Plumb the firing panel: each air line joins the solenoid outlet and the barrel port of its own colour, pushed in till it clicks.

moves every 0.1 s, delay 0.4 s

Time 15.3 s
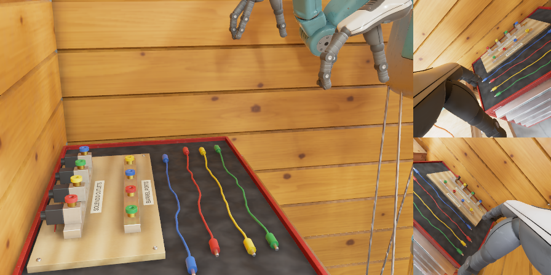C518 R527520510500600500405500470096t515488623i521606624m504606625e574525560 L558531430500600500595500530096t515512623i521394624m504394625e611492371

hold
Lm500502500
Li498500500m500519499
Li496500500m500544485
Li495500500m501555462
Lm502542456
Li498500500m502519468
Lm501505486
Lm500501493
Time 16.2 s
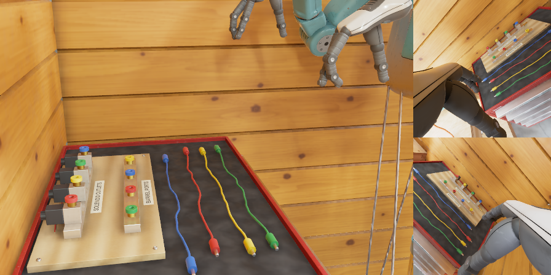C518 R527520510500600500405500470096t515488623i521606624m504606625e574525560 L558531430500600500595500530086t515512623i518395624m504427618e611492371

Lm500500495
Rm500498500 Lm500500497
Ri498500500m500481499
Ri496500500m500456485
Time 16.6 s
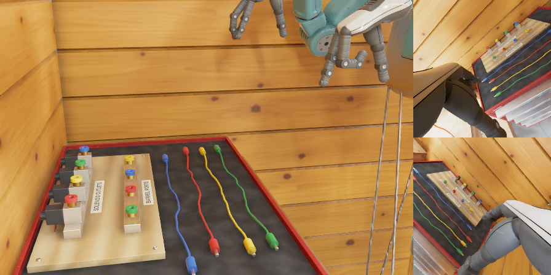C518 R527520510500600500405500470096t515488623i521606624m504606625e574525560 L558531430500600500595500530072t515512623i516395624m506456578e611492371

Ri495500500m501445462
Rm502458456
Ri498500500m502481468
Rm501495486
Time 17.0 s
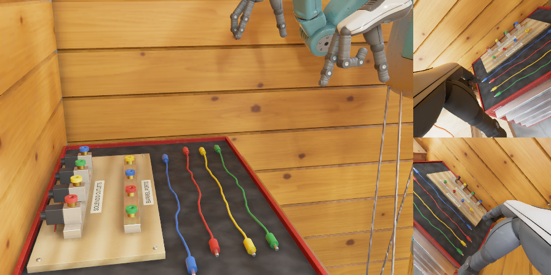C518 R527520510500600500405500470096t515488623i520606624m504595625e574525560 L558531430500600500595500530072t515512623i516394624m506456575e611492371

Rm501498493
Rm500500495
B504500498
B515501494
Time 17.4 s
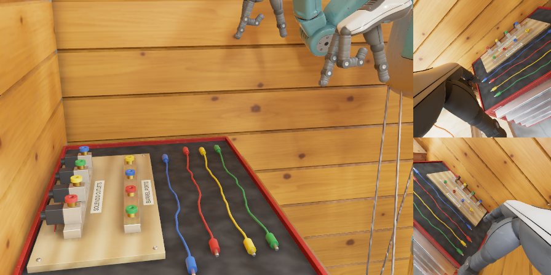C518 R527520510500600500405500470071t515488623i516604624m506544580e574525560 L558531430500600500595500530072t515512623i516394624m506456575e611492371

B530501489
B543501485
B552501481
B557502478
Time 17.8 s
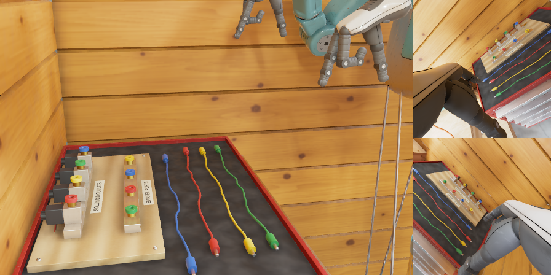C518 R527519511500600500404500470072t515488623i516605624m506544574e574525560 L557531431500600500595500530072t515512623i516394624m506456575e611492371

B558502478
B554501480
B547501482
B537501486
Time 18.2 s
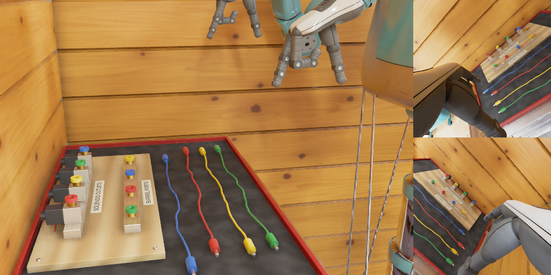C518 R509520510500600500403500475072t515488623i516605624m506544574e561525557 L535531428500600500597500525072t515512623i516394624m506456575e589492367

B523501491
B509500497
hold
hold
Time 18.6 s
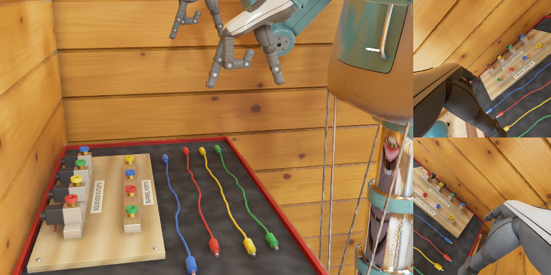C518 R488520511500600500402500481072t515488623i516605624m506544574e543525555 L509532428500600500598500519072t515512623i516394624m506456575e559492363

hold
hold
hold
hold
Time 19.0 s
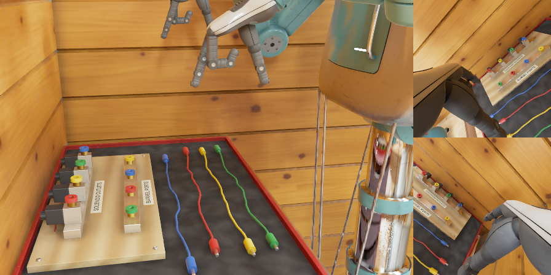C518 R485520511500600500402500482072t515488623i516605624m506544574e538525554 L506531428500600500598500518072t515512623i516394624m506456575e551492363

hold
L499500500
L491499501500501502500e499504504
L480497503499502506500e498510508
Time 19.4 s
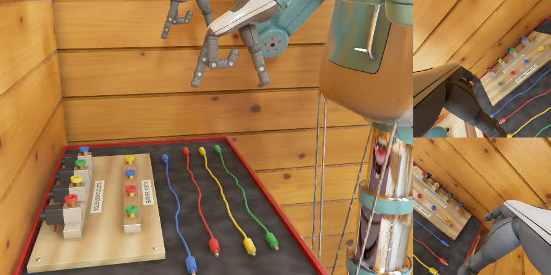C518 R485520511500600500402500482072t515488623i516605624m506544574e538525554 L505531428500600500598500518072t515512623i516394624m506456575e552492363

L468494504497503510500e498518512
L458493502495503513500e498524518
L451494496492501514500e500530522
L449498486488499514500e503534526
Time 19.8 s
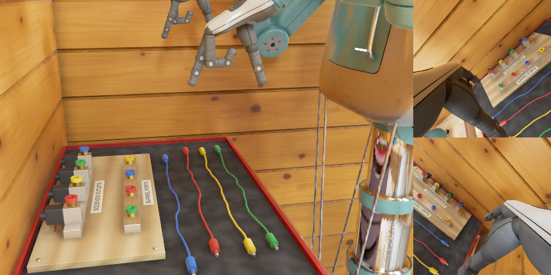C518 R485520511500600500402500482072t515488623i516605624m506544574e538525554 L503531428498600500598502517072t515512623i516394624m506456575e551493363

L451504475484497512500e506537529
L459513464480494507500e510539532
L471523456477492502500e514538533
L484532452476491497500e517535532
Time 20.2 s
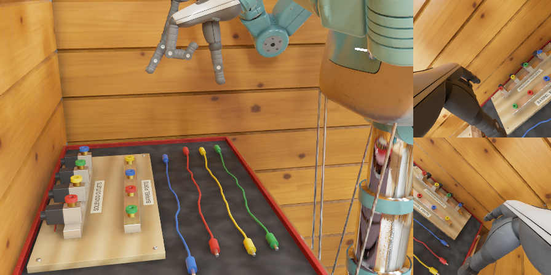C518 R485520511500600500402500482072t515488623i516605624m506544574e538525554 L484528427480598491597521514072t515512623i516394624m506456575e550502370

L497538453476491492500e519531530
L507540458478492488500e518525528
L512536466481494487500e516519523
L512528475485497489500e513514517
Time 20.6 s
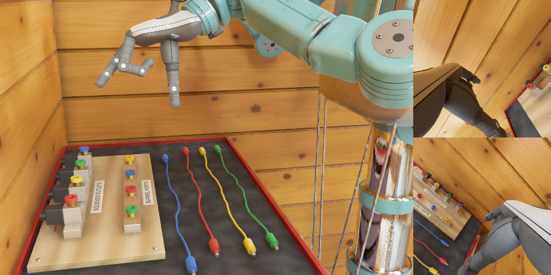C518 R485520511500600500402500482072t515488623i516605624m506544574e538525554 L469535411476589462594531514072t515512623i516394624m506456575e554517383

L509517485491498493500e509509510
L505507494
L501502499
hold
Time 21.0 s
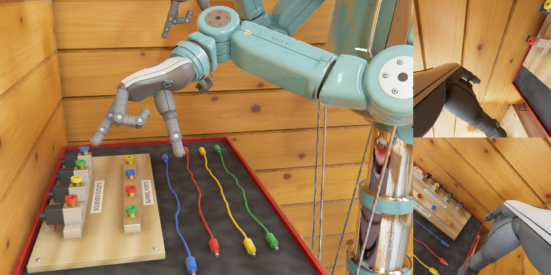C518 R485520511500600500402500482072t515488623i516605624m506544574e538525554 L472550393496577436597519516072t515512623i516394624m506456575e561528394

hold
hold
R490500497503500506500t500505501i499496501 L503500501500500499500t500495501i500504501
R478501494506500512500t500510501i499490501 L506500501500500498500t500490501i500510501e500498494
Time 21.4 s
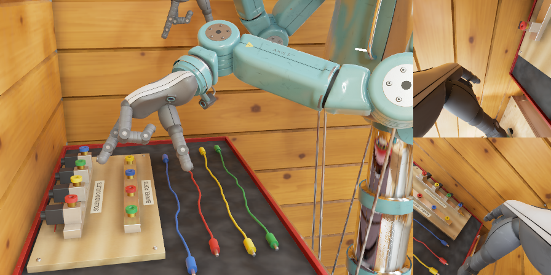C518 R485520511500600500402500482072t515488623i516605624m506544574e538525554 L474553391499573432597516516072t515512623i516394624m506456575e563530397

R469507491509501516500t500512501i500489501 L508502501500500497500t500488501i500511501e501498491
R466515490512503518500t500513500i500487500 L509505501500500497500t500487500i500513500e502499492
R469528490513503517500t500512500i500487500 L510510502501500497500t500488500i500513500
R475540491514504514500t500513500i500487500 L511513501501500496500t499488500i499513500
R482551492514504510500t500514500i500487500 L511517501501500496500t500486500i500513500
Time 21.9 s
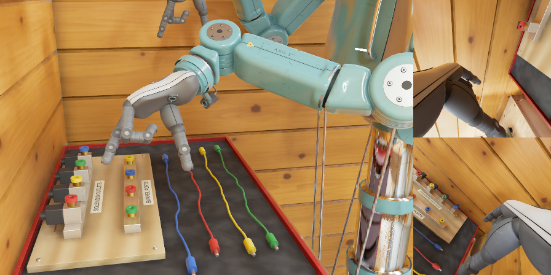C518 R481520510492600504402493482064t515493624i515600625m506544574e538525555 L475553391500574432598515516064t515507624i516400625m506456575e563530396

R488557492515504505500t500512500i500488500 L511520502500500496500t500488500i500512500
R495560493516504499500t500510500i500489500 L511521502500500497500t500490500i500511500
R500559494517504494500t500508500i500495500 L511520502501500497500t500491500i500504500
R506554494518503490500t500502500i500496500e497504476 L511518501501500496500t500498500i500504500
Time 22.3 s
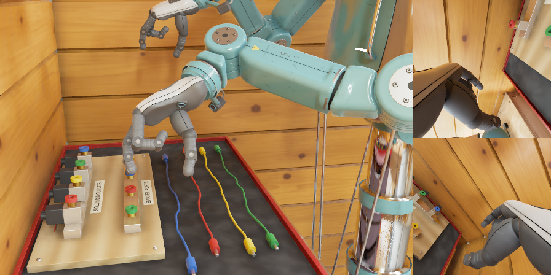C518 R467530507471593523405474483041t515508624i515584625m506544574e540527553 L479556392504574433598510516041t515492624i515416625m506456575e565531394

R509547494518502488500t500503500 L511516501501500496500t500497500
R509535495515501488500i500496500 L509512501500500497500t500498499i500504499
R508523496511501490500t501512497i502488497m500500498 L506508501500500498500t501487497i501512497m500500497
R505511498506500494500t500502500i500498500m500500501 L503504501t500498500i500502500m500500499
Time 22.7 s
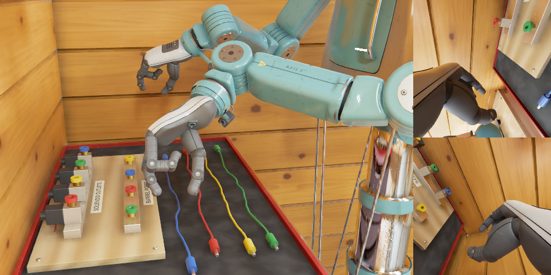C518 R464554505473584546404478483021t515521624i515571625m506544574e543531546 L484565392507574433599505516021t515479624i515429625m506457574e569533394

R502503499502500498500i499503500m500500501 Lt501491498i501508498m500500498
R500500501 L500500501t500505502i499494502m500500502
Lt500504501
Rt500499500
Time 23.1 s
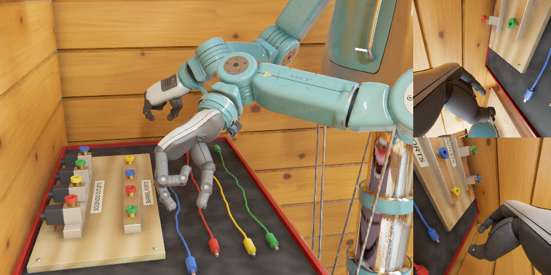C518 R468569504487575565402498483014t515526624i516566625m506544573e541531536 L488570393511574433599500516014t515474624i516434624m506457574e571534395

R500502500e503504498 L500502500
R500509500e509515493 L500509500e504513509
R500518500e513526489 L500518500e507524515
R500525500e514531488 L500524500e508529517
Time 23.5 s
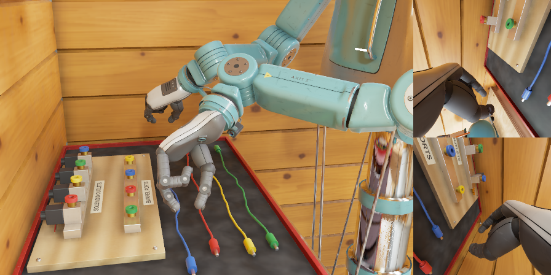C518 R468570504488574566402500483015t515526624i515569625m506544574e541531535 L488570393511574434599500516013t516473624i516433625m506457574e571534395

R500526500e514530487 L500526500e507529516
R500525500e513529487 L500525500e506527516
R500521500e512527488 L500521500e505526515
R500513499e511525488 L500513500e504524514
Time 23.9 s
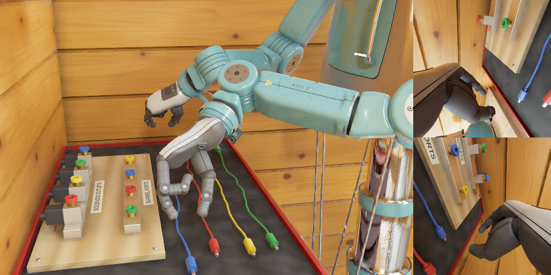C518 R468574504488574566401500483016t515525624i515569625m506544574e544537533 L488574393511574434599500516016t515475624i515431626m506457574e573539398

Re509515490 L500504500e503514512
hold
R500499500
hold
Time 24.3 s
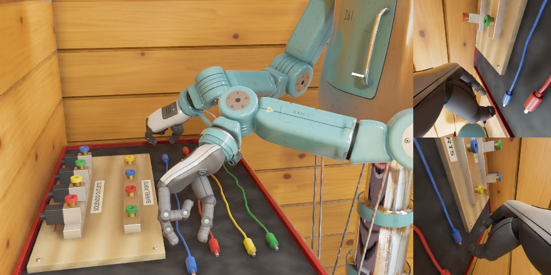C518 R468585504489574566401500483016t515525624i515569625m506544574e550549528 L488585393511574434599500516016t515475624i515431626m506457574e575551405

hold
R501505501t500502500 L501505500t500499500i500502500
R502510501e499500506 L501511501500499500500t500496499i500504499m500500499e500500495
R502516501500499500500t501507499i501495499m500500498e497499509 L502516501t500499500i500502500m500499500e498499491
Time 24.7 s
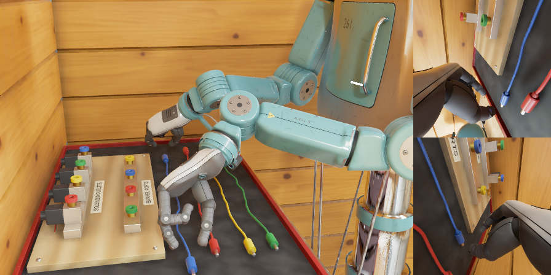C518 R468586504488574566402500483016t515525624i515569625m506544574e552553525 L488586393511574434599500516016t515475624i515431626m506457574e576554408

R501520500t499500500i500500501m500500499e498499507 L501519500501499500500m500499500e497498489
R501518500t500505499i500496500 L500517500m500500501e498498491
R501512500t499500501i499501501m500500501 L500512500t500499500i500503500e497498493
R501507500t500503500i500495500 L500507500t500496500i500506500e498498494
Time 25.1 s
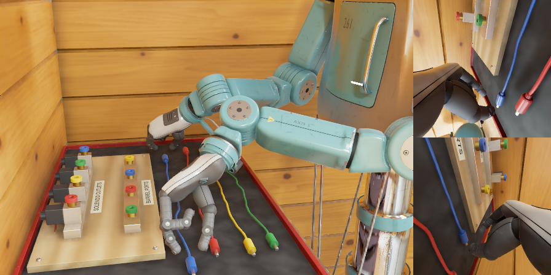C518 R469589504488574566402500483014t515527624i515569625m506544574e552553526 L489589393511574434599500517013t515473624i515434625m506457574e576554407

R500504500t500503500 L500504500i500506500e498498494
R500502500t500504500i500494500 L500502500t500496500i500506500e498498493
Rt500504500i500494500 Lt500496500i501507499e498499494
Rt501504500i501494500 Lt500496500i501508499
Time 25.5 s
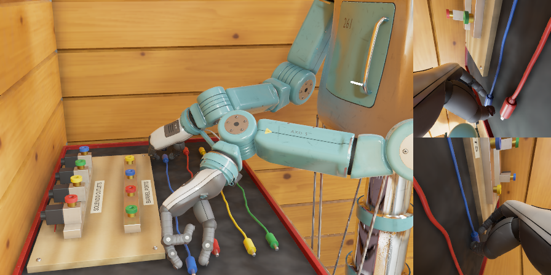C518 R469595504488574566402500482010t515530624i515567625m506543574e551553527 L489595393512574434598500518013t515473624i516435626m506456575e575553403

Rt500504500i501493499 Lt500496500i501508499
Rt500499500i501492499 Lt500501500i501506500
R501500500t501503499i501493498 L501501500t500495498i501507497m500500499
R501497500t501510497i502488496m500500498 L501498500t501489497i502513495m500500497
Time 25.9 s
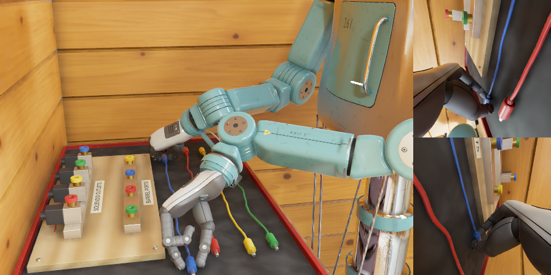C518 R469595504487574566402499482004t515534624i515562626m506544574e551553527 L489595393511574434598500517005t515468624i515440626m506456575e574553401

R500493501t502516495i502487495m500500497e495498505 L501494499t502483495i503516493
R499488501t501511497i501493498m500500497e492496509 L501488499t502486496i502512496m500500497
R499486500t501509497i501495498m500500497e493497507 L500486500t501491497i501507497m500500497e497497493
R500491500t501508498i501494498m500500497 L500491500t501493498i501506498m500500497e496497493
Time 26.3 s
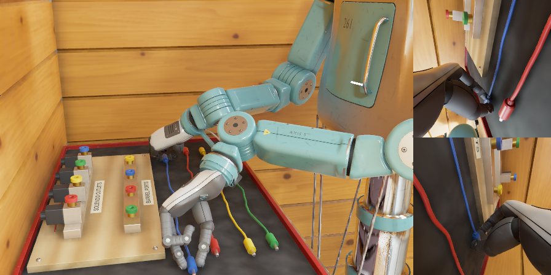C518 R469595504488574566402500482003t515533625i516558626m506544574e551553527 L489595394511575434598500517003t515468624i516443626m506456574e574553401

Rm500500497 Lm500500497
Ri501492498m500500497 Lm500500497
Lm500500497
Rm500500497
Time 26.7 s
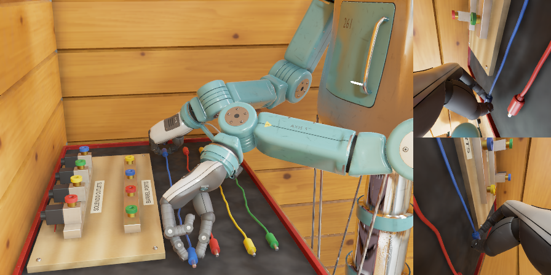C518 R469591504487574566402500482002t515535624i516559626m506544570e549552530 L489591393512575434598500517002t515467624i516443626m506456570e574552399

R500499499 L500499501m500500497
R498495498496501500500 L498495505503499501500
R494489497492503501500m500501498e493497504 L495491512508499503500e495498499
R490480495486505502500e486493509 L491484521514498505500e490495495
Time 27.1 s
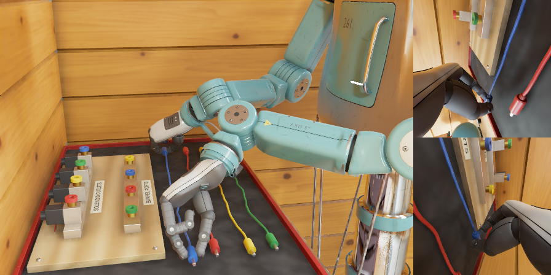C518 R469590504488574566402500482002t515535624i516559626m506544567e549552530 L489590393512575434598500518003t515467624i516442626m506456567e573552398

R486473492481506503500e481490513 L489478528518496507500e486493495
R483466490478507503500e478487512 L487474532520496508500e484491497
R483463489477507503500e481488506 L486471534521496508500e483491499
R482462488477507503500e482488503 L485470535522496508500e482490500
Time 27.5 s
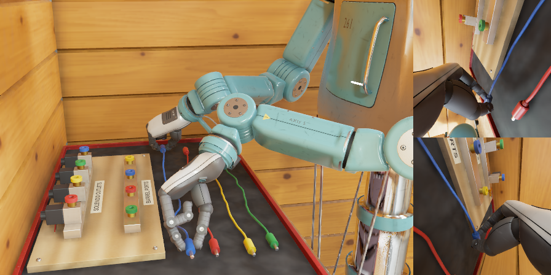C518 R468587503489579560401497485002t515534624i516559626m507545565e548552530 L488588397510580441598501519003t515467624i516442626m507456565e573552398

R481463488477508503500e482488502 L485470535522496507500e482489500
R480465488477508503500e486490498 L483473535522496507500e481487498
R480470488477507503500e488491498 L483477535522496508500e484489499
R479478488477507503500e490492500 L483483535522496508500i501508497m500499499e488491501
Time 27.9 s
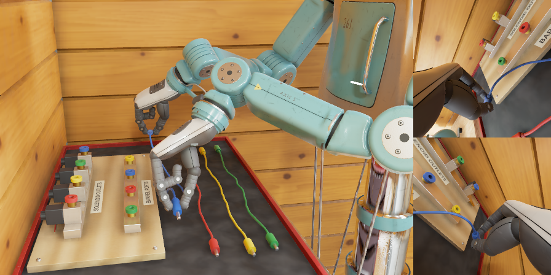C518 R461573498489594533401490497002t515534624i516559626m507545564e540547535 L482577412503594467596506526003t515467624i516442626m507456565e566548397

R478486489477508504500e493494500 L483488535522496508500t501491498i501510497e490493501
R478494489477508504500t501509497i502491497m500500499e496496502 L483495534522496508500t501493498i501508497e494496503
R478499490477507503500t501511496i502489496e498498502 L483500533521496508500t501491497i501509497m500500499e499502509
R477501492477507503500t501512496i502488496e499499501 L482502531521496508500t502489497i502510496e502504512
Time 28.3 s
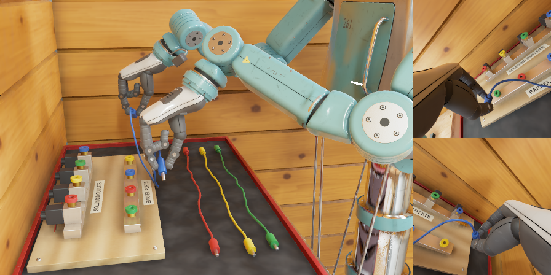C518 R452560491487599501402487512002t515534624i516559626m507545564e533542534 L474567428493600498594507533003t515467624i516442626m507456564e559543397

R477502492477507504500t502514495i502487495e499499503 L482502530522496508500t502488496i502512496e501503509
R477504493477508504500t502515495i502485495e500500501 L483504529522496508500t502486496i502513495e503504509
R477508495477508504500e500500501 L483508528521496508500t502485495i503515494e505506514
R478514497479507503500i503485494e500500501 L484513524520496508500
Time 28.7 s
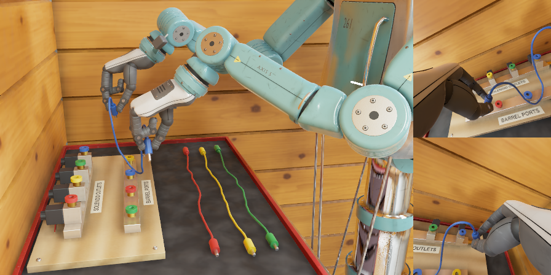C518 R442557485481594470404489527002t515535624i516558626m507545563e531540535 L467565444481594528591506541003t515467624i516443625m507455563e556542399

R480518499482506503500t502515495e501501498 L487518520518497507500
R486520500487504502500e501501499 L491521513512497505500
R493519500492502502500e500499502 L495520507507498503500
R497515500t502513496i501487496e500499502 L498515503t502488496i501512495
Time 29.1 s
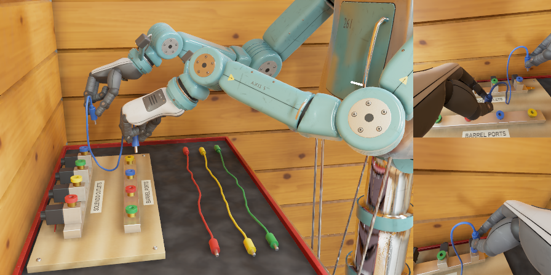C518 R432559482472578444408496540001t515535624i516558626m507545563e530540535 L459566457469578554588502548002t515467624i517443625m507455563e557543404

R499511500t501508497i499492497m500500499 L499510500501500501500t502492498i500508497
R500506500t501507498i499494498 L500506499t501494498i499506498
Ri500493498m500500501
Rt502507498m500500501
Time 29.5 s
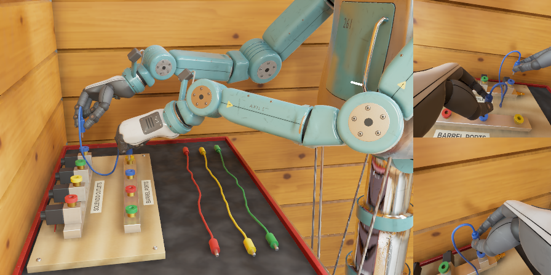C518 R427567481467566433411501545001t515535624i518558626m507545563e530540535 L455574462463567565586499551002t515466624i518443625m507455563e559546410

hold
hold
hold
R500502500500501501500 L500503500499500501500
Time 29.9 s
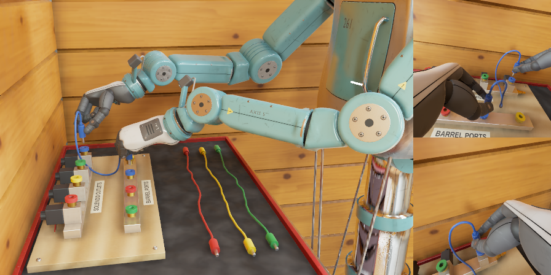C518 R427569481467566433411500545002t515535624i516559626m507545563e530540535 L455576462463566565586499550003t516467624i516442625m507455563e560546410

R501504501501500503500 L501505500499500502500
R501505501501500503500 L501506500499500502500
R501505501 L500505500
R500506500 L500505500
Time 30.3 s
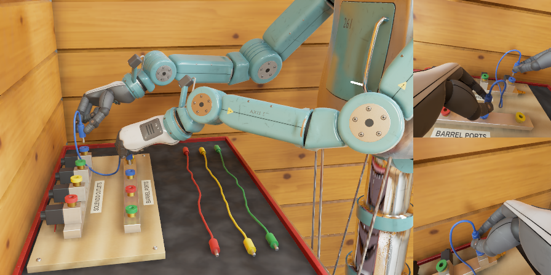C518 R427569481467566433411500545002t516535624i516559626m507545563e530540535 L455576462462566565586500550003t516467624i516442626m507455563e560546410

R500506500 L500506499
R500506500 L500506500
R500506500 L500506500e498499498
R500504500 L500504500e498499497
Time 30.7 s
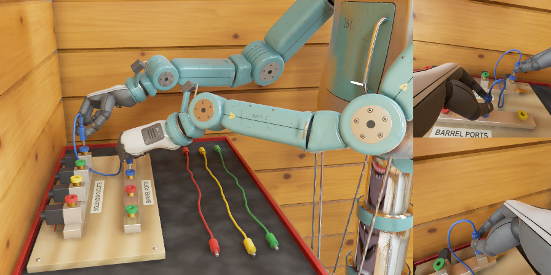C518 R427571482464566434411497545002t516535624i516559626m507545563e532541535 L455579462461566564586502550003t516467624i516442626m507455563e560546411

R500503500500500500500t499507498i501491497 Le499499498
Lt501492498i502509497
Rt500509498i502490497 Lt501491498i502510497
Rt501511497i502489497 Lt501489497i502512496
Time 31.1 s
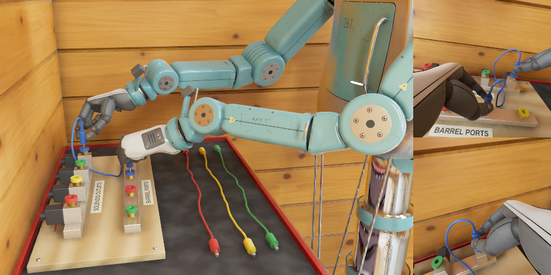C518 R427573482464566434411497545002t516535624i516559626m507545563e532541534 L455581462461566564586502550003t516467624i516442626m507455563e560546411

R501503500t501519493i503482493 L500503500t501481493i503519492m500500501
R501507500t503528487i505472486 L501507500500500501500t503471488i505529486
R501510500501500501500t503531485i506468483 L501510501499500501500t503469486i506531484
R502512500501500502500t504531485i507468483 L502511501499500501500i506531483m500500499e501501501
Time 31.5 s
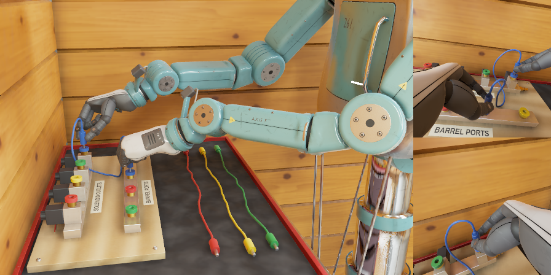C518 R427573481464566434411497545002t516535624i516559626m507545563e532541534 L455581462461566564586502551003t516467624i516443626m507455563e560546411

R503514500501500502500t503531485 L502513500498500501500e501501499
R503516500502500501500m500500499 L503516500498500501500e502502500
R503516500502500500500 L503515501498500501500e503502502
R503515500 L503515500
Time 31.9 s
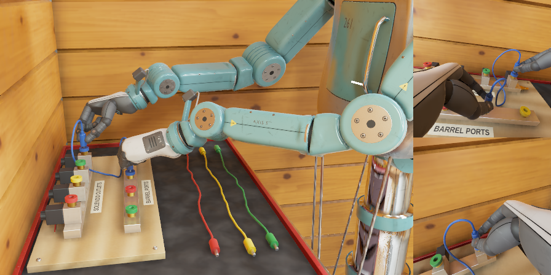C518 R427574481463565434411495545000t516537624i516558626m507545563e532541534 L455582462460566564586504550001t516465624i516443625m507455564e561547411

R502516500 L502515500
R502515500501500498500
R502512500501500497500 L501512500
R501508499501500496500 L501508501500500496500
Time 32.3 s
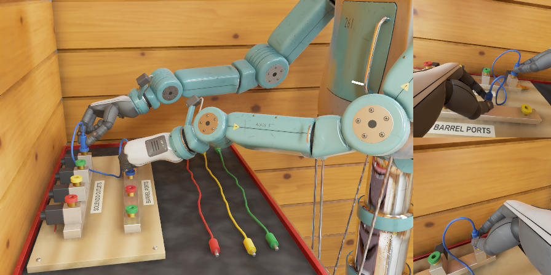C518 R427576482460564435411491545000t517537623i516559626m507545563e534543533 L456584462457565563586508550000t518464623i516443625m507455563e561547411

R500504499500500495500 L500504501
R499500499499500495500 L499500501501500496500
R500499499 L499499501501500496500
R500499499500500498500 L499499501
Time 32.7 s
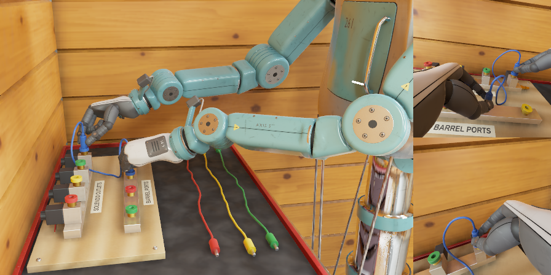C518 R427576482460564434411491545000t517538623i516559626m507545562e534543533 L455584462457565563586508550000t518464623i516443625m507455563e561547411

hold
Rt504527488i506469485
Rt503522490i505474488 Lt503476490i505526488
Rt503518493i504479491 Lt502485494i503517493
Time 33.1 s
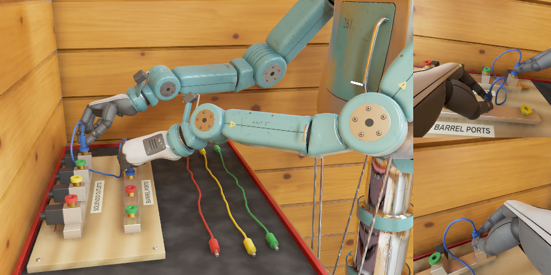C518 R427576482463566434411495545000t516537623i516559626m507545562e533542533 L455583462460566564586503550001t516465623i516443625m507455563e560546410

Rt501507498i501492498 L500500500t501495498i501506498
R500500500t499500500i499500500 L500501500t500501500i500499500
R501500500t500499500i499501500 L501501500i500499500
R501500501500500501500t500499499i500501499 L502499499499500500500t500501500i500499500
R503494503503499504500t500498499i500501499 L504493494495500501500t500502500i500499500
R505486506508498508500t500494500i500504499m500500502 L506486488490501502500t500505500i499494499m500500502
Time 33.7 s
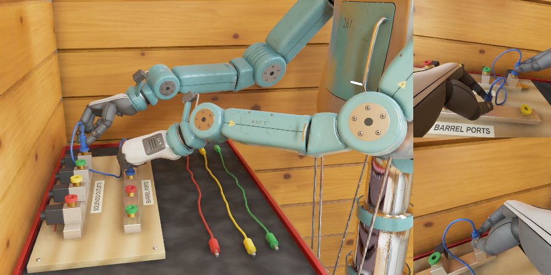C518 R427576482464566434411496545001t516536624i516560626m507545562e533542533 L455583462460566564586503550002t516466623i516442626m507455563e560546409

R508476508514497514500t499490501i499509500 L508477481483502504500t499508500i499490499
R510472508518497518500i500507500m500499507e514509513 L509471477478502504500t499506501i499492500m500501507
R510475507520499518500i500503500m500499504 L508473476475501504500m500501504e497495478
R510481506521501516500m500499508 L506480477474500502500m500501507
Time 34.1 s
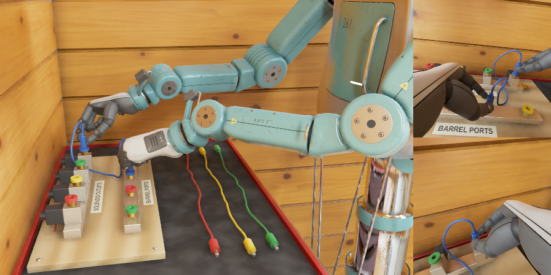C518 R428574482462567436411491544004t516534623i516562626m507545562e534543534 L456581460460569561586506550005t516468624i516440626m507455563e560546408

R511490506522502513500m500500502 L507489477474499500500m500500505
R513497509523503510500m500500502 L510496475475499499500m499500505
R517501513524505505500m499500502 L514500473476498497500
R521502516524506501500m500499503 L517502471476497494500
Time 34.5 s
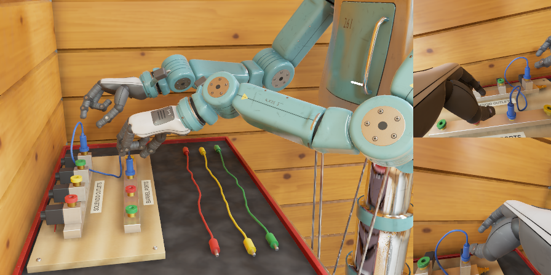C518 R432564486447570453416459535016t515525624i515569625m507544568e539546539 L460571450457582537586526543016t515475624i515431626m507456568e561546400

R525508518525506496500m500500502e509503511 L521506470476497491500m500500501
R528516519526505492500m500500502 L524511469477498489500
R532522521527505487500 L527516470478498487500e502497488
R537527522527504482500 L530520471478498484500e502497489
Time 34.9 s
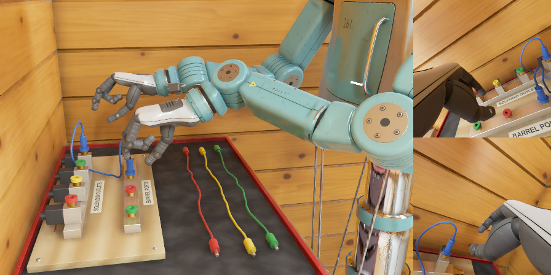C518 R438562492436575481423440522016t515525624i515569625m506543572e545550538 L465570438459591504587538533016t515475625i515431626m506457573e560544395

R542530522528503478500 L533521472478499482500
R547531523529501476500 L535522473478500480500
R550530523529499474500 L535521474479501479500
R549527521528498473500 L533519477480501480500
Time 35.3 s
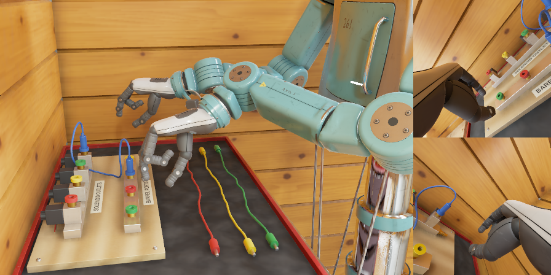C518 R451569502447583517416446505016t515525624i515569625m506543574e549551543 L476575423475592471592533524016t515475625i515431626m506457574e562543390

R538521516521498478500e503500504 L526515483485501484500
R525514511514498485500 L517510489491501489500
R513507505507499492500 L508505495496501495500
L502502498498500498500
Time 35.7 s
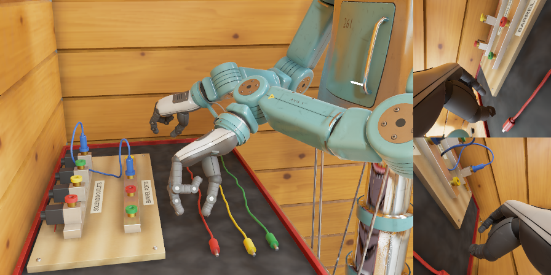C518 R472582513477582552403479489016t515525624i515569625m506543574e554552546 L492583411500583444598511516016t515475625i515431626m506457574e563543387

hold
R499500500
hold
R499503500t501501500i500498500 L500502501t500496499i500504499
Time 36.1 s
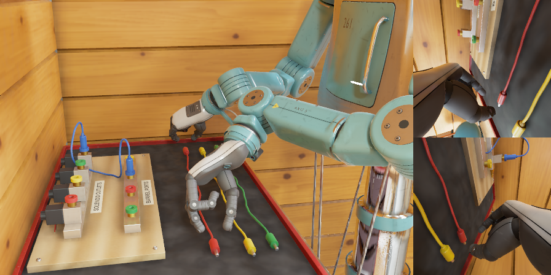C518 R482587518490574566401500485016t515525624i515569625m506543574e555552547 L498587406509574434599500514016t515475625i515431626m506457574e565543386

R499507500t501506499i501493499m500500499 L500506501t501492498i501508498m500500498
R500512500t500501500i500498500m500501500 L500511500501500501500t500497499i500503499m500499500
R500516500t500507499i500494499m500500499 L499516500t501496499i501504499m500500499
R500517500t500499501i499502501m500500501 L500517500t500494499i501506499m500500497
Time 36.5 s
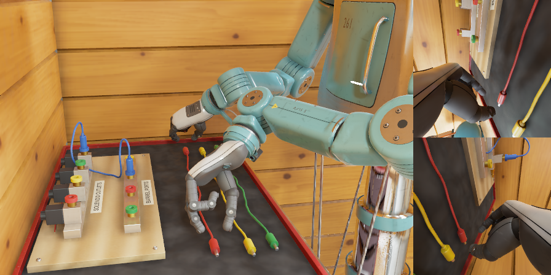C518 R482587517490574566401500485016t515525624i515569625m506543574e555552547 L498587406510574433599500514016t515475625i515431626m506457574e564543386

R500513500i499502500 L500513500t500492498i501508498
R500509500t500501501i500497501 L500508500t499501501i499499501m500500502
R500505500t500505500i500495500 L500505501t500506502i499498502
Rt500506500i501494500 Lt501503501i500497501
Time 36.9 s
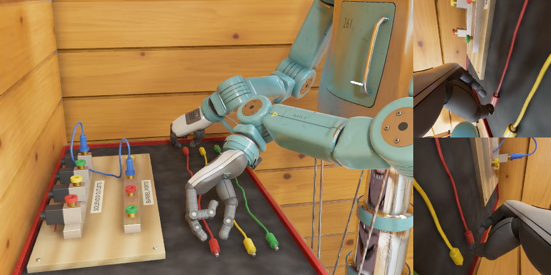C518 R482592517490574566401500485009t515530624i516564625m506543574e556553546 L498592406509575434599500514008t516469623i516436624m506457573e565544387

Rt500506500i501492500 Lt501493498i501507498m500499499
Rt500505500 Lt502486496i502511496m500500497
Rt500505500i501492499 Lt501493499i501506499
Rt500504499i501492498m500500499 Lt500497500i500503500m500500497
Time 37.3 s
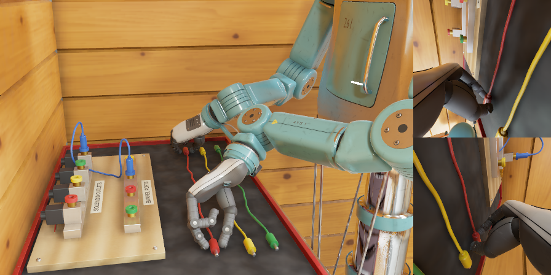C518 R482595517490574566401500485007t515531625i515563626m506543574e556553546 L498595407509575434599500514006t515469624i515438625m506457574e566545388

R500501501t501510496i502487495m500500497 Lm500500497
R500499501t502516494i503482493 L499498499t500495499i500504499m500500497
R500495501t502517494i503482493m500500497 L500494499i501505499m500500497
R500490501t502515495i503486495m500500497 L500490500
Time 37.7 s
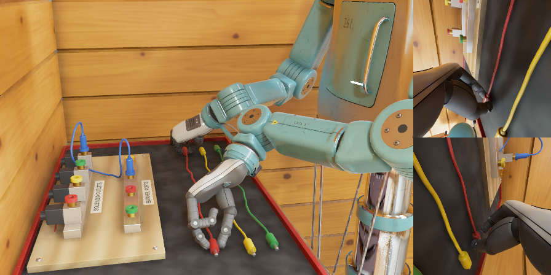C518 R481595517490574566401500485002t515534625i515560627m506543575e556553546 L498595407509575434599501514002t515465623i516440624m506457571e566545388

R500487500t501510497i501491497m500500497 L500487500m500500497
R500488500t501508497i501492497m500500497 L500488500e495496496
Rm500500497
Rm500500497 Lt500494499i500506498m500499498
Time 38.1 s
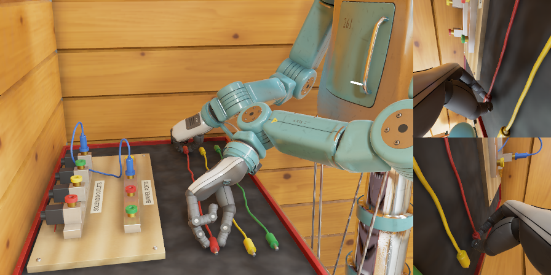C518 R481594518490574566401500485001t515534625i516558626m506543571e556553546 L498594406509575434599500514002t515466624i516440625m506456567e566545388

Rt501509498m500500497
hold
Ri501492498m500501498
L499499500500499500500
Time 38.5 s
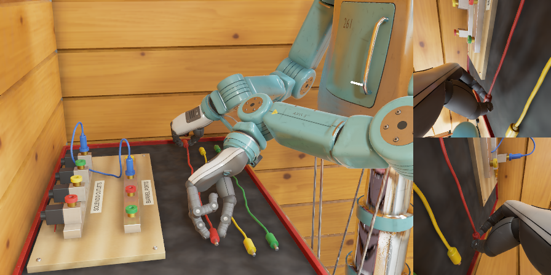C518 R481590518490575566401500485002t515534624i516558626m506544567e556553546 L498590407509575434599501514002t515466624i516441625m507456565e565544386

R499495496497500500500 L496496500503498501500
R498488490493501500500 L493490501506498503500
R496478480487503501500 L487482502511496506500
R494470472481504501500 L480474504517494509500
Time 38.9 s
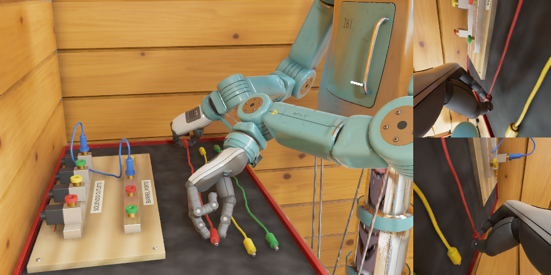C518 R481590518490574566401500485002t515534624i516559626m507544565e556553546 L498590407509575434599500514003t515466624i516441625m507455564e565544386

R492463466478504501500e488498482 L475467505520493511500
R491460465478504501500 L474463506520492511500
R491460464477504501500e483495477 L473461506520492511500
R491463463477505500500e477491484 L472462507520492511500
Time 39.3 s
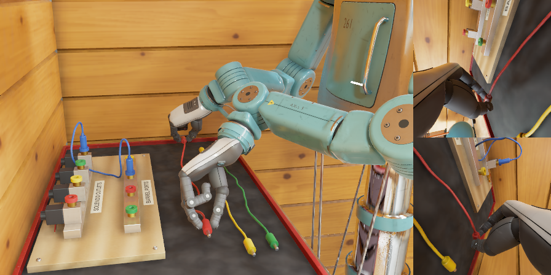C518 R480584511491583555401497488002t515534625i516559626m507545564e555553544 L494585408507583444598504520003t515466624i516441625m507455564e564543386

R490471463477505500500e473487493 L472465506520492511500
R489480462477505501500e476486499 L471469506521493511500
R489489463477504501500t502510497i502489496m500500499e483489500 L470476505521493511500t501493498
R489496463477504501500t502511497i502488496e489493499 L470484504520492511500i501506498
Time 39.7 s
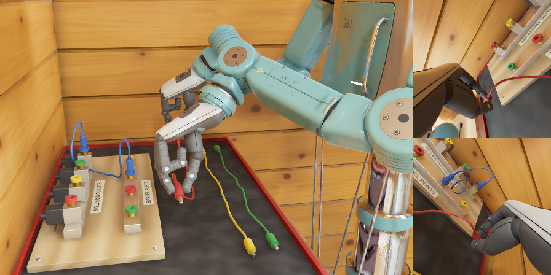C518 R477568495493596525400493496002t515534625i516559626m507545564e549552536 L482570411498596471594512533003t515466624i516441625m507455564e561541385

R488500464477505501500t502513496i503486495e492495499 L471493503520492511500t501491497i501508497
R488501464477505501500t501515495i502485495e493495500 L470498503520492512500t501489497i501509497m500500499
R487501466477504501500t501516494i502484494e493495501 L470501502520492512500t501488496i502511496e499501506
R487502467477504501500t502517494e494496501 L470502500520492512500t501487496i502512496e497498500
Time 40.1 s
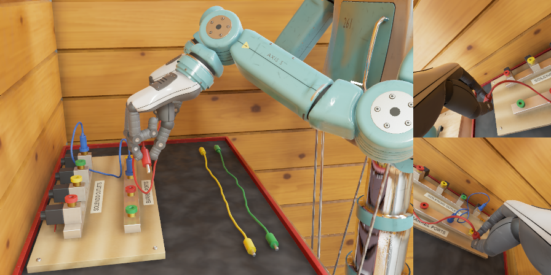C518 R472561478492599493400493505002t515534625i516558626m507545564e540547534 L469558415484599500587514547002t515466624i516441625m507455564e557539387

R486505468476505501500i503483493e495497501 L470504498520492511500t501485495i502514495e497498500
R486509469476505501500m500500499e500500497 L470507497520493511500e497498502
R487516473478504501500 L472512497519493511500t502486495e497498502
R488522477480504501500 L475517495517493510500e498500505
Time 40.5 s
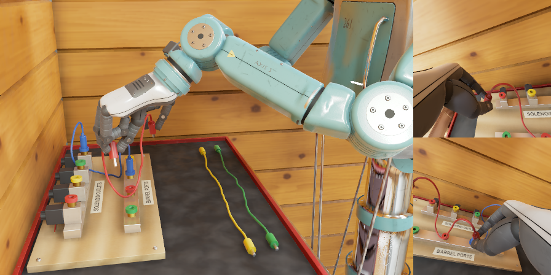C518 R467561461490592462401495514001t515535624i516558626m507545563e536544533 L456557417467591526578511561002t515465624i516441625m507455563e556539391

R491526483486503501500 L482521496513495507500e499502508
R495527490492502501500 L489521497508497505500
R498523496496501501500t502515495i503485495 L496517499t501488496i502512496
R500516500t501510497i502490497 L499512499t501492498i501508498
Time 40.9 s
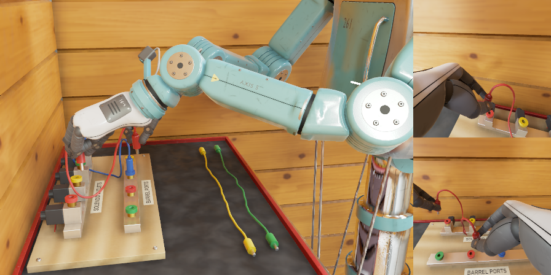C518 R461565448486575435402500521001t515535624i516558626m507545563e536544531 L443560416450574545570504571001t515464624i516441625m507455563e554538391

R500508501t501507498i501492498 L500506500t501495499i501505499
R500504500t501508498 Li501506498
R500501500m500500501
Lm500500501
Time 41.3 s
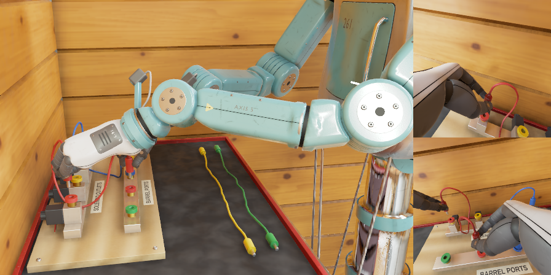C518 R459574444484566427403502523001t515535624i516558626m507545563e540547527 L438567415444566550567500574001t515464624i516441625m507455563e553539394

hold
hold
R500502501500500502500 L500503501502500501500
R500504501501500503500 L501506501504500501500
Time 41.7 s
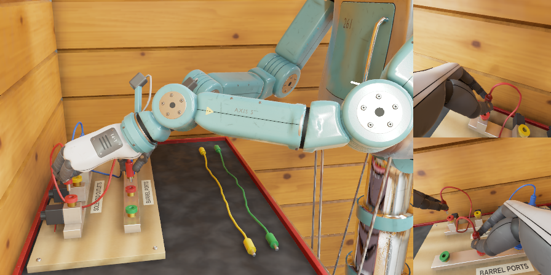C518 R459576444484566427403502523002t515534624i516559626m507545563e541548526 L438568415444566550567500574002t515466624i516441625m507455563e554539395

R500505501 L502506501504500501500
R499504501501500501500 L501506500
R499505501 L500506500
R500506500500500501500 L500506500
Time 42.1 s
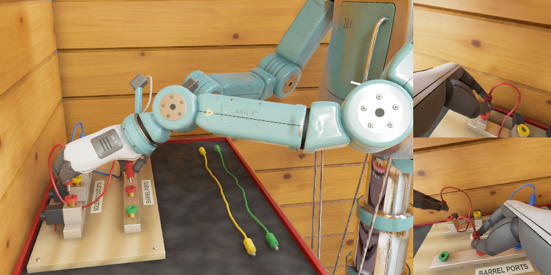C518 R459577444482566427403500523002t515534625i516559626m507545563e541548527 L438569416444565551567499574002t515466625i516441625m507455564e554539395

R500506500 L500506500t500493498i501505499
R500506500 L500506500
R500504500 L500504500
Li501507498
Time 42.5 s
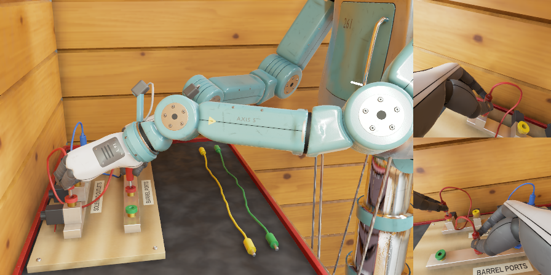C518 R458579445481567428403498523002t515534625i516559626m507545563e542548526 L439571416443563553567498574002t515466625i516441625m507455564e554540395

Rt501510497i502489497 Lt500491497i501508497
Rt500511496i502488496 Lt500490497i501510497m500500499
Rt500513496i502486495m500500499 Lt500488496i501511496
Rt500514496 Lt500488496
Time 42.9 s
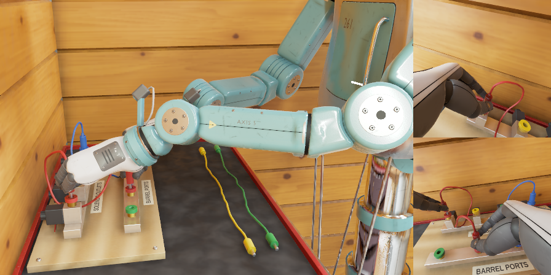C518 R458580445481567428403497523002t516534625i516559626m507545563e542549526 L439573416443563553567498574002t516465624i516440625m507455564e554540396

Rt501515495i503486495 Lt500487496i502512496
R501504500t502522492i504479492m500500501 L500504500t501480492i503519492m500500501
R501507500t503532485i506469484 L501507500500500500500t503470486i506528486
R501509500501500501500t503533484i504467482 L502510501t503469485i506529485
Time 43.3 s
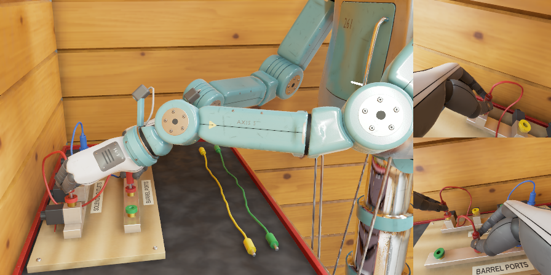C518 R458580445481567428403497523002t516534624i516558626m507545563e542549526 L439573416443563553567498574001t516465624i516441625m507455563e554540396

R501512500 L502514501499500501500i506529485m500499500
R502515500501500502500m500500499 L501515501498500501500
R502516501 L503516501498500500500i506530485
R502518502502500501500 L503518501498500499500
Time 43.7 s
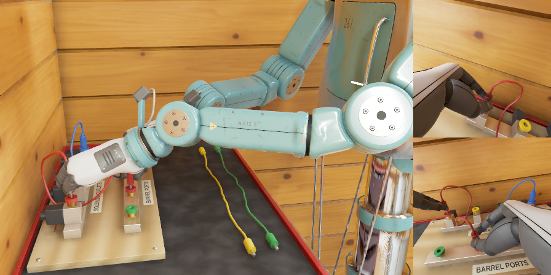C518 R459581444481566428403497523001t516536624i519558626m507545564e543549526 L439573416443562553567499574000t516463624i516442625m507456563e555540396

R502518502 L502519501498500499500
R502516501
R502515501
R501512501 L501512501
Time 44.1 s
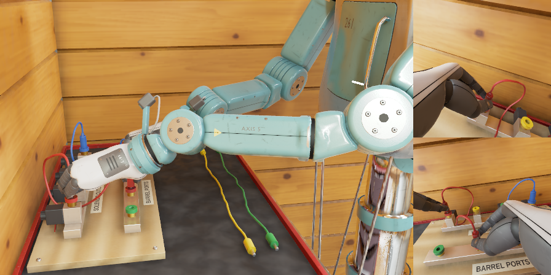C518 R459582444478565427403493523000t516536624i517558626m507545563e544550525 L440575416440561552567503574000t517462623i516442625m507455563e556541397

R500508501502500496500 L500508501501500496500
R500504501501500495500 L499504501502500495500
R499500500 L498500501502500496500
R499498500501500497500 L498498501501500497500
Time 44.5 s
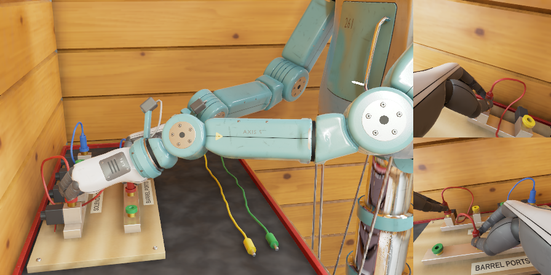C518 R459583444477565427403491523000t517537623i517559626m507545563e545550525 L440576416440561551567504574000t518462623i516441625m507455563e556542398

L499498501
R500499500500500499500 Lt504470485i506529485m500500499
Rt503525489i505471486
Rt503518493i504478491m500501499
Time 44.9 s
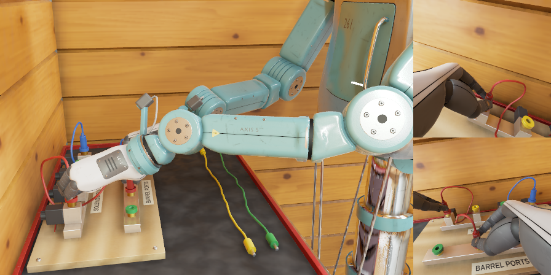C518 R459583444480566428403495523000t516537624i516559626m507545563e544550525 L439576416442562553567500574000t516462623i516442625m507455563e555541397

Rt502513496i502484494 Lt504476489i505524489
R500499501t501505498i500494498 L500500501t501490497i501510497
R500499500t499500500i497500500m500499501 Lt500501500i500499500
R500500501i499501500 L500501500t500501500i500499500
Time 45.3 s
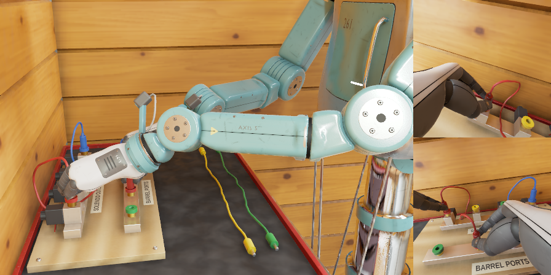C518 R459583444480567428403497523000t515537624i516559626m507545563e544549525 L439575416443563553567499574000t516462623i516442625m507455562e555541397

R500500502t500499500i499502500 L501500500t500501500i500499500
R501496504t500499499i499502499e497499507 L505497499498501500500t500502500i500499500
R501490506t500496499i499505499m500500501 L509492498495501500500t500506500i500496500m500500502
R502481508500500501500t500490500i499509499m500500504 L515485498490503501500t500510500i500491499m500502504e512505486
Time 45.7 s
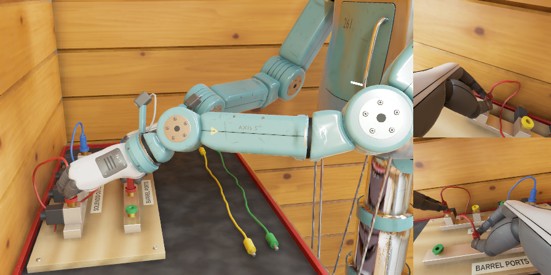C518 R459583444481567428403497523003t515534624i517560627m507545562e544549525 L439575416443563553567499574002t515464624i516440625m507455562e555541397

R504476510502500502500t500492501i499507500m500499504 L520479498485504501500i500492500m500501508e514505482
R506473512505499509500m500499507 L521477500482504501500i500496500m500501504
R507473515509499517500m499499507 L518477503480504500500m499500506
R509479518513500523500i500499500 L516482504480503499500m499500505
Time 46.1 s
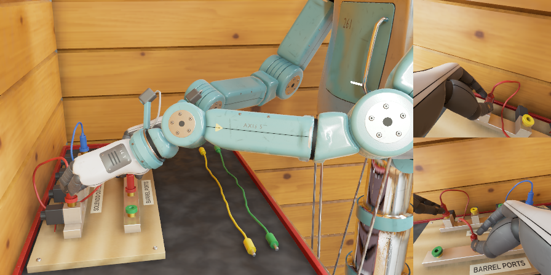C518 R459580446480567428403496523007t515532623i516564626m507544563e543549528 L442573415443565550568503573007t515468624i516437625m507455563e557542396

R511486519515501526500m500500502 L516487503481503499500
R512493521516503526500m500501502 L518493502481502498500
R512498522516505524500e529510507 L520497500480502496500m500500501
R512501524517507520500e526508507 L522499499481501494500
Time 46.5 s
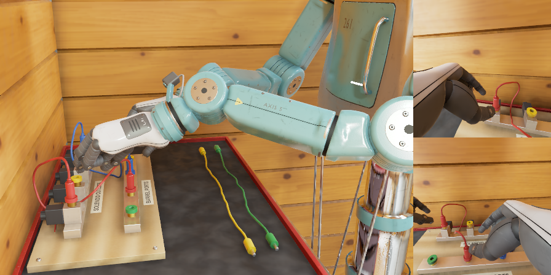C518 R461568452469569435405478521016t515525625i515570626m506543571e545550534 L450564415445576534572522566016t515475624i516431625m506456570e562544390

R512502526517509517500e524506507 L524501497481501493500
R512503529517510512500 L527504496481501492500
R513506532518510508500 L529506496482501491500e505499492
R512510534519511502500 L530511496482500489500
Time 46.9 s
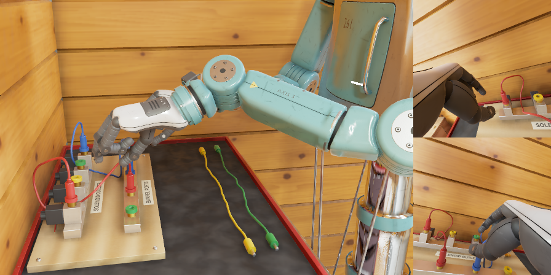C518 R465566462442567453420442516016t515525625i515569626m506544574e556555538 L458561415449585512575537555016t515475624i516431625m506457574e564544387

R510513534520511498500 L531515496482500487500
R510515534521511493500 L534519496483501486500
R511517534521510488500 L536522496483502484500
R513518534522509483500 L537524496483502483500
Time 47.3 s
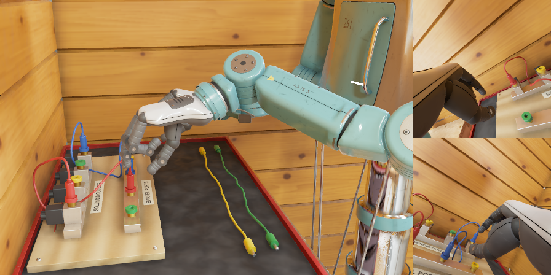C518 R470567476427565480433427509016t515525625i515569626m506544574e565556542 L470563412460591489580541543016t515475624i516431625m506457574e567544384

R515519534524508480500e499499504 L538525497483502482500e505502499
R518519535526506476500e496499504 L539525497483503481500
R521519535527505473500e495499503 L539524497484503481500
R523517533526503472500 L536522498486503481500
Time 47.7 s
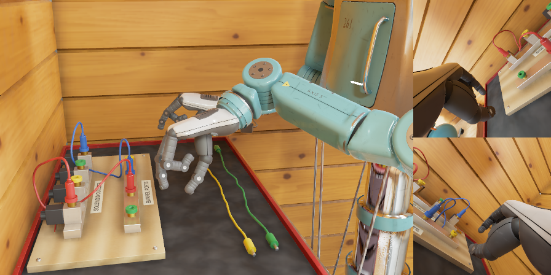C518 R475574492435575512424435498016t515525625i515569626m506544574e570557545 L486572410479591466589533532016t515475624i516431625m506457574e570545383

R523515530524501473500 L532518499487504483500
R518511523519499479500 L524513499490503487500
R512508515513499486500 L515509499494502492500
R506504507507499492500 L507505500497501496500
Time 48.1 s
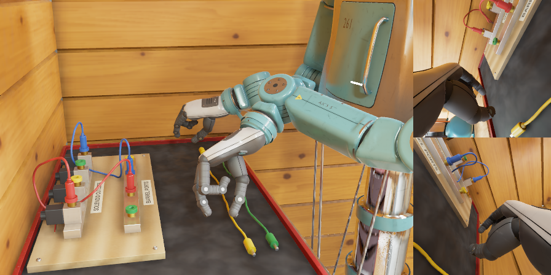C518 R484583508466582546406469486016t515525625i515569626m506544574e569556547 L503582407500583445596514522016t515475624i516431625m506457574e573547383

R502501502502500497500
hold
hold
R501504499t500501500i500498500 L500504500
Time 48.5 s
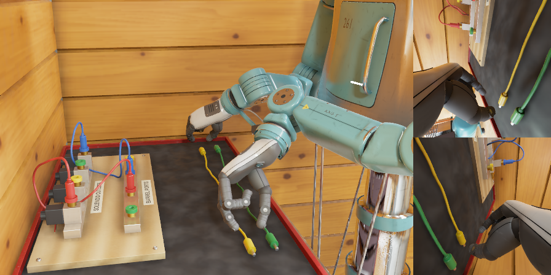C518 R492587517487575565402499481016t515525625i515569626m506544574e567556548 L513587407511575434599501517016t515475624i516431625m506457574e575548384

R501509499t500502500 L500509500t500499500i500501500
R501515499 L500515500t500494499i500506499m500500499
R501517499 L500517500t500501500i499500500m500500501
R500515499 L500515500t500496499i500504499m500500499
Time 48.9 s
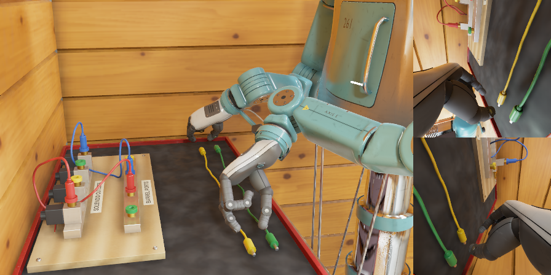C518 R492587518488574566402500482016t515525625i515569626m506544574e567556547 L513587407511574434599500517016t515475624i516431625m506457574e575548384

R500511499t500503500i500495500 L500511500501500500500t500501501i500500501m500500501
R500506500t500505500i500493500 L500506500t500498501i500503501
R500503500t500505500i501493500 L500503500
R500502501t500505500i501492500 L500502500t500496500i500505500
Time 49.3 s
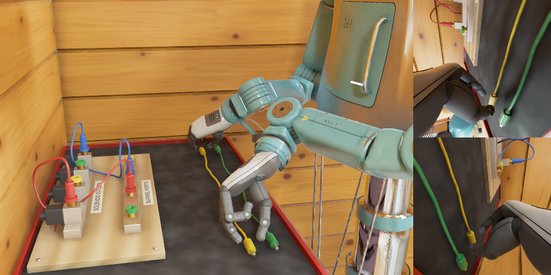C518 R493593517488574566402500482014t515527625i515567626m506544574e568556547 L513593407511574434598500517013t515473623i515433625m506457574e576549385

Rt500505500i501492500 Lt500496500i500507500
Rt500505500i501491499 Lt500496500i501507499
Rt500503499i501493498 Lt500496500i501508499
R501501501t501509497i502488495m500500498 L501501500t500496500i501508499
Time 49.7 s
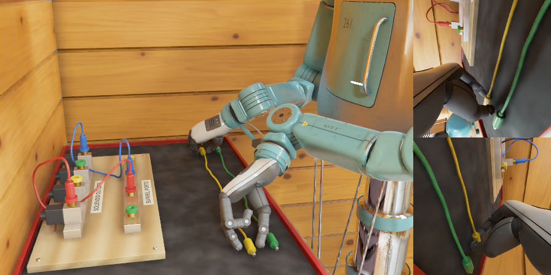C518 R493595517487574566402500482006t515531625i516561626m506544574e569556546 L513595407511575434598500517011t515472624i515435626m506457574e576549386

R501500501t502515495i503483493m500500497 L501500500t500496500
R501497500t502517494i503482493m500500497 L501497500t501497499i501505498
R500493500t502515495i503485495m500500497 L501493500t501491497i502510496m500500498
R500488500t501509497i502490497m500500497 L500488499t501488496i502511496m500500497
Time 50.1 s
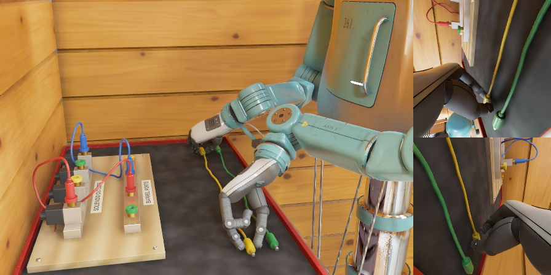C518 R492595517487574566402499481003t515533625i516558627m506544574e568556546 L513595407511575434598500517004t515467624i515440626m506457574e576549386

R500486500t501507498i502491497m500500497 L499486500t501492498i501506498
R500491500m500500497 L499491500m500500497
Ri501491497m500500497 L500497500m500500497
Rm500500497 Lm500500497
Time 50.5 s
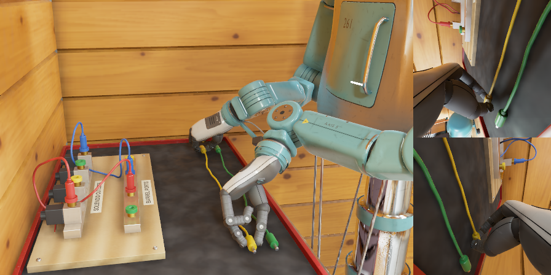C518 R493593517488575566402500482002t515534624i516557626m506544570e569556547 L513593407511575435599500517002t515467624i516442625m506457573e577549385

hold
Rm500501498 Lm500500497
R498498499499501501500 L498497501501499500500
R496494497495502501500 L493493503504498502500e494498500
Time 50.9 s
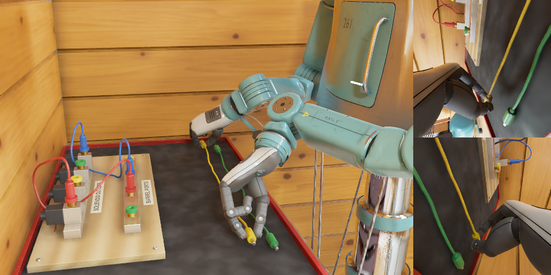C518 R493590517488575565402500482003t515533624i517557626m506544566e568556547 L513590407511575435599500517002t515467624i516442626m506456570e576549385

R493489494490503501500e495499499 L485486507509496505500m500500497e491497501
R490484491485505502500e494499497 L477479510514495508500
R487478489481507503500 L472473513517494509500
R485475487479507503500 L469469514518493510500
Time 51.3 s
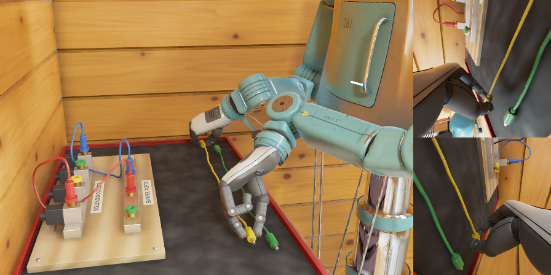C518 R492590517488575565402499482003t515533624i516557626m506545564e568556546 L512589407512576436598500518002t515467624i516442626m506456567e576549385

R484473486479507503500 L467465516518492511500
R484472486479507503500e488499489 L466464516519492511500
R483472485479507503500e482497495 L465465515519493511500
R483474485479507503500e482496495 L465468515518493511500
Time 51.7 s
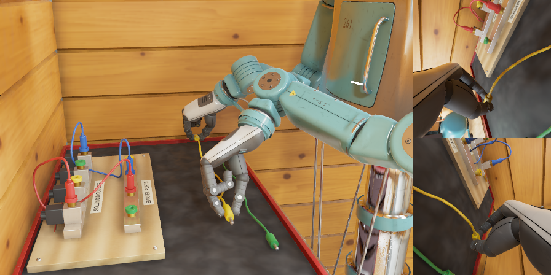C518 R488583512490588546401493491003t515533624i516557626m506545564e566556545 L502581412507588453596506527002t515466624i516442626m506456564e572547386

R482478486479507503500e485496495 L465472515518493511500t501492497i501508497m500499499
R481482485479507503500e486496497 L464477514519493511500t501490497i501510497
R480488486479507503500e488496500 L464485514519493511500t501488496i501511496e486492510
R480494486479507503500e491496503 L464492513518493511500t501487496i502513496e486489502
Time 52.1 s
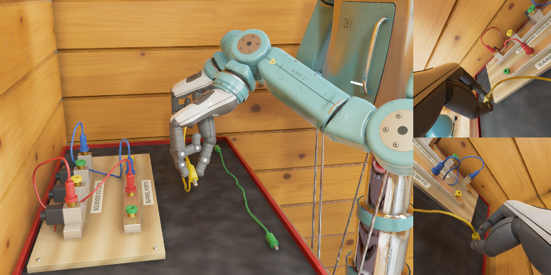C518 R481571505489598518401488505003t515533624i516557626m506545564e561556541 L487566420496598480591512540002t515466624i516442626m506456564e564546392

R480498487479507503500t502510497i501490497m500500499e496498500 L464497512518492511500t502485495i503514495e486488498
R479500488478507503500t502512496i501489496e497499501 L463500511519492511500i503515495e489492503
R479501488478507503500t502514496i502487496e498499501 L463502510519493511500e493496510
R479502490479507503500t502515496i503485495m500500499e499500500 L463502509519493511500e494498514
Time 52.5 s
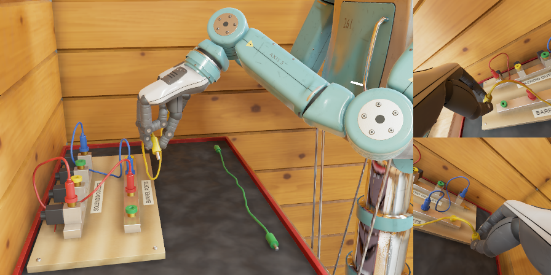C518 R473565497485598489403488519003t515533624i516557626m506545564e555554539 L471558427482598505584513553002t515466624i516442625m506455563e557543398

R478504491479507503500t502516495i503484494e499499502 L464505508519493511500e495498515
R478508492479507503500t502516494i502483493 L464509506519492511500e494497516
R479512494480506503500e502501499 L467513505517493511500
R482517495483506503500e501501502 L471518503515494510500
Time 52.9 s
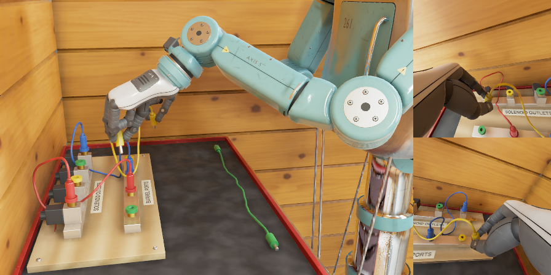C518 R463564491479590461406492532003t516533624i516557626m506545563e553553540 L455557432466590528576509565002t515466624i517442626m506455563e552539400

R486518498487505503500e501500504 L478520502511495507500e493494507
R492518499492503502500t501514496i502486495 L487519501507497504500e494494502
R497516499496501501500t501509498i502491497 L495516500e498497500
R500512499t501507498i501492498 L499512499501499501500t503488496i501512495m500500499e499499500
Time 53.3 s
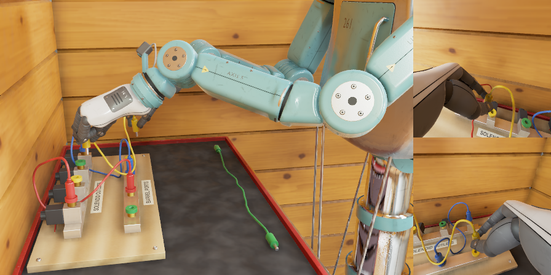C518 R454568487471574439409500542002t516533624i516557626m506545563e553553539 L440561436450573546568501574002t515466624i517442626m506455563e549537406

R500507500t501509498 L500508500t502492498i500508497e500499499
Rm500500501 Lt502494499i500506498
Lm500500501
Lt502493498
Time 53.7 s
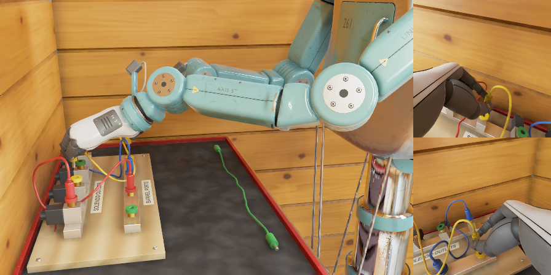C518 R451575486467566433411502545003t516533624i516557626m506545563e553553540 L434567436444566550565497576002t515466624i517442626m506455563e547535408

hold
hold
R501502500502500502500 L501503500500500501500
R502504500503500504500e504501503 L502505501499500503500
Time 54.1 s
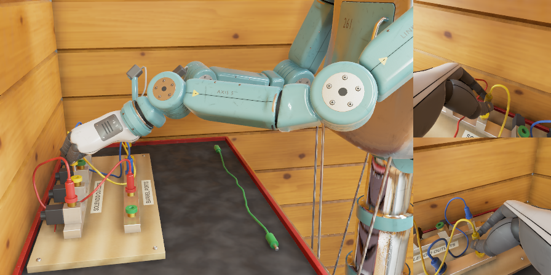C518 R451576486467566433411502545003t516533625i516558627m506545564e554553540 L434569436444566550565498576003t516466624i516442626m506455563e547535408

R502505499503500504500e503500505 L502506501
R502505500502500503500e501500505 L501505501500500502500
R501506500e501500503 L500505500
R500507501 L500506500
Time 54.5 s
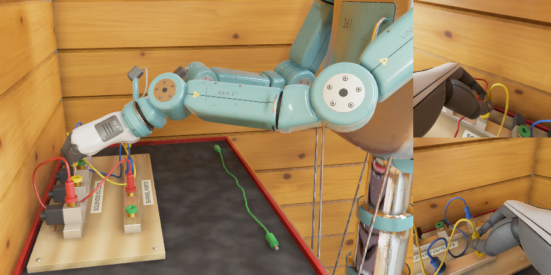C518 R451576486466567434411500545003t516533625i516558627m506545564e554554539 L435570436443565550565498576003t516466624i516442626m506455563e547535408

R500506500 L500506500
R500506500 L500506500t500494498
L500504500e499499497
Lt500493498i501508497e499499497
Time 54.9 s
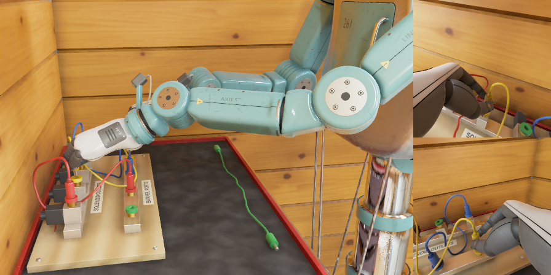C518 R451579486464567435411495545003t516533625i516558627m506545564e555554541 L435572436441564550565500576003t516466624i516442626m506455563e548536409

Rt500509497i502489496 Lt500491498i501509497
Rt500511496i502487495m500500499 Lt499490497i501511496
Rt500513496i502486495 Lt500488496i502512496m500500499
R500503500t501521492i504479491m500499500 L501504500t501480493i504520492m500500501
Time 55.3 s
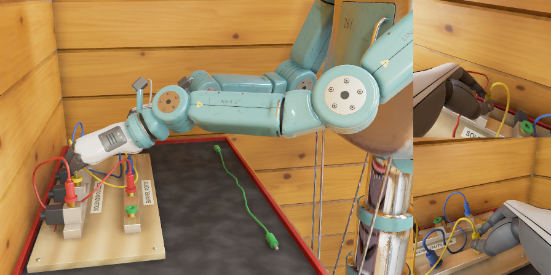C518 R451580486463567435411495545003t516533625i516558627m506545564e555554541 L435573436441564550565500576003t517466624i516442626m506455563e548536409

R501506500t502527489i505473488 L501507500499500500500t503470486i506530484
R502510500501500501500t503530487i506470485 L501510501t502470486i504531484m500499500
R502512499501500502500t503533485i507467483m500500499 L501512500498500501500t503469486i502531483m500500499
R502513499501500502500t503532485i506467482 L502513500498500501500e500500500
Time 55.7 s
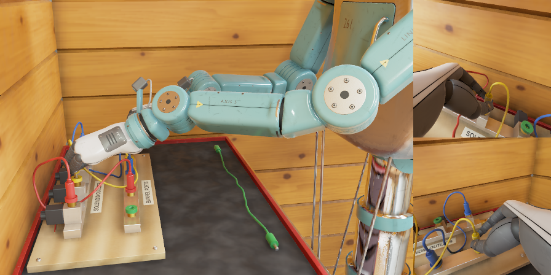C518 R451580486464567435411495545003t516533624i516557626m506545563e555554541 L435573437441564550565500576002t516466624i516442625m506455563e548536408

R502515500502500501500e503501499 L503516500498500500500e500500499
R502516500i507466482e502501501 L502518500498500500500
R503515500501500499500e503501500 L502515501e500500501
Re503501498 L503515500e499499499
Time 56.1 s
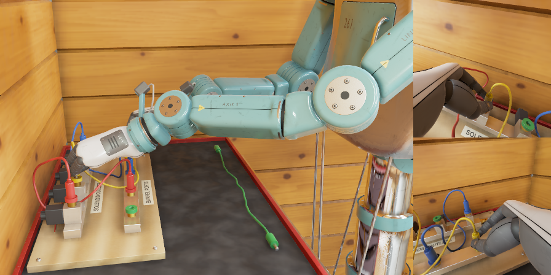C518 R452582486461566436411492545001t516535624i516557626m506545563e556554540 L435575437440563549565503576001t516464624i517443625m506455563e548536409

Le499499499
R502512500 L501512500
R501508500501500496500 L501508500500499496500
R500504500500500495500 L500504499501499496500
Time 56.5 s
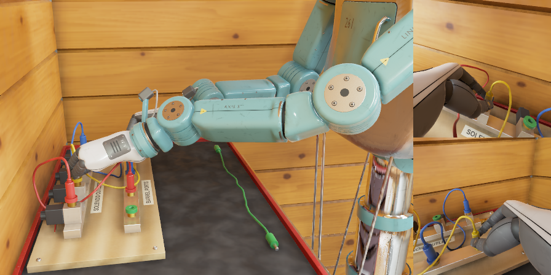C518 R452583486459565436411489545000t518536623i516558626m506545563e557554540 L435576437438562548565506576000t518463624i516442625m506455563e548536409

R499500500500500495500 L499500499502500496500
R500498499 L499498499
R500499500500500498500
R500499500499500499500
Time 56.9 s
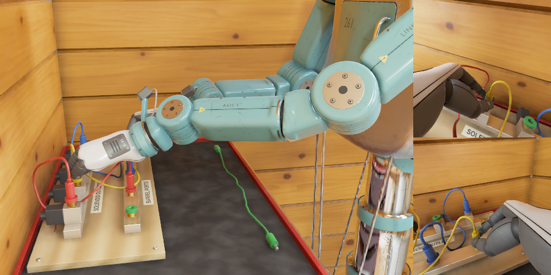C518 R452583486460566436411491545000t518536624i516558626m506545563e557554540 L435576437439563548565505576000t518464624i516442625m506455563e547535408

Lt503476489i505526488m500500499
Lt502483494i503519493m500499499
Rt503524490i505473487 Lt501490497i502511496
R501500500t501508498i502490497 L501500500t501496499i501504499m500500501
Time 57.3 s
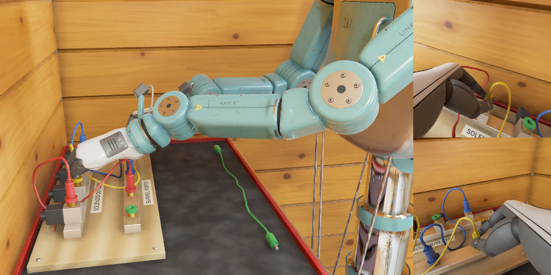C518 R451583486463567436411494545001t516535624i516558626m506545563e555554541 L435576437441564549565502576000t516464624i516442625m506455563e547535407

Rt500499500i500501500 L501501500t500499500i500499500
R501500500t500499500i499501500 Lt500500499i500499500
R501500501t500499500i499501500 L502500499t500501499i500499499
R502497503502499502500t500498499i500501499 L503497497t500502499i500498499
R504492505504499505500t500495500i500506499m500500502 L504491496t500505500i499495499m500501501
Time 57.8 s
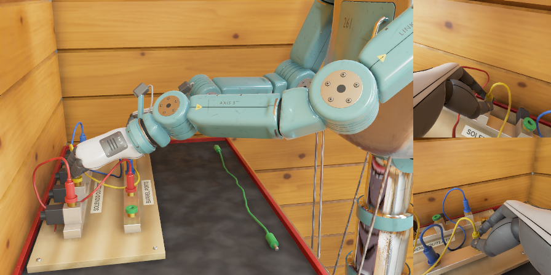C518 R451583486463567436411495545001t516535624i516558626m506545563e555554541 L435576437441564549565502576003t516466624i516442626m506454562e547535407

R507485507508498509500t499490500i499511498 L506485495t499508500i499491500m500500502
R508481508511498511500t499493501i499509500m500499507 L509480495499500501500t499507501m500502505e506504481
R506479505513498513500i499504500m500499504 L513477496494501505500m500501508
R504479503514498514500m500499507 L518477498489503509500
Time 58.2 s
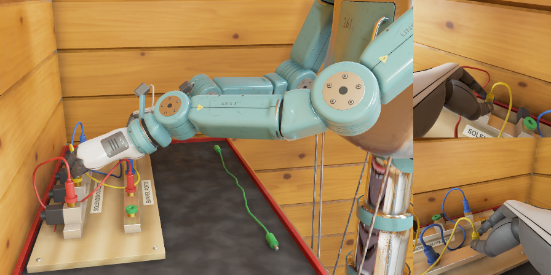C518 R452582487463567436411493545004t516533624i515560627m506545563e556554542 L436575436441564549565502576004t516467624i516440625m506455563e548535406

R504482502515499513500m500500505e508501500 L524481499483503513500m500500505
R505487502516500512500i501499500m500500505e509502497 L528486500478502515500
R506492503516501510500e511503495 L531492500477501515500m500500502
R508497504516502509500e512504494 L532498499477499514500
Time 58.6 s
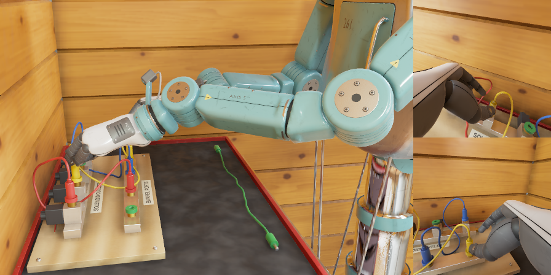C518 R454575490454570445412474540017t515525624i515570626m506543568e560555544 L440567434439564547565506576016t515475624i515431625m507457568e551537399

R509499507516503507500 L533501497477497512500
R511501509516504504500 L533501496478496509500
R513501511517504502500 L534501494479494505500
R515502511517504500500 L534504492480493501500
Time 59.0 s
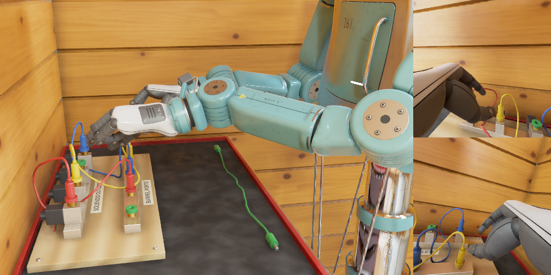C518 R456569492442571461419450531017t515525625i515570626m506543573e564556543 L451561433428562531563540567017t515475624i515431625m507457573e561544393

R516504513518504497500 L534507490481493497500e516505493
R518507514518504494500 L533511489482492493500e515504494
R520510514519503492500 L532515488482492489500e515504496
R522512515519503490500 L531517487483492485500e514504498
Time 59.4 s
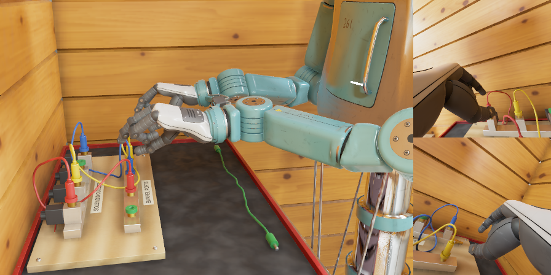C518 R460569496435574482424439521017t515525625i516569626m506543574e569557542 L464561430419558506552567552017t515475625i515431625m507457574e571549391

R525514515520503488500 L532520486484492480500e512504498
R527515516520503486500 L533521486484493476500
R530515516521502484500 L535522487485495473500
R533516517521501482500e505499505 L537522487485496470500
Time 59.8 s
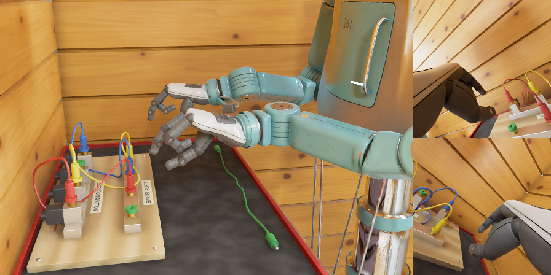C518 R468572503440580506420440509017t515525625i516569626m506543574e573557545 L479565425425564481554575538017t515475625i515431625m507457574e578551388

R535516517521499480500 L539522488485497466500
R535515517521499480500 L541521489485499464500
R533513514519498481500 L541519490486501465500
R529511512516498484500 L538516491488502468500e508504506
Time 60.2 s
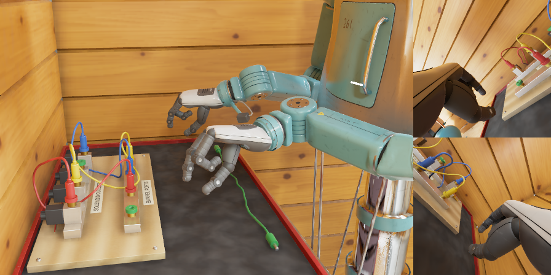C518 R480578511457584532410456496017t515525625i516569626m506543574e576557546 L494574418451577459574562528017t515475625i515431625m507457574e583552388

R521508509512498488500 L529512494492502475500e512506511
R513505506508499492500 L519507497495502484500e512506512
R506503503 L509503499497501492500e507503507
R502501500501500498500 Le502501503
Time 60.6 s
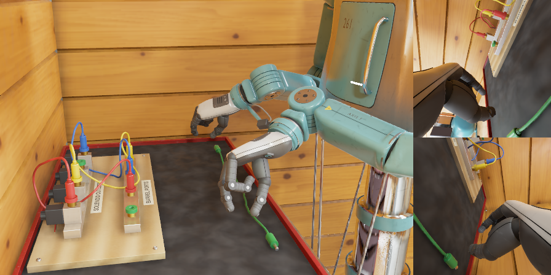C518 R496584518480580556402485485017t515525625i516569626m506543574e578557548 L513583412492580441595524520017t515475625i515431625m507457574e585553388

hold
hold
hold
R500505500t500503499i500496499 L500504500t500498500
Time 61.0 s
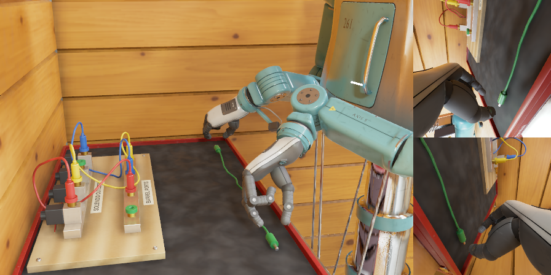C518 R503586522488574566402500482017t515525625i516569626m506543574e580557549 L523587410511574434599500516017t515475625i515431625m507457574e590555392

R500510500500500501500t500508498i500492498m500500499 L499509501t501494499i501504499e507503507
R500515500t500503499i500497499m500500501 L500515501500499500500t500498500i500501500e511504511
R500517500499500501500t501506499i501494499m500500499 L500518501t500497499i500503500e509503509
R500516500t501510498i501491498m500500497 L500515500t500492498i500507499m500500498e504502504
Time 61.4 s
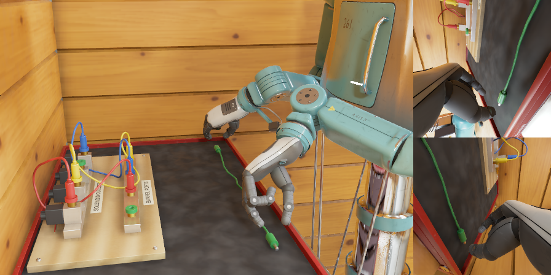C518 R503586521489574566402501482017t515525625i516569626m506543574e579557549 L523587410511574434599500516017t515475625i515431625m507457574e590555392

R500512500t500498501i499502501m500501501 L500511500t500498500i500502500m500500501
R500506500t499499502i499501502 L500506500t500499501i500503501
R500504500t500496501i499504501 L500503500t500500501i500501501
Rt501507498i501493498m500500499 Lt500498500i500503500
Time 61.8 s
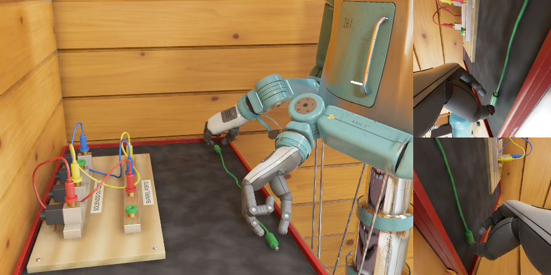C518 R503592521488574566402500482009t515530623i516564624m507543574e580557549 L523592411512574434598500517012t515472624i515432625m507457574e593556395

Rt501515496i502486496m500500497 L500501500t500496500i500506500
Rt502516496i503485496 Lt500496500
Rt501511497i502489496m500500497 Li501506500
Rt502512496i502487495m500500497 Lt500501500
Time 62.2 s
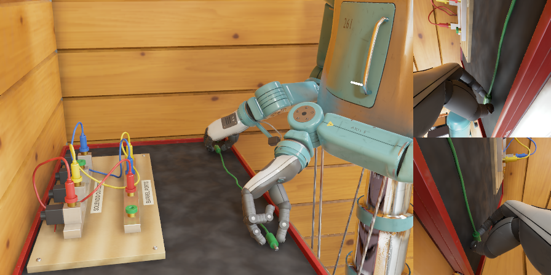C518 R503595521488575565402499482007t515531624i515563625m507544574e581557549 L523595411512574434598500517007t515469624i515436626m507457574e593557396

R500500500m500500497 L500500500t501495498i502509497m500500499
R500496500t502513496m500500497 L501497500t501488496i502514495m500500497
R500492500t502510497i502489497m500500497 L501493500t502483495i503516494
R500488500t501506499i501494499m500500497 L500488499t501488497i501510497m500500497
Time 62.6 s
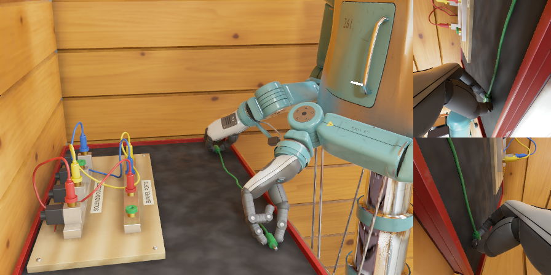C518 R503595521488575565402499482001t515535623i516559625m507544571e581557549 L522595411511574434599500517003t515466624i515439626m507457574e593557396

R500487500t501504499i501495499m500500497 L500487499t501493498i501506498m500500497
R500491500m500500497 L500491500m500500497
Rm500501498 Lm500500497
Lm500500497
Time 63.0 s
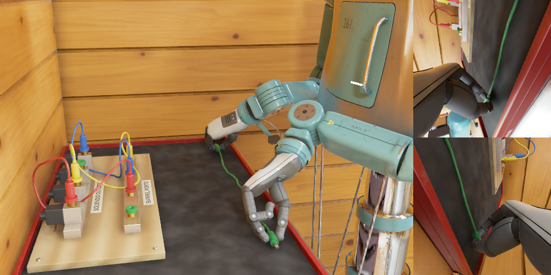C518 R503594521488575565402500482001t515535624i516559624m507544567e581557549 L523594411512574434599500517001t515466624i516442625m507457572e593557396

Rt500507498i500494498
Lm500500497
R497497498498501500500 L497498500502499501500
R492492493495502501500 L494494501505498503500
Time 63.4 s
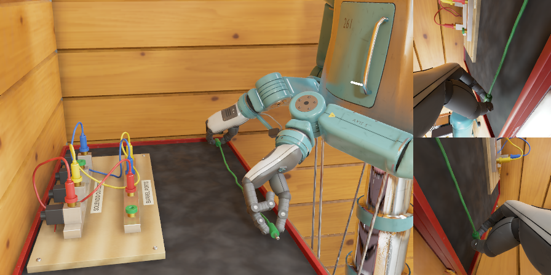C518 R503590521488575565402499482003t515534624i516559625m507544564e581557549 L523590411512574434599500517002t515466624i516441626m507457569e593557395

R485484485489503502500 L488487502510496506500m500499498
R477476477483505503500e482503482 L482481504515495509500
R471469472479507504500e469500483 L477476505519493510500
R468465470477507504500e459497487 L475472505520493511500
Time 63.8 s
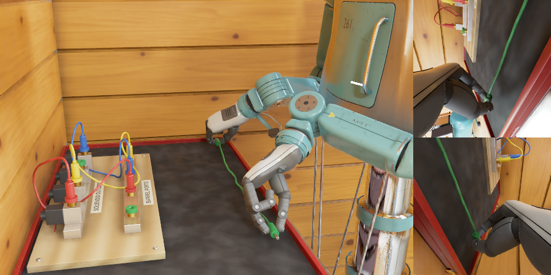C518 R502590521488575565401499483003t515534624i516559625m507545564e580557548 L522590411512575435598500518002t515466624i516441626m507457566e593557395

R467462469477507504500e455493488 L473470506520493511500
R466461469477507504500e454490488 L472470506520493512500
R466463468477507504500e455486490 L472471506521492512500
R465468468477507504500i501493498e457483494 L472475505520492511500e482496501
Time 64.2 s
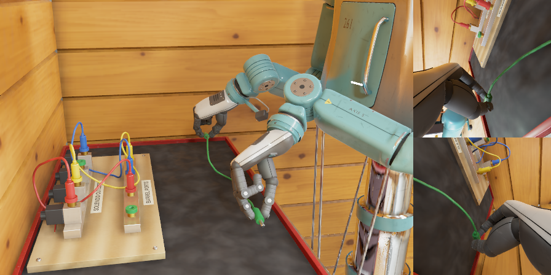C518 R494581512489587547401492491003t515534624i516559625m507545564e572558542 L515583413507587452596507526003t515466624i516441626m507455564e591557397

R465475469477507504500t501509498i501492498e461482497 L471480505520493511500e481493490
R464482470476507504500t501510497i501490497m500500499e469483497 L470486504520493511500e483492485
R463490470476507504500t501512497i502488496e476486496 L470492504520493512500t501492498e488492485
R463496471477507504500t501513496i502487495e482488494 L470497503520493512500t501490497i501509497e494496492
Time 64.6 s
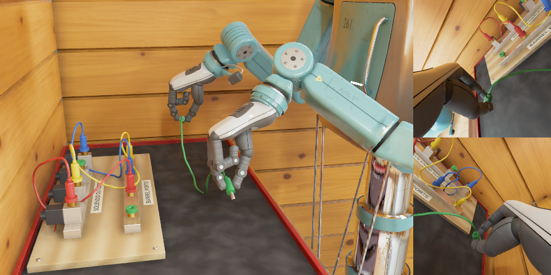C518 R479566497487598517401486505003t515534624i516559625m507545564e553554537 L503571416495598480591513539003t515466624i516441626m507455564e585556400

R463500472477507504500t502514495i503486494e483488495 L470500502521493512500t501489497i501510497e497498496
R463502472476507504500e483488497 L470501501521493511500t501488496i502512496m500499499e497498495
R462504474476507505500i502486495e485488496 L470503499520492511500t502486495i503514495e498499498
R461507476477508505500t502514495e485487495 L470506498520492512500t502485495i503515494e499499497
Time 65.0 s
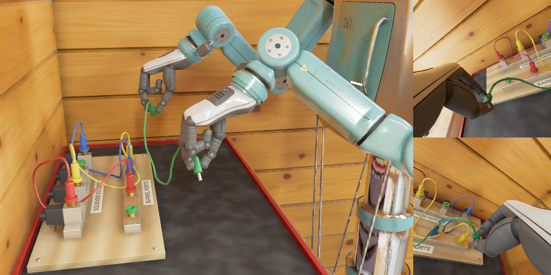C518 R464557483482597486403485521002t515535624i516559625m507545563e539546535 L490565420479598508584514553002t515466624i516441626m507455564e578553396

R463511479478507504500e488489490 L471511498520493511500e500499498
R465517482479506504500e494494483 L474516496518494510500e501501503
R473521485483505504500e499499481 L480519496514495509500e502502504
R484522491489504503500 L488520498509496506500e501500499
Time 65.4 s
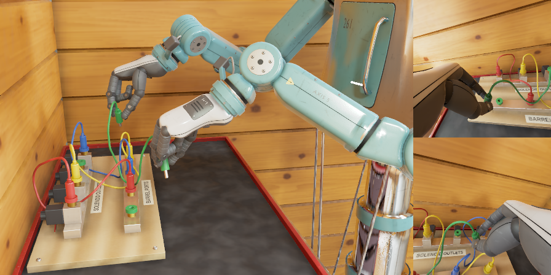C518 R447557470474586457407490535001t515535624i517558625m507545563e532541533 L476565421462587533576509565002t515465624i516441626m507455563e576552394

R493519496495502502500 L494518499504498503500e500499496
R498515499t502511497i502488496 L498513499t502490497i501510497
R500509500500500500500t501507498i501493497 L500508499t501494498i500506498
R500504500t501505499i501494498 L500504500
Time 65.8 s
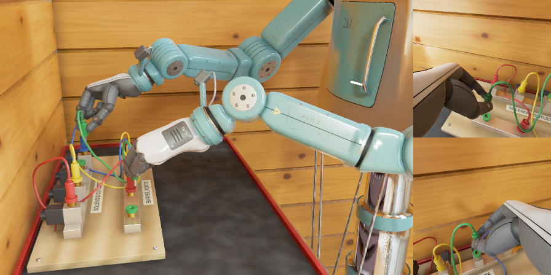C518 R433563461465569436411497546001t515535624i516559625m507545563e528538527 L465570420447569549569501573002t515465624i517442625m507454563e576552394

hold
Rm500500501 Li501507498m500501501
hold
L501500501
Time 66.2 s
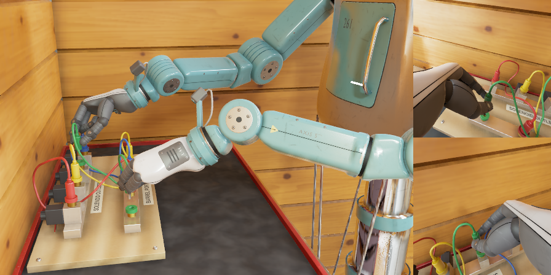C518 R430568460463565434412498548002t515535624i516559625m507545563e529538524 L463575420444566550567500574002t515465624i516441626m507454563e576552393

R501502501498500499500 L501503502
R501503502496500498500 L502507502499500501500
R500504503497500498500 L501507502
R500505502498500499500 L501506501500500501500
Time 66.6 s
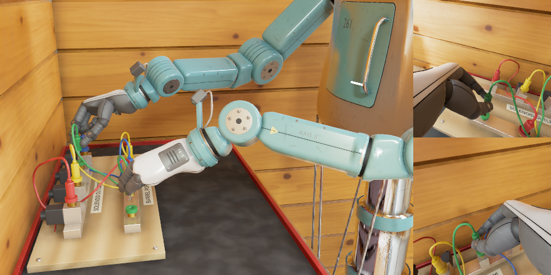C518 R430569460463565434412498548003t515534624i516559625m507545563e529538524 L463576420444566550567500574002t515465624i516441626m507455564e576552394

R500506501 L500505500500500501500
R500507500 L500506500
R500507500 L500506500
R500506500 L500506500
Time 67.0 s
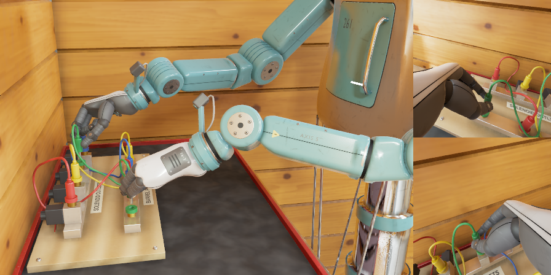C518 R431570461464564432412502548003t515534624i516559625m507545563e529538525 L463578421444566550567502574002t515465624i516441626m507455564e577553395

R500504500 L500504500
Rt501507498i501493498 Lt501493498i501508497
Rt500509497i501492497 Lt501492498i501510497m500500499
Rt501511497i502490497 Lt501490497i501511496
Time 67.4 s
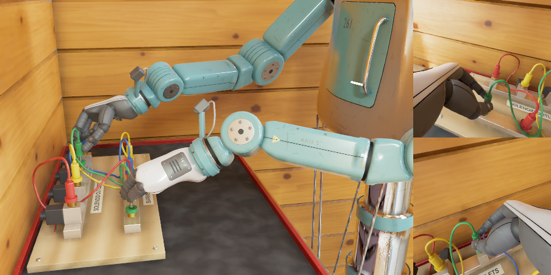C518 R431572461465563431412503548003t515534624i516559625m507545563e529539524 L463580421443565550567502574002t515465624i516441626m507455564e578553396

Rt501512496i502489496m500500499 Lt501489497i502512496
R501504500t501520492i503481492m499500500 L501504500t502480493i504520492m500500501
R501507500t503530486i505471485 L501507501t504470486i506530485e500499497
R502510500501500500500t503531485i506470485 L501511501499500500500t503470486i505531484e500499496
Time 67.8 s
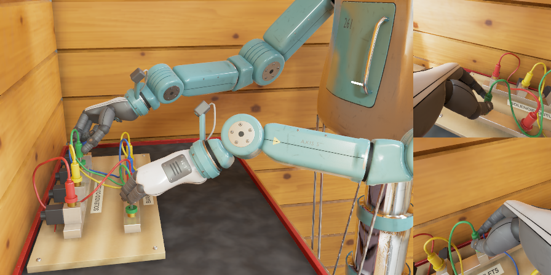C518 R431573461464563431412502548002t516535624i516559625m507545563e529539524 L463581421443565550567502574002t516465624i516441625m507455564e578553396

R502513499501500501500t503530486 L502513500498500501500i504532484m500500499e501500498
R502514499502500502500 L502515501498500501500e503501501
R503516500502500501500 L503516501498500500500t503471486
R502517500502500500500 L503518501498500499500
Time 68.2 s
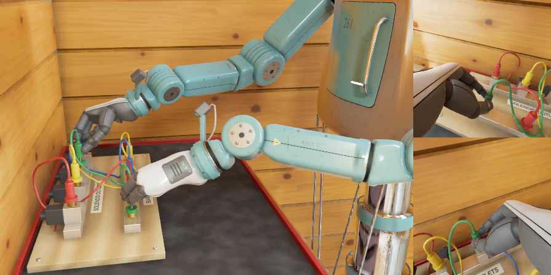C518 R431573461464563431412502548000t516536624i516558625m506545563e530539524 L464581421443565550567502574000t517464624i518441626m507455564e578553395

R501517499 L502518501
R502515499 L502518501
hold
R501512499 L501511501
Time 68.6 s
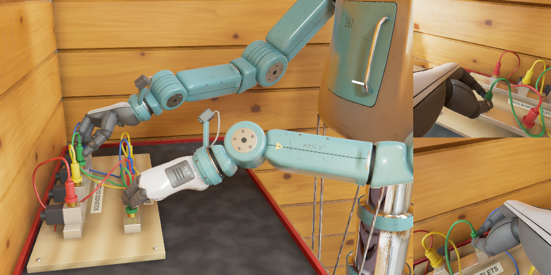C518 R431575461462562432412498548000t517537624i516558625m506545563e531540523 L464583421440564548567507574000t517463623i516441626m507455563e579553395

R500508499501500497500 L500507501501500496500
R500504499500500496500 L500503501502500496500
R499500499500500495500 L499499501502500496500
R499498499 L499498501
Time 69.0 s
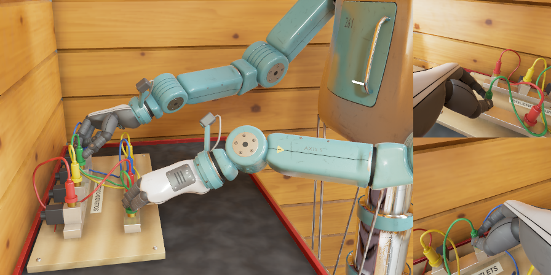C518 R431576461461562432412497547000t518538623i516558625m506545563e531540522 L464584421440564548567508574000t518462623i516441626m507455563e579553396

R500499499500500498500 L500498501501500498500
R500499499 L500499501t503478490i505527487m500499499
Lt502484494i504521491
Lt503480492i505524489
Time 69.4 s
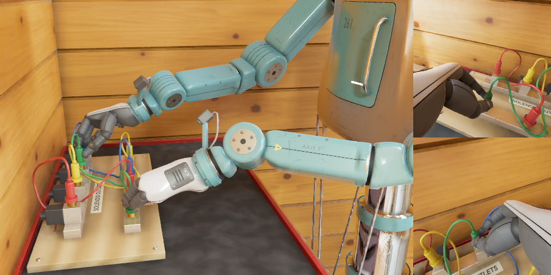C518 R431576461463563431412501548000t516537623i516558625m506545563e530540523 L464584421442565549567505574000t517462623i516441626m507455563e578553395

Rt504526489i505474488m500500499 Li503523490
R500500500t502511496i502489496m500500499 L500499501t500491497i500510497
Rt500499500i500501500m500500501 Lt500500499i501499501
R500501500i500501500m500500501 L501500500t500501500i500499500
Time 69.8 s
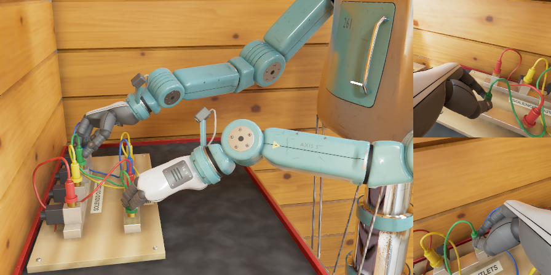C518 R431575461464564432412502548000t516537623i516558625m506545563e530539523 L464583421443566549567503574000t516463623i517441626m507455562e578553394

R501500501t500499500i500501500 Lt500501500i500499500
R502496503t500499500i500501500 L502497498t500502500i500499499
R503491505t500495500i500504500 L504491496t500504500i500496499m500500501
R505480508t500488500i500511500m500498504 L507481495t500510500i500490499m500501505
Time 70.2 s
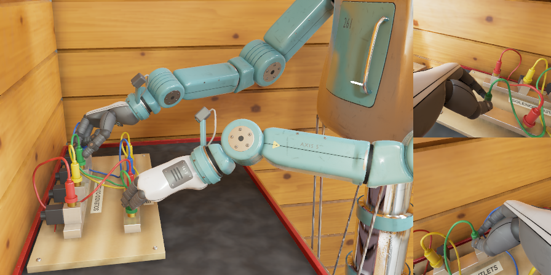C518 R431575461464564431412502548002t515535624i516560625m506545563e530539523 L464583421443566549567503574003t516464623i516439627m507455562e578553394

R507470510t500488500i499510500m500499504 L509472494t500511501m500503506
R508460509m500499508e498499520 L508463496t500509501m499501508e501496484
R509454506m500500506e495496518 L507458499m499501507e497494485
R519457505m500500506e501500517 L512458505m499500506
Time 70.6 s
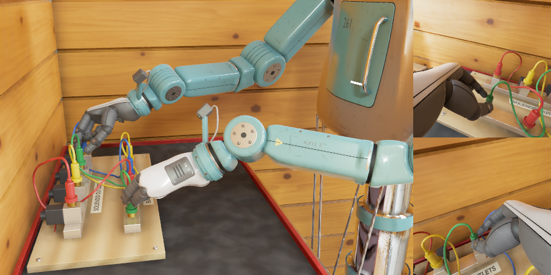C518 R432572462464564431412502548006t515532624i516563625m506545564e530540525 L465581420443566549567503574007t516467623i516436625m507455562e579553393

R531464507m500500502e509506517 L521462510
R540474508m500500502e515511519 L530470514
R544481509e518512518 L534478517i499500500
R541489507e519511516 L533486517
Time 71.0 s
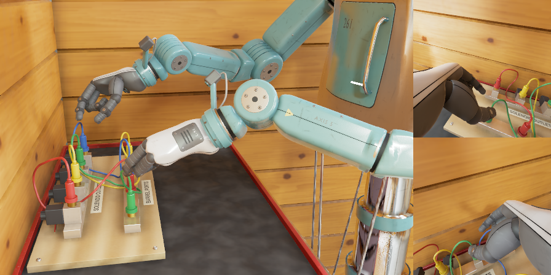C518 R436555466464563432412502548020t515522624i515572625m506543572e530540532 L469565419443566549567503574020t515477624i516428625m506457572e579551387

R535493506e517509513 L528491515
R526497504e513507509 L521495511
R517498503e509505506 L514498507
R508499501e504503503 L507499504i500501500
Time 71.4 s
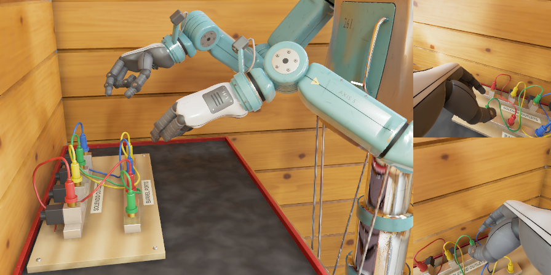C518 R453545469464563432412502548021t515522624i515572625m506543574e535543540 L481553425443566549567503574021t515478624i515428625m506457574e583552387

Re501501502
R500501500
R500500500
hold
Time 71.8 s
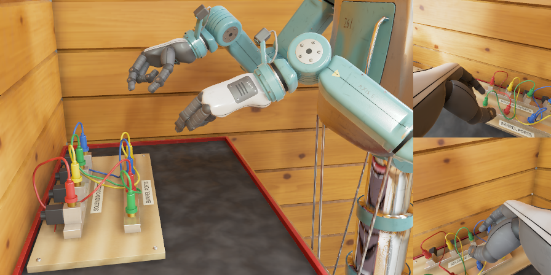C518 R463543471464563431412502548021t515522624i515572625m506543574e541546544 L490551429443566549567503574021t515478624i515427625m506457574e589554388

hold
hold
hold
hold
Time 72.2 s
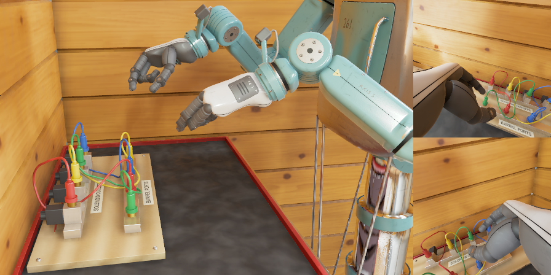C518 R463543471464564432412502548021t515522624i515572625m506543574e541547544 L490551429443566549567503574021t515478624i515428625m506457574e589554389

hold
hold
hold
hold
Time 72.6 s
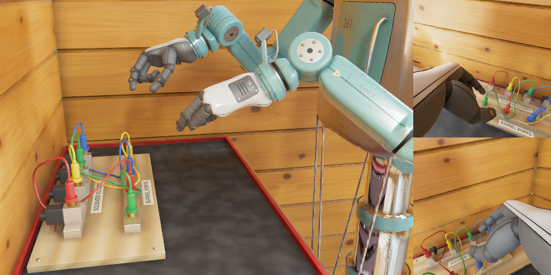C518 R463543471464564431412502548021t515522624i515572625m506543574e541547544 L490551429443566549567503574021t515478624i515428625m506457574e589554389

done
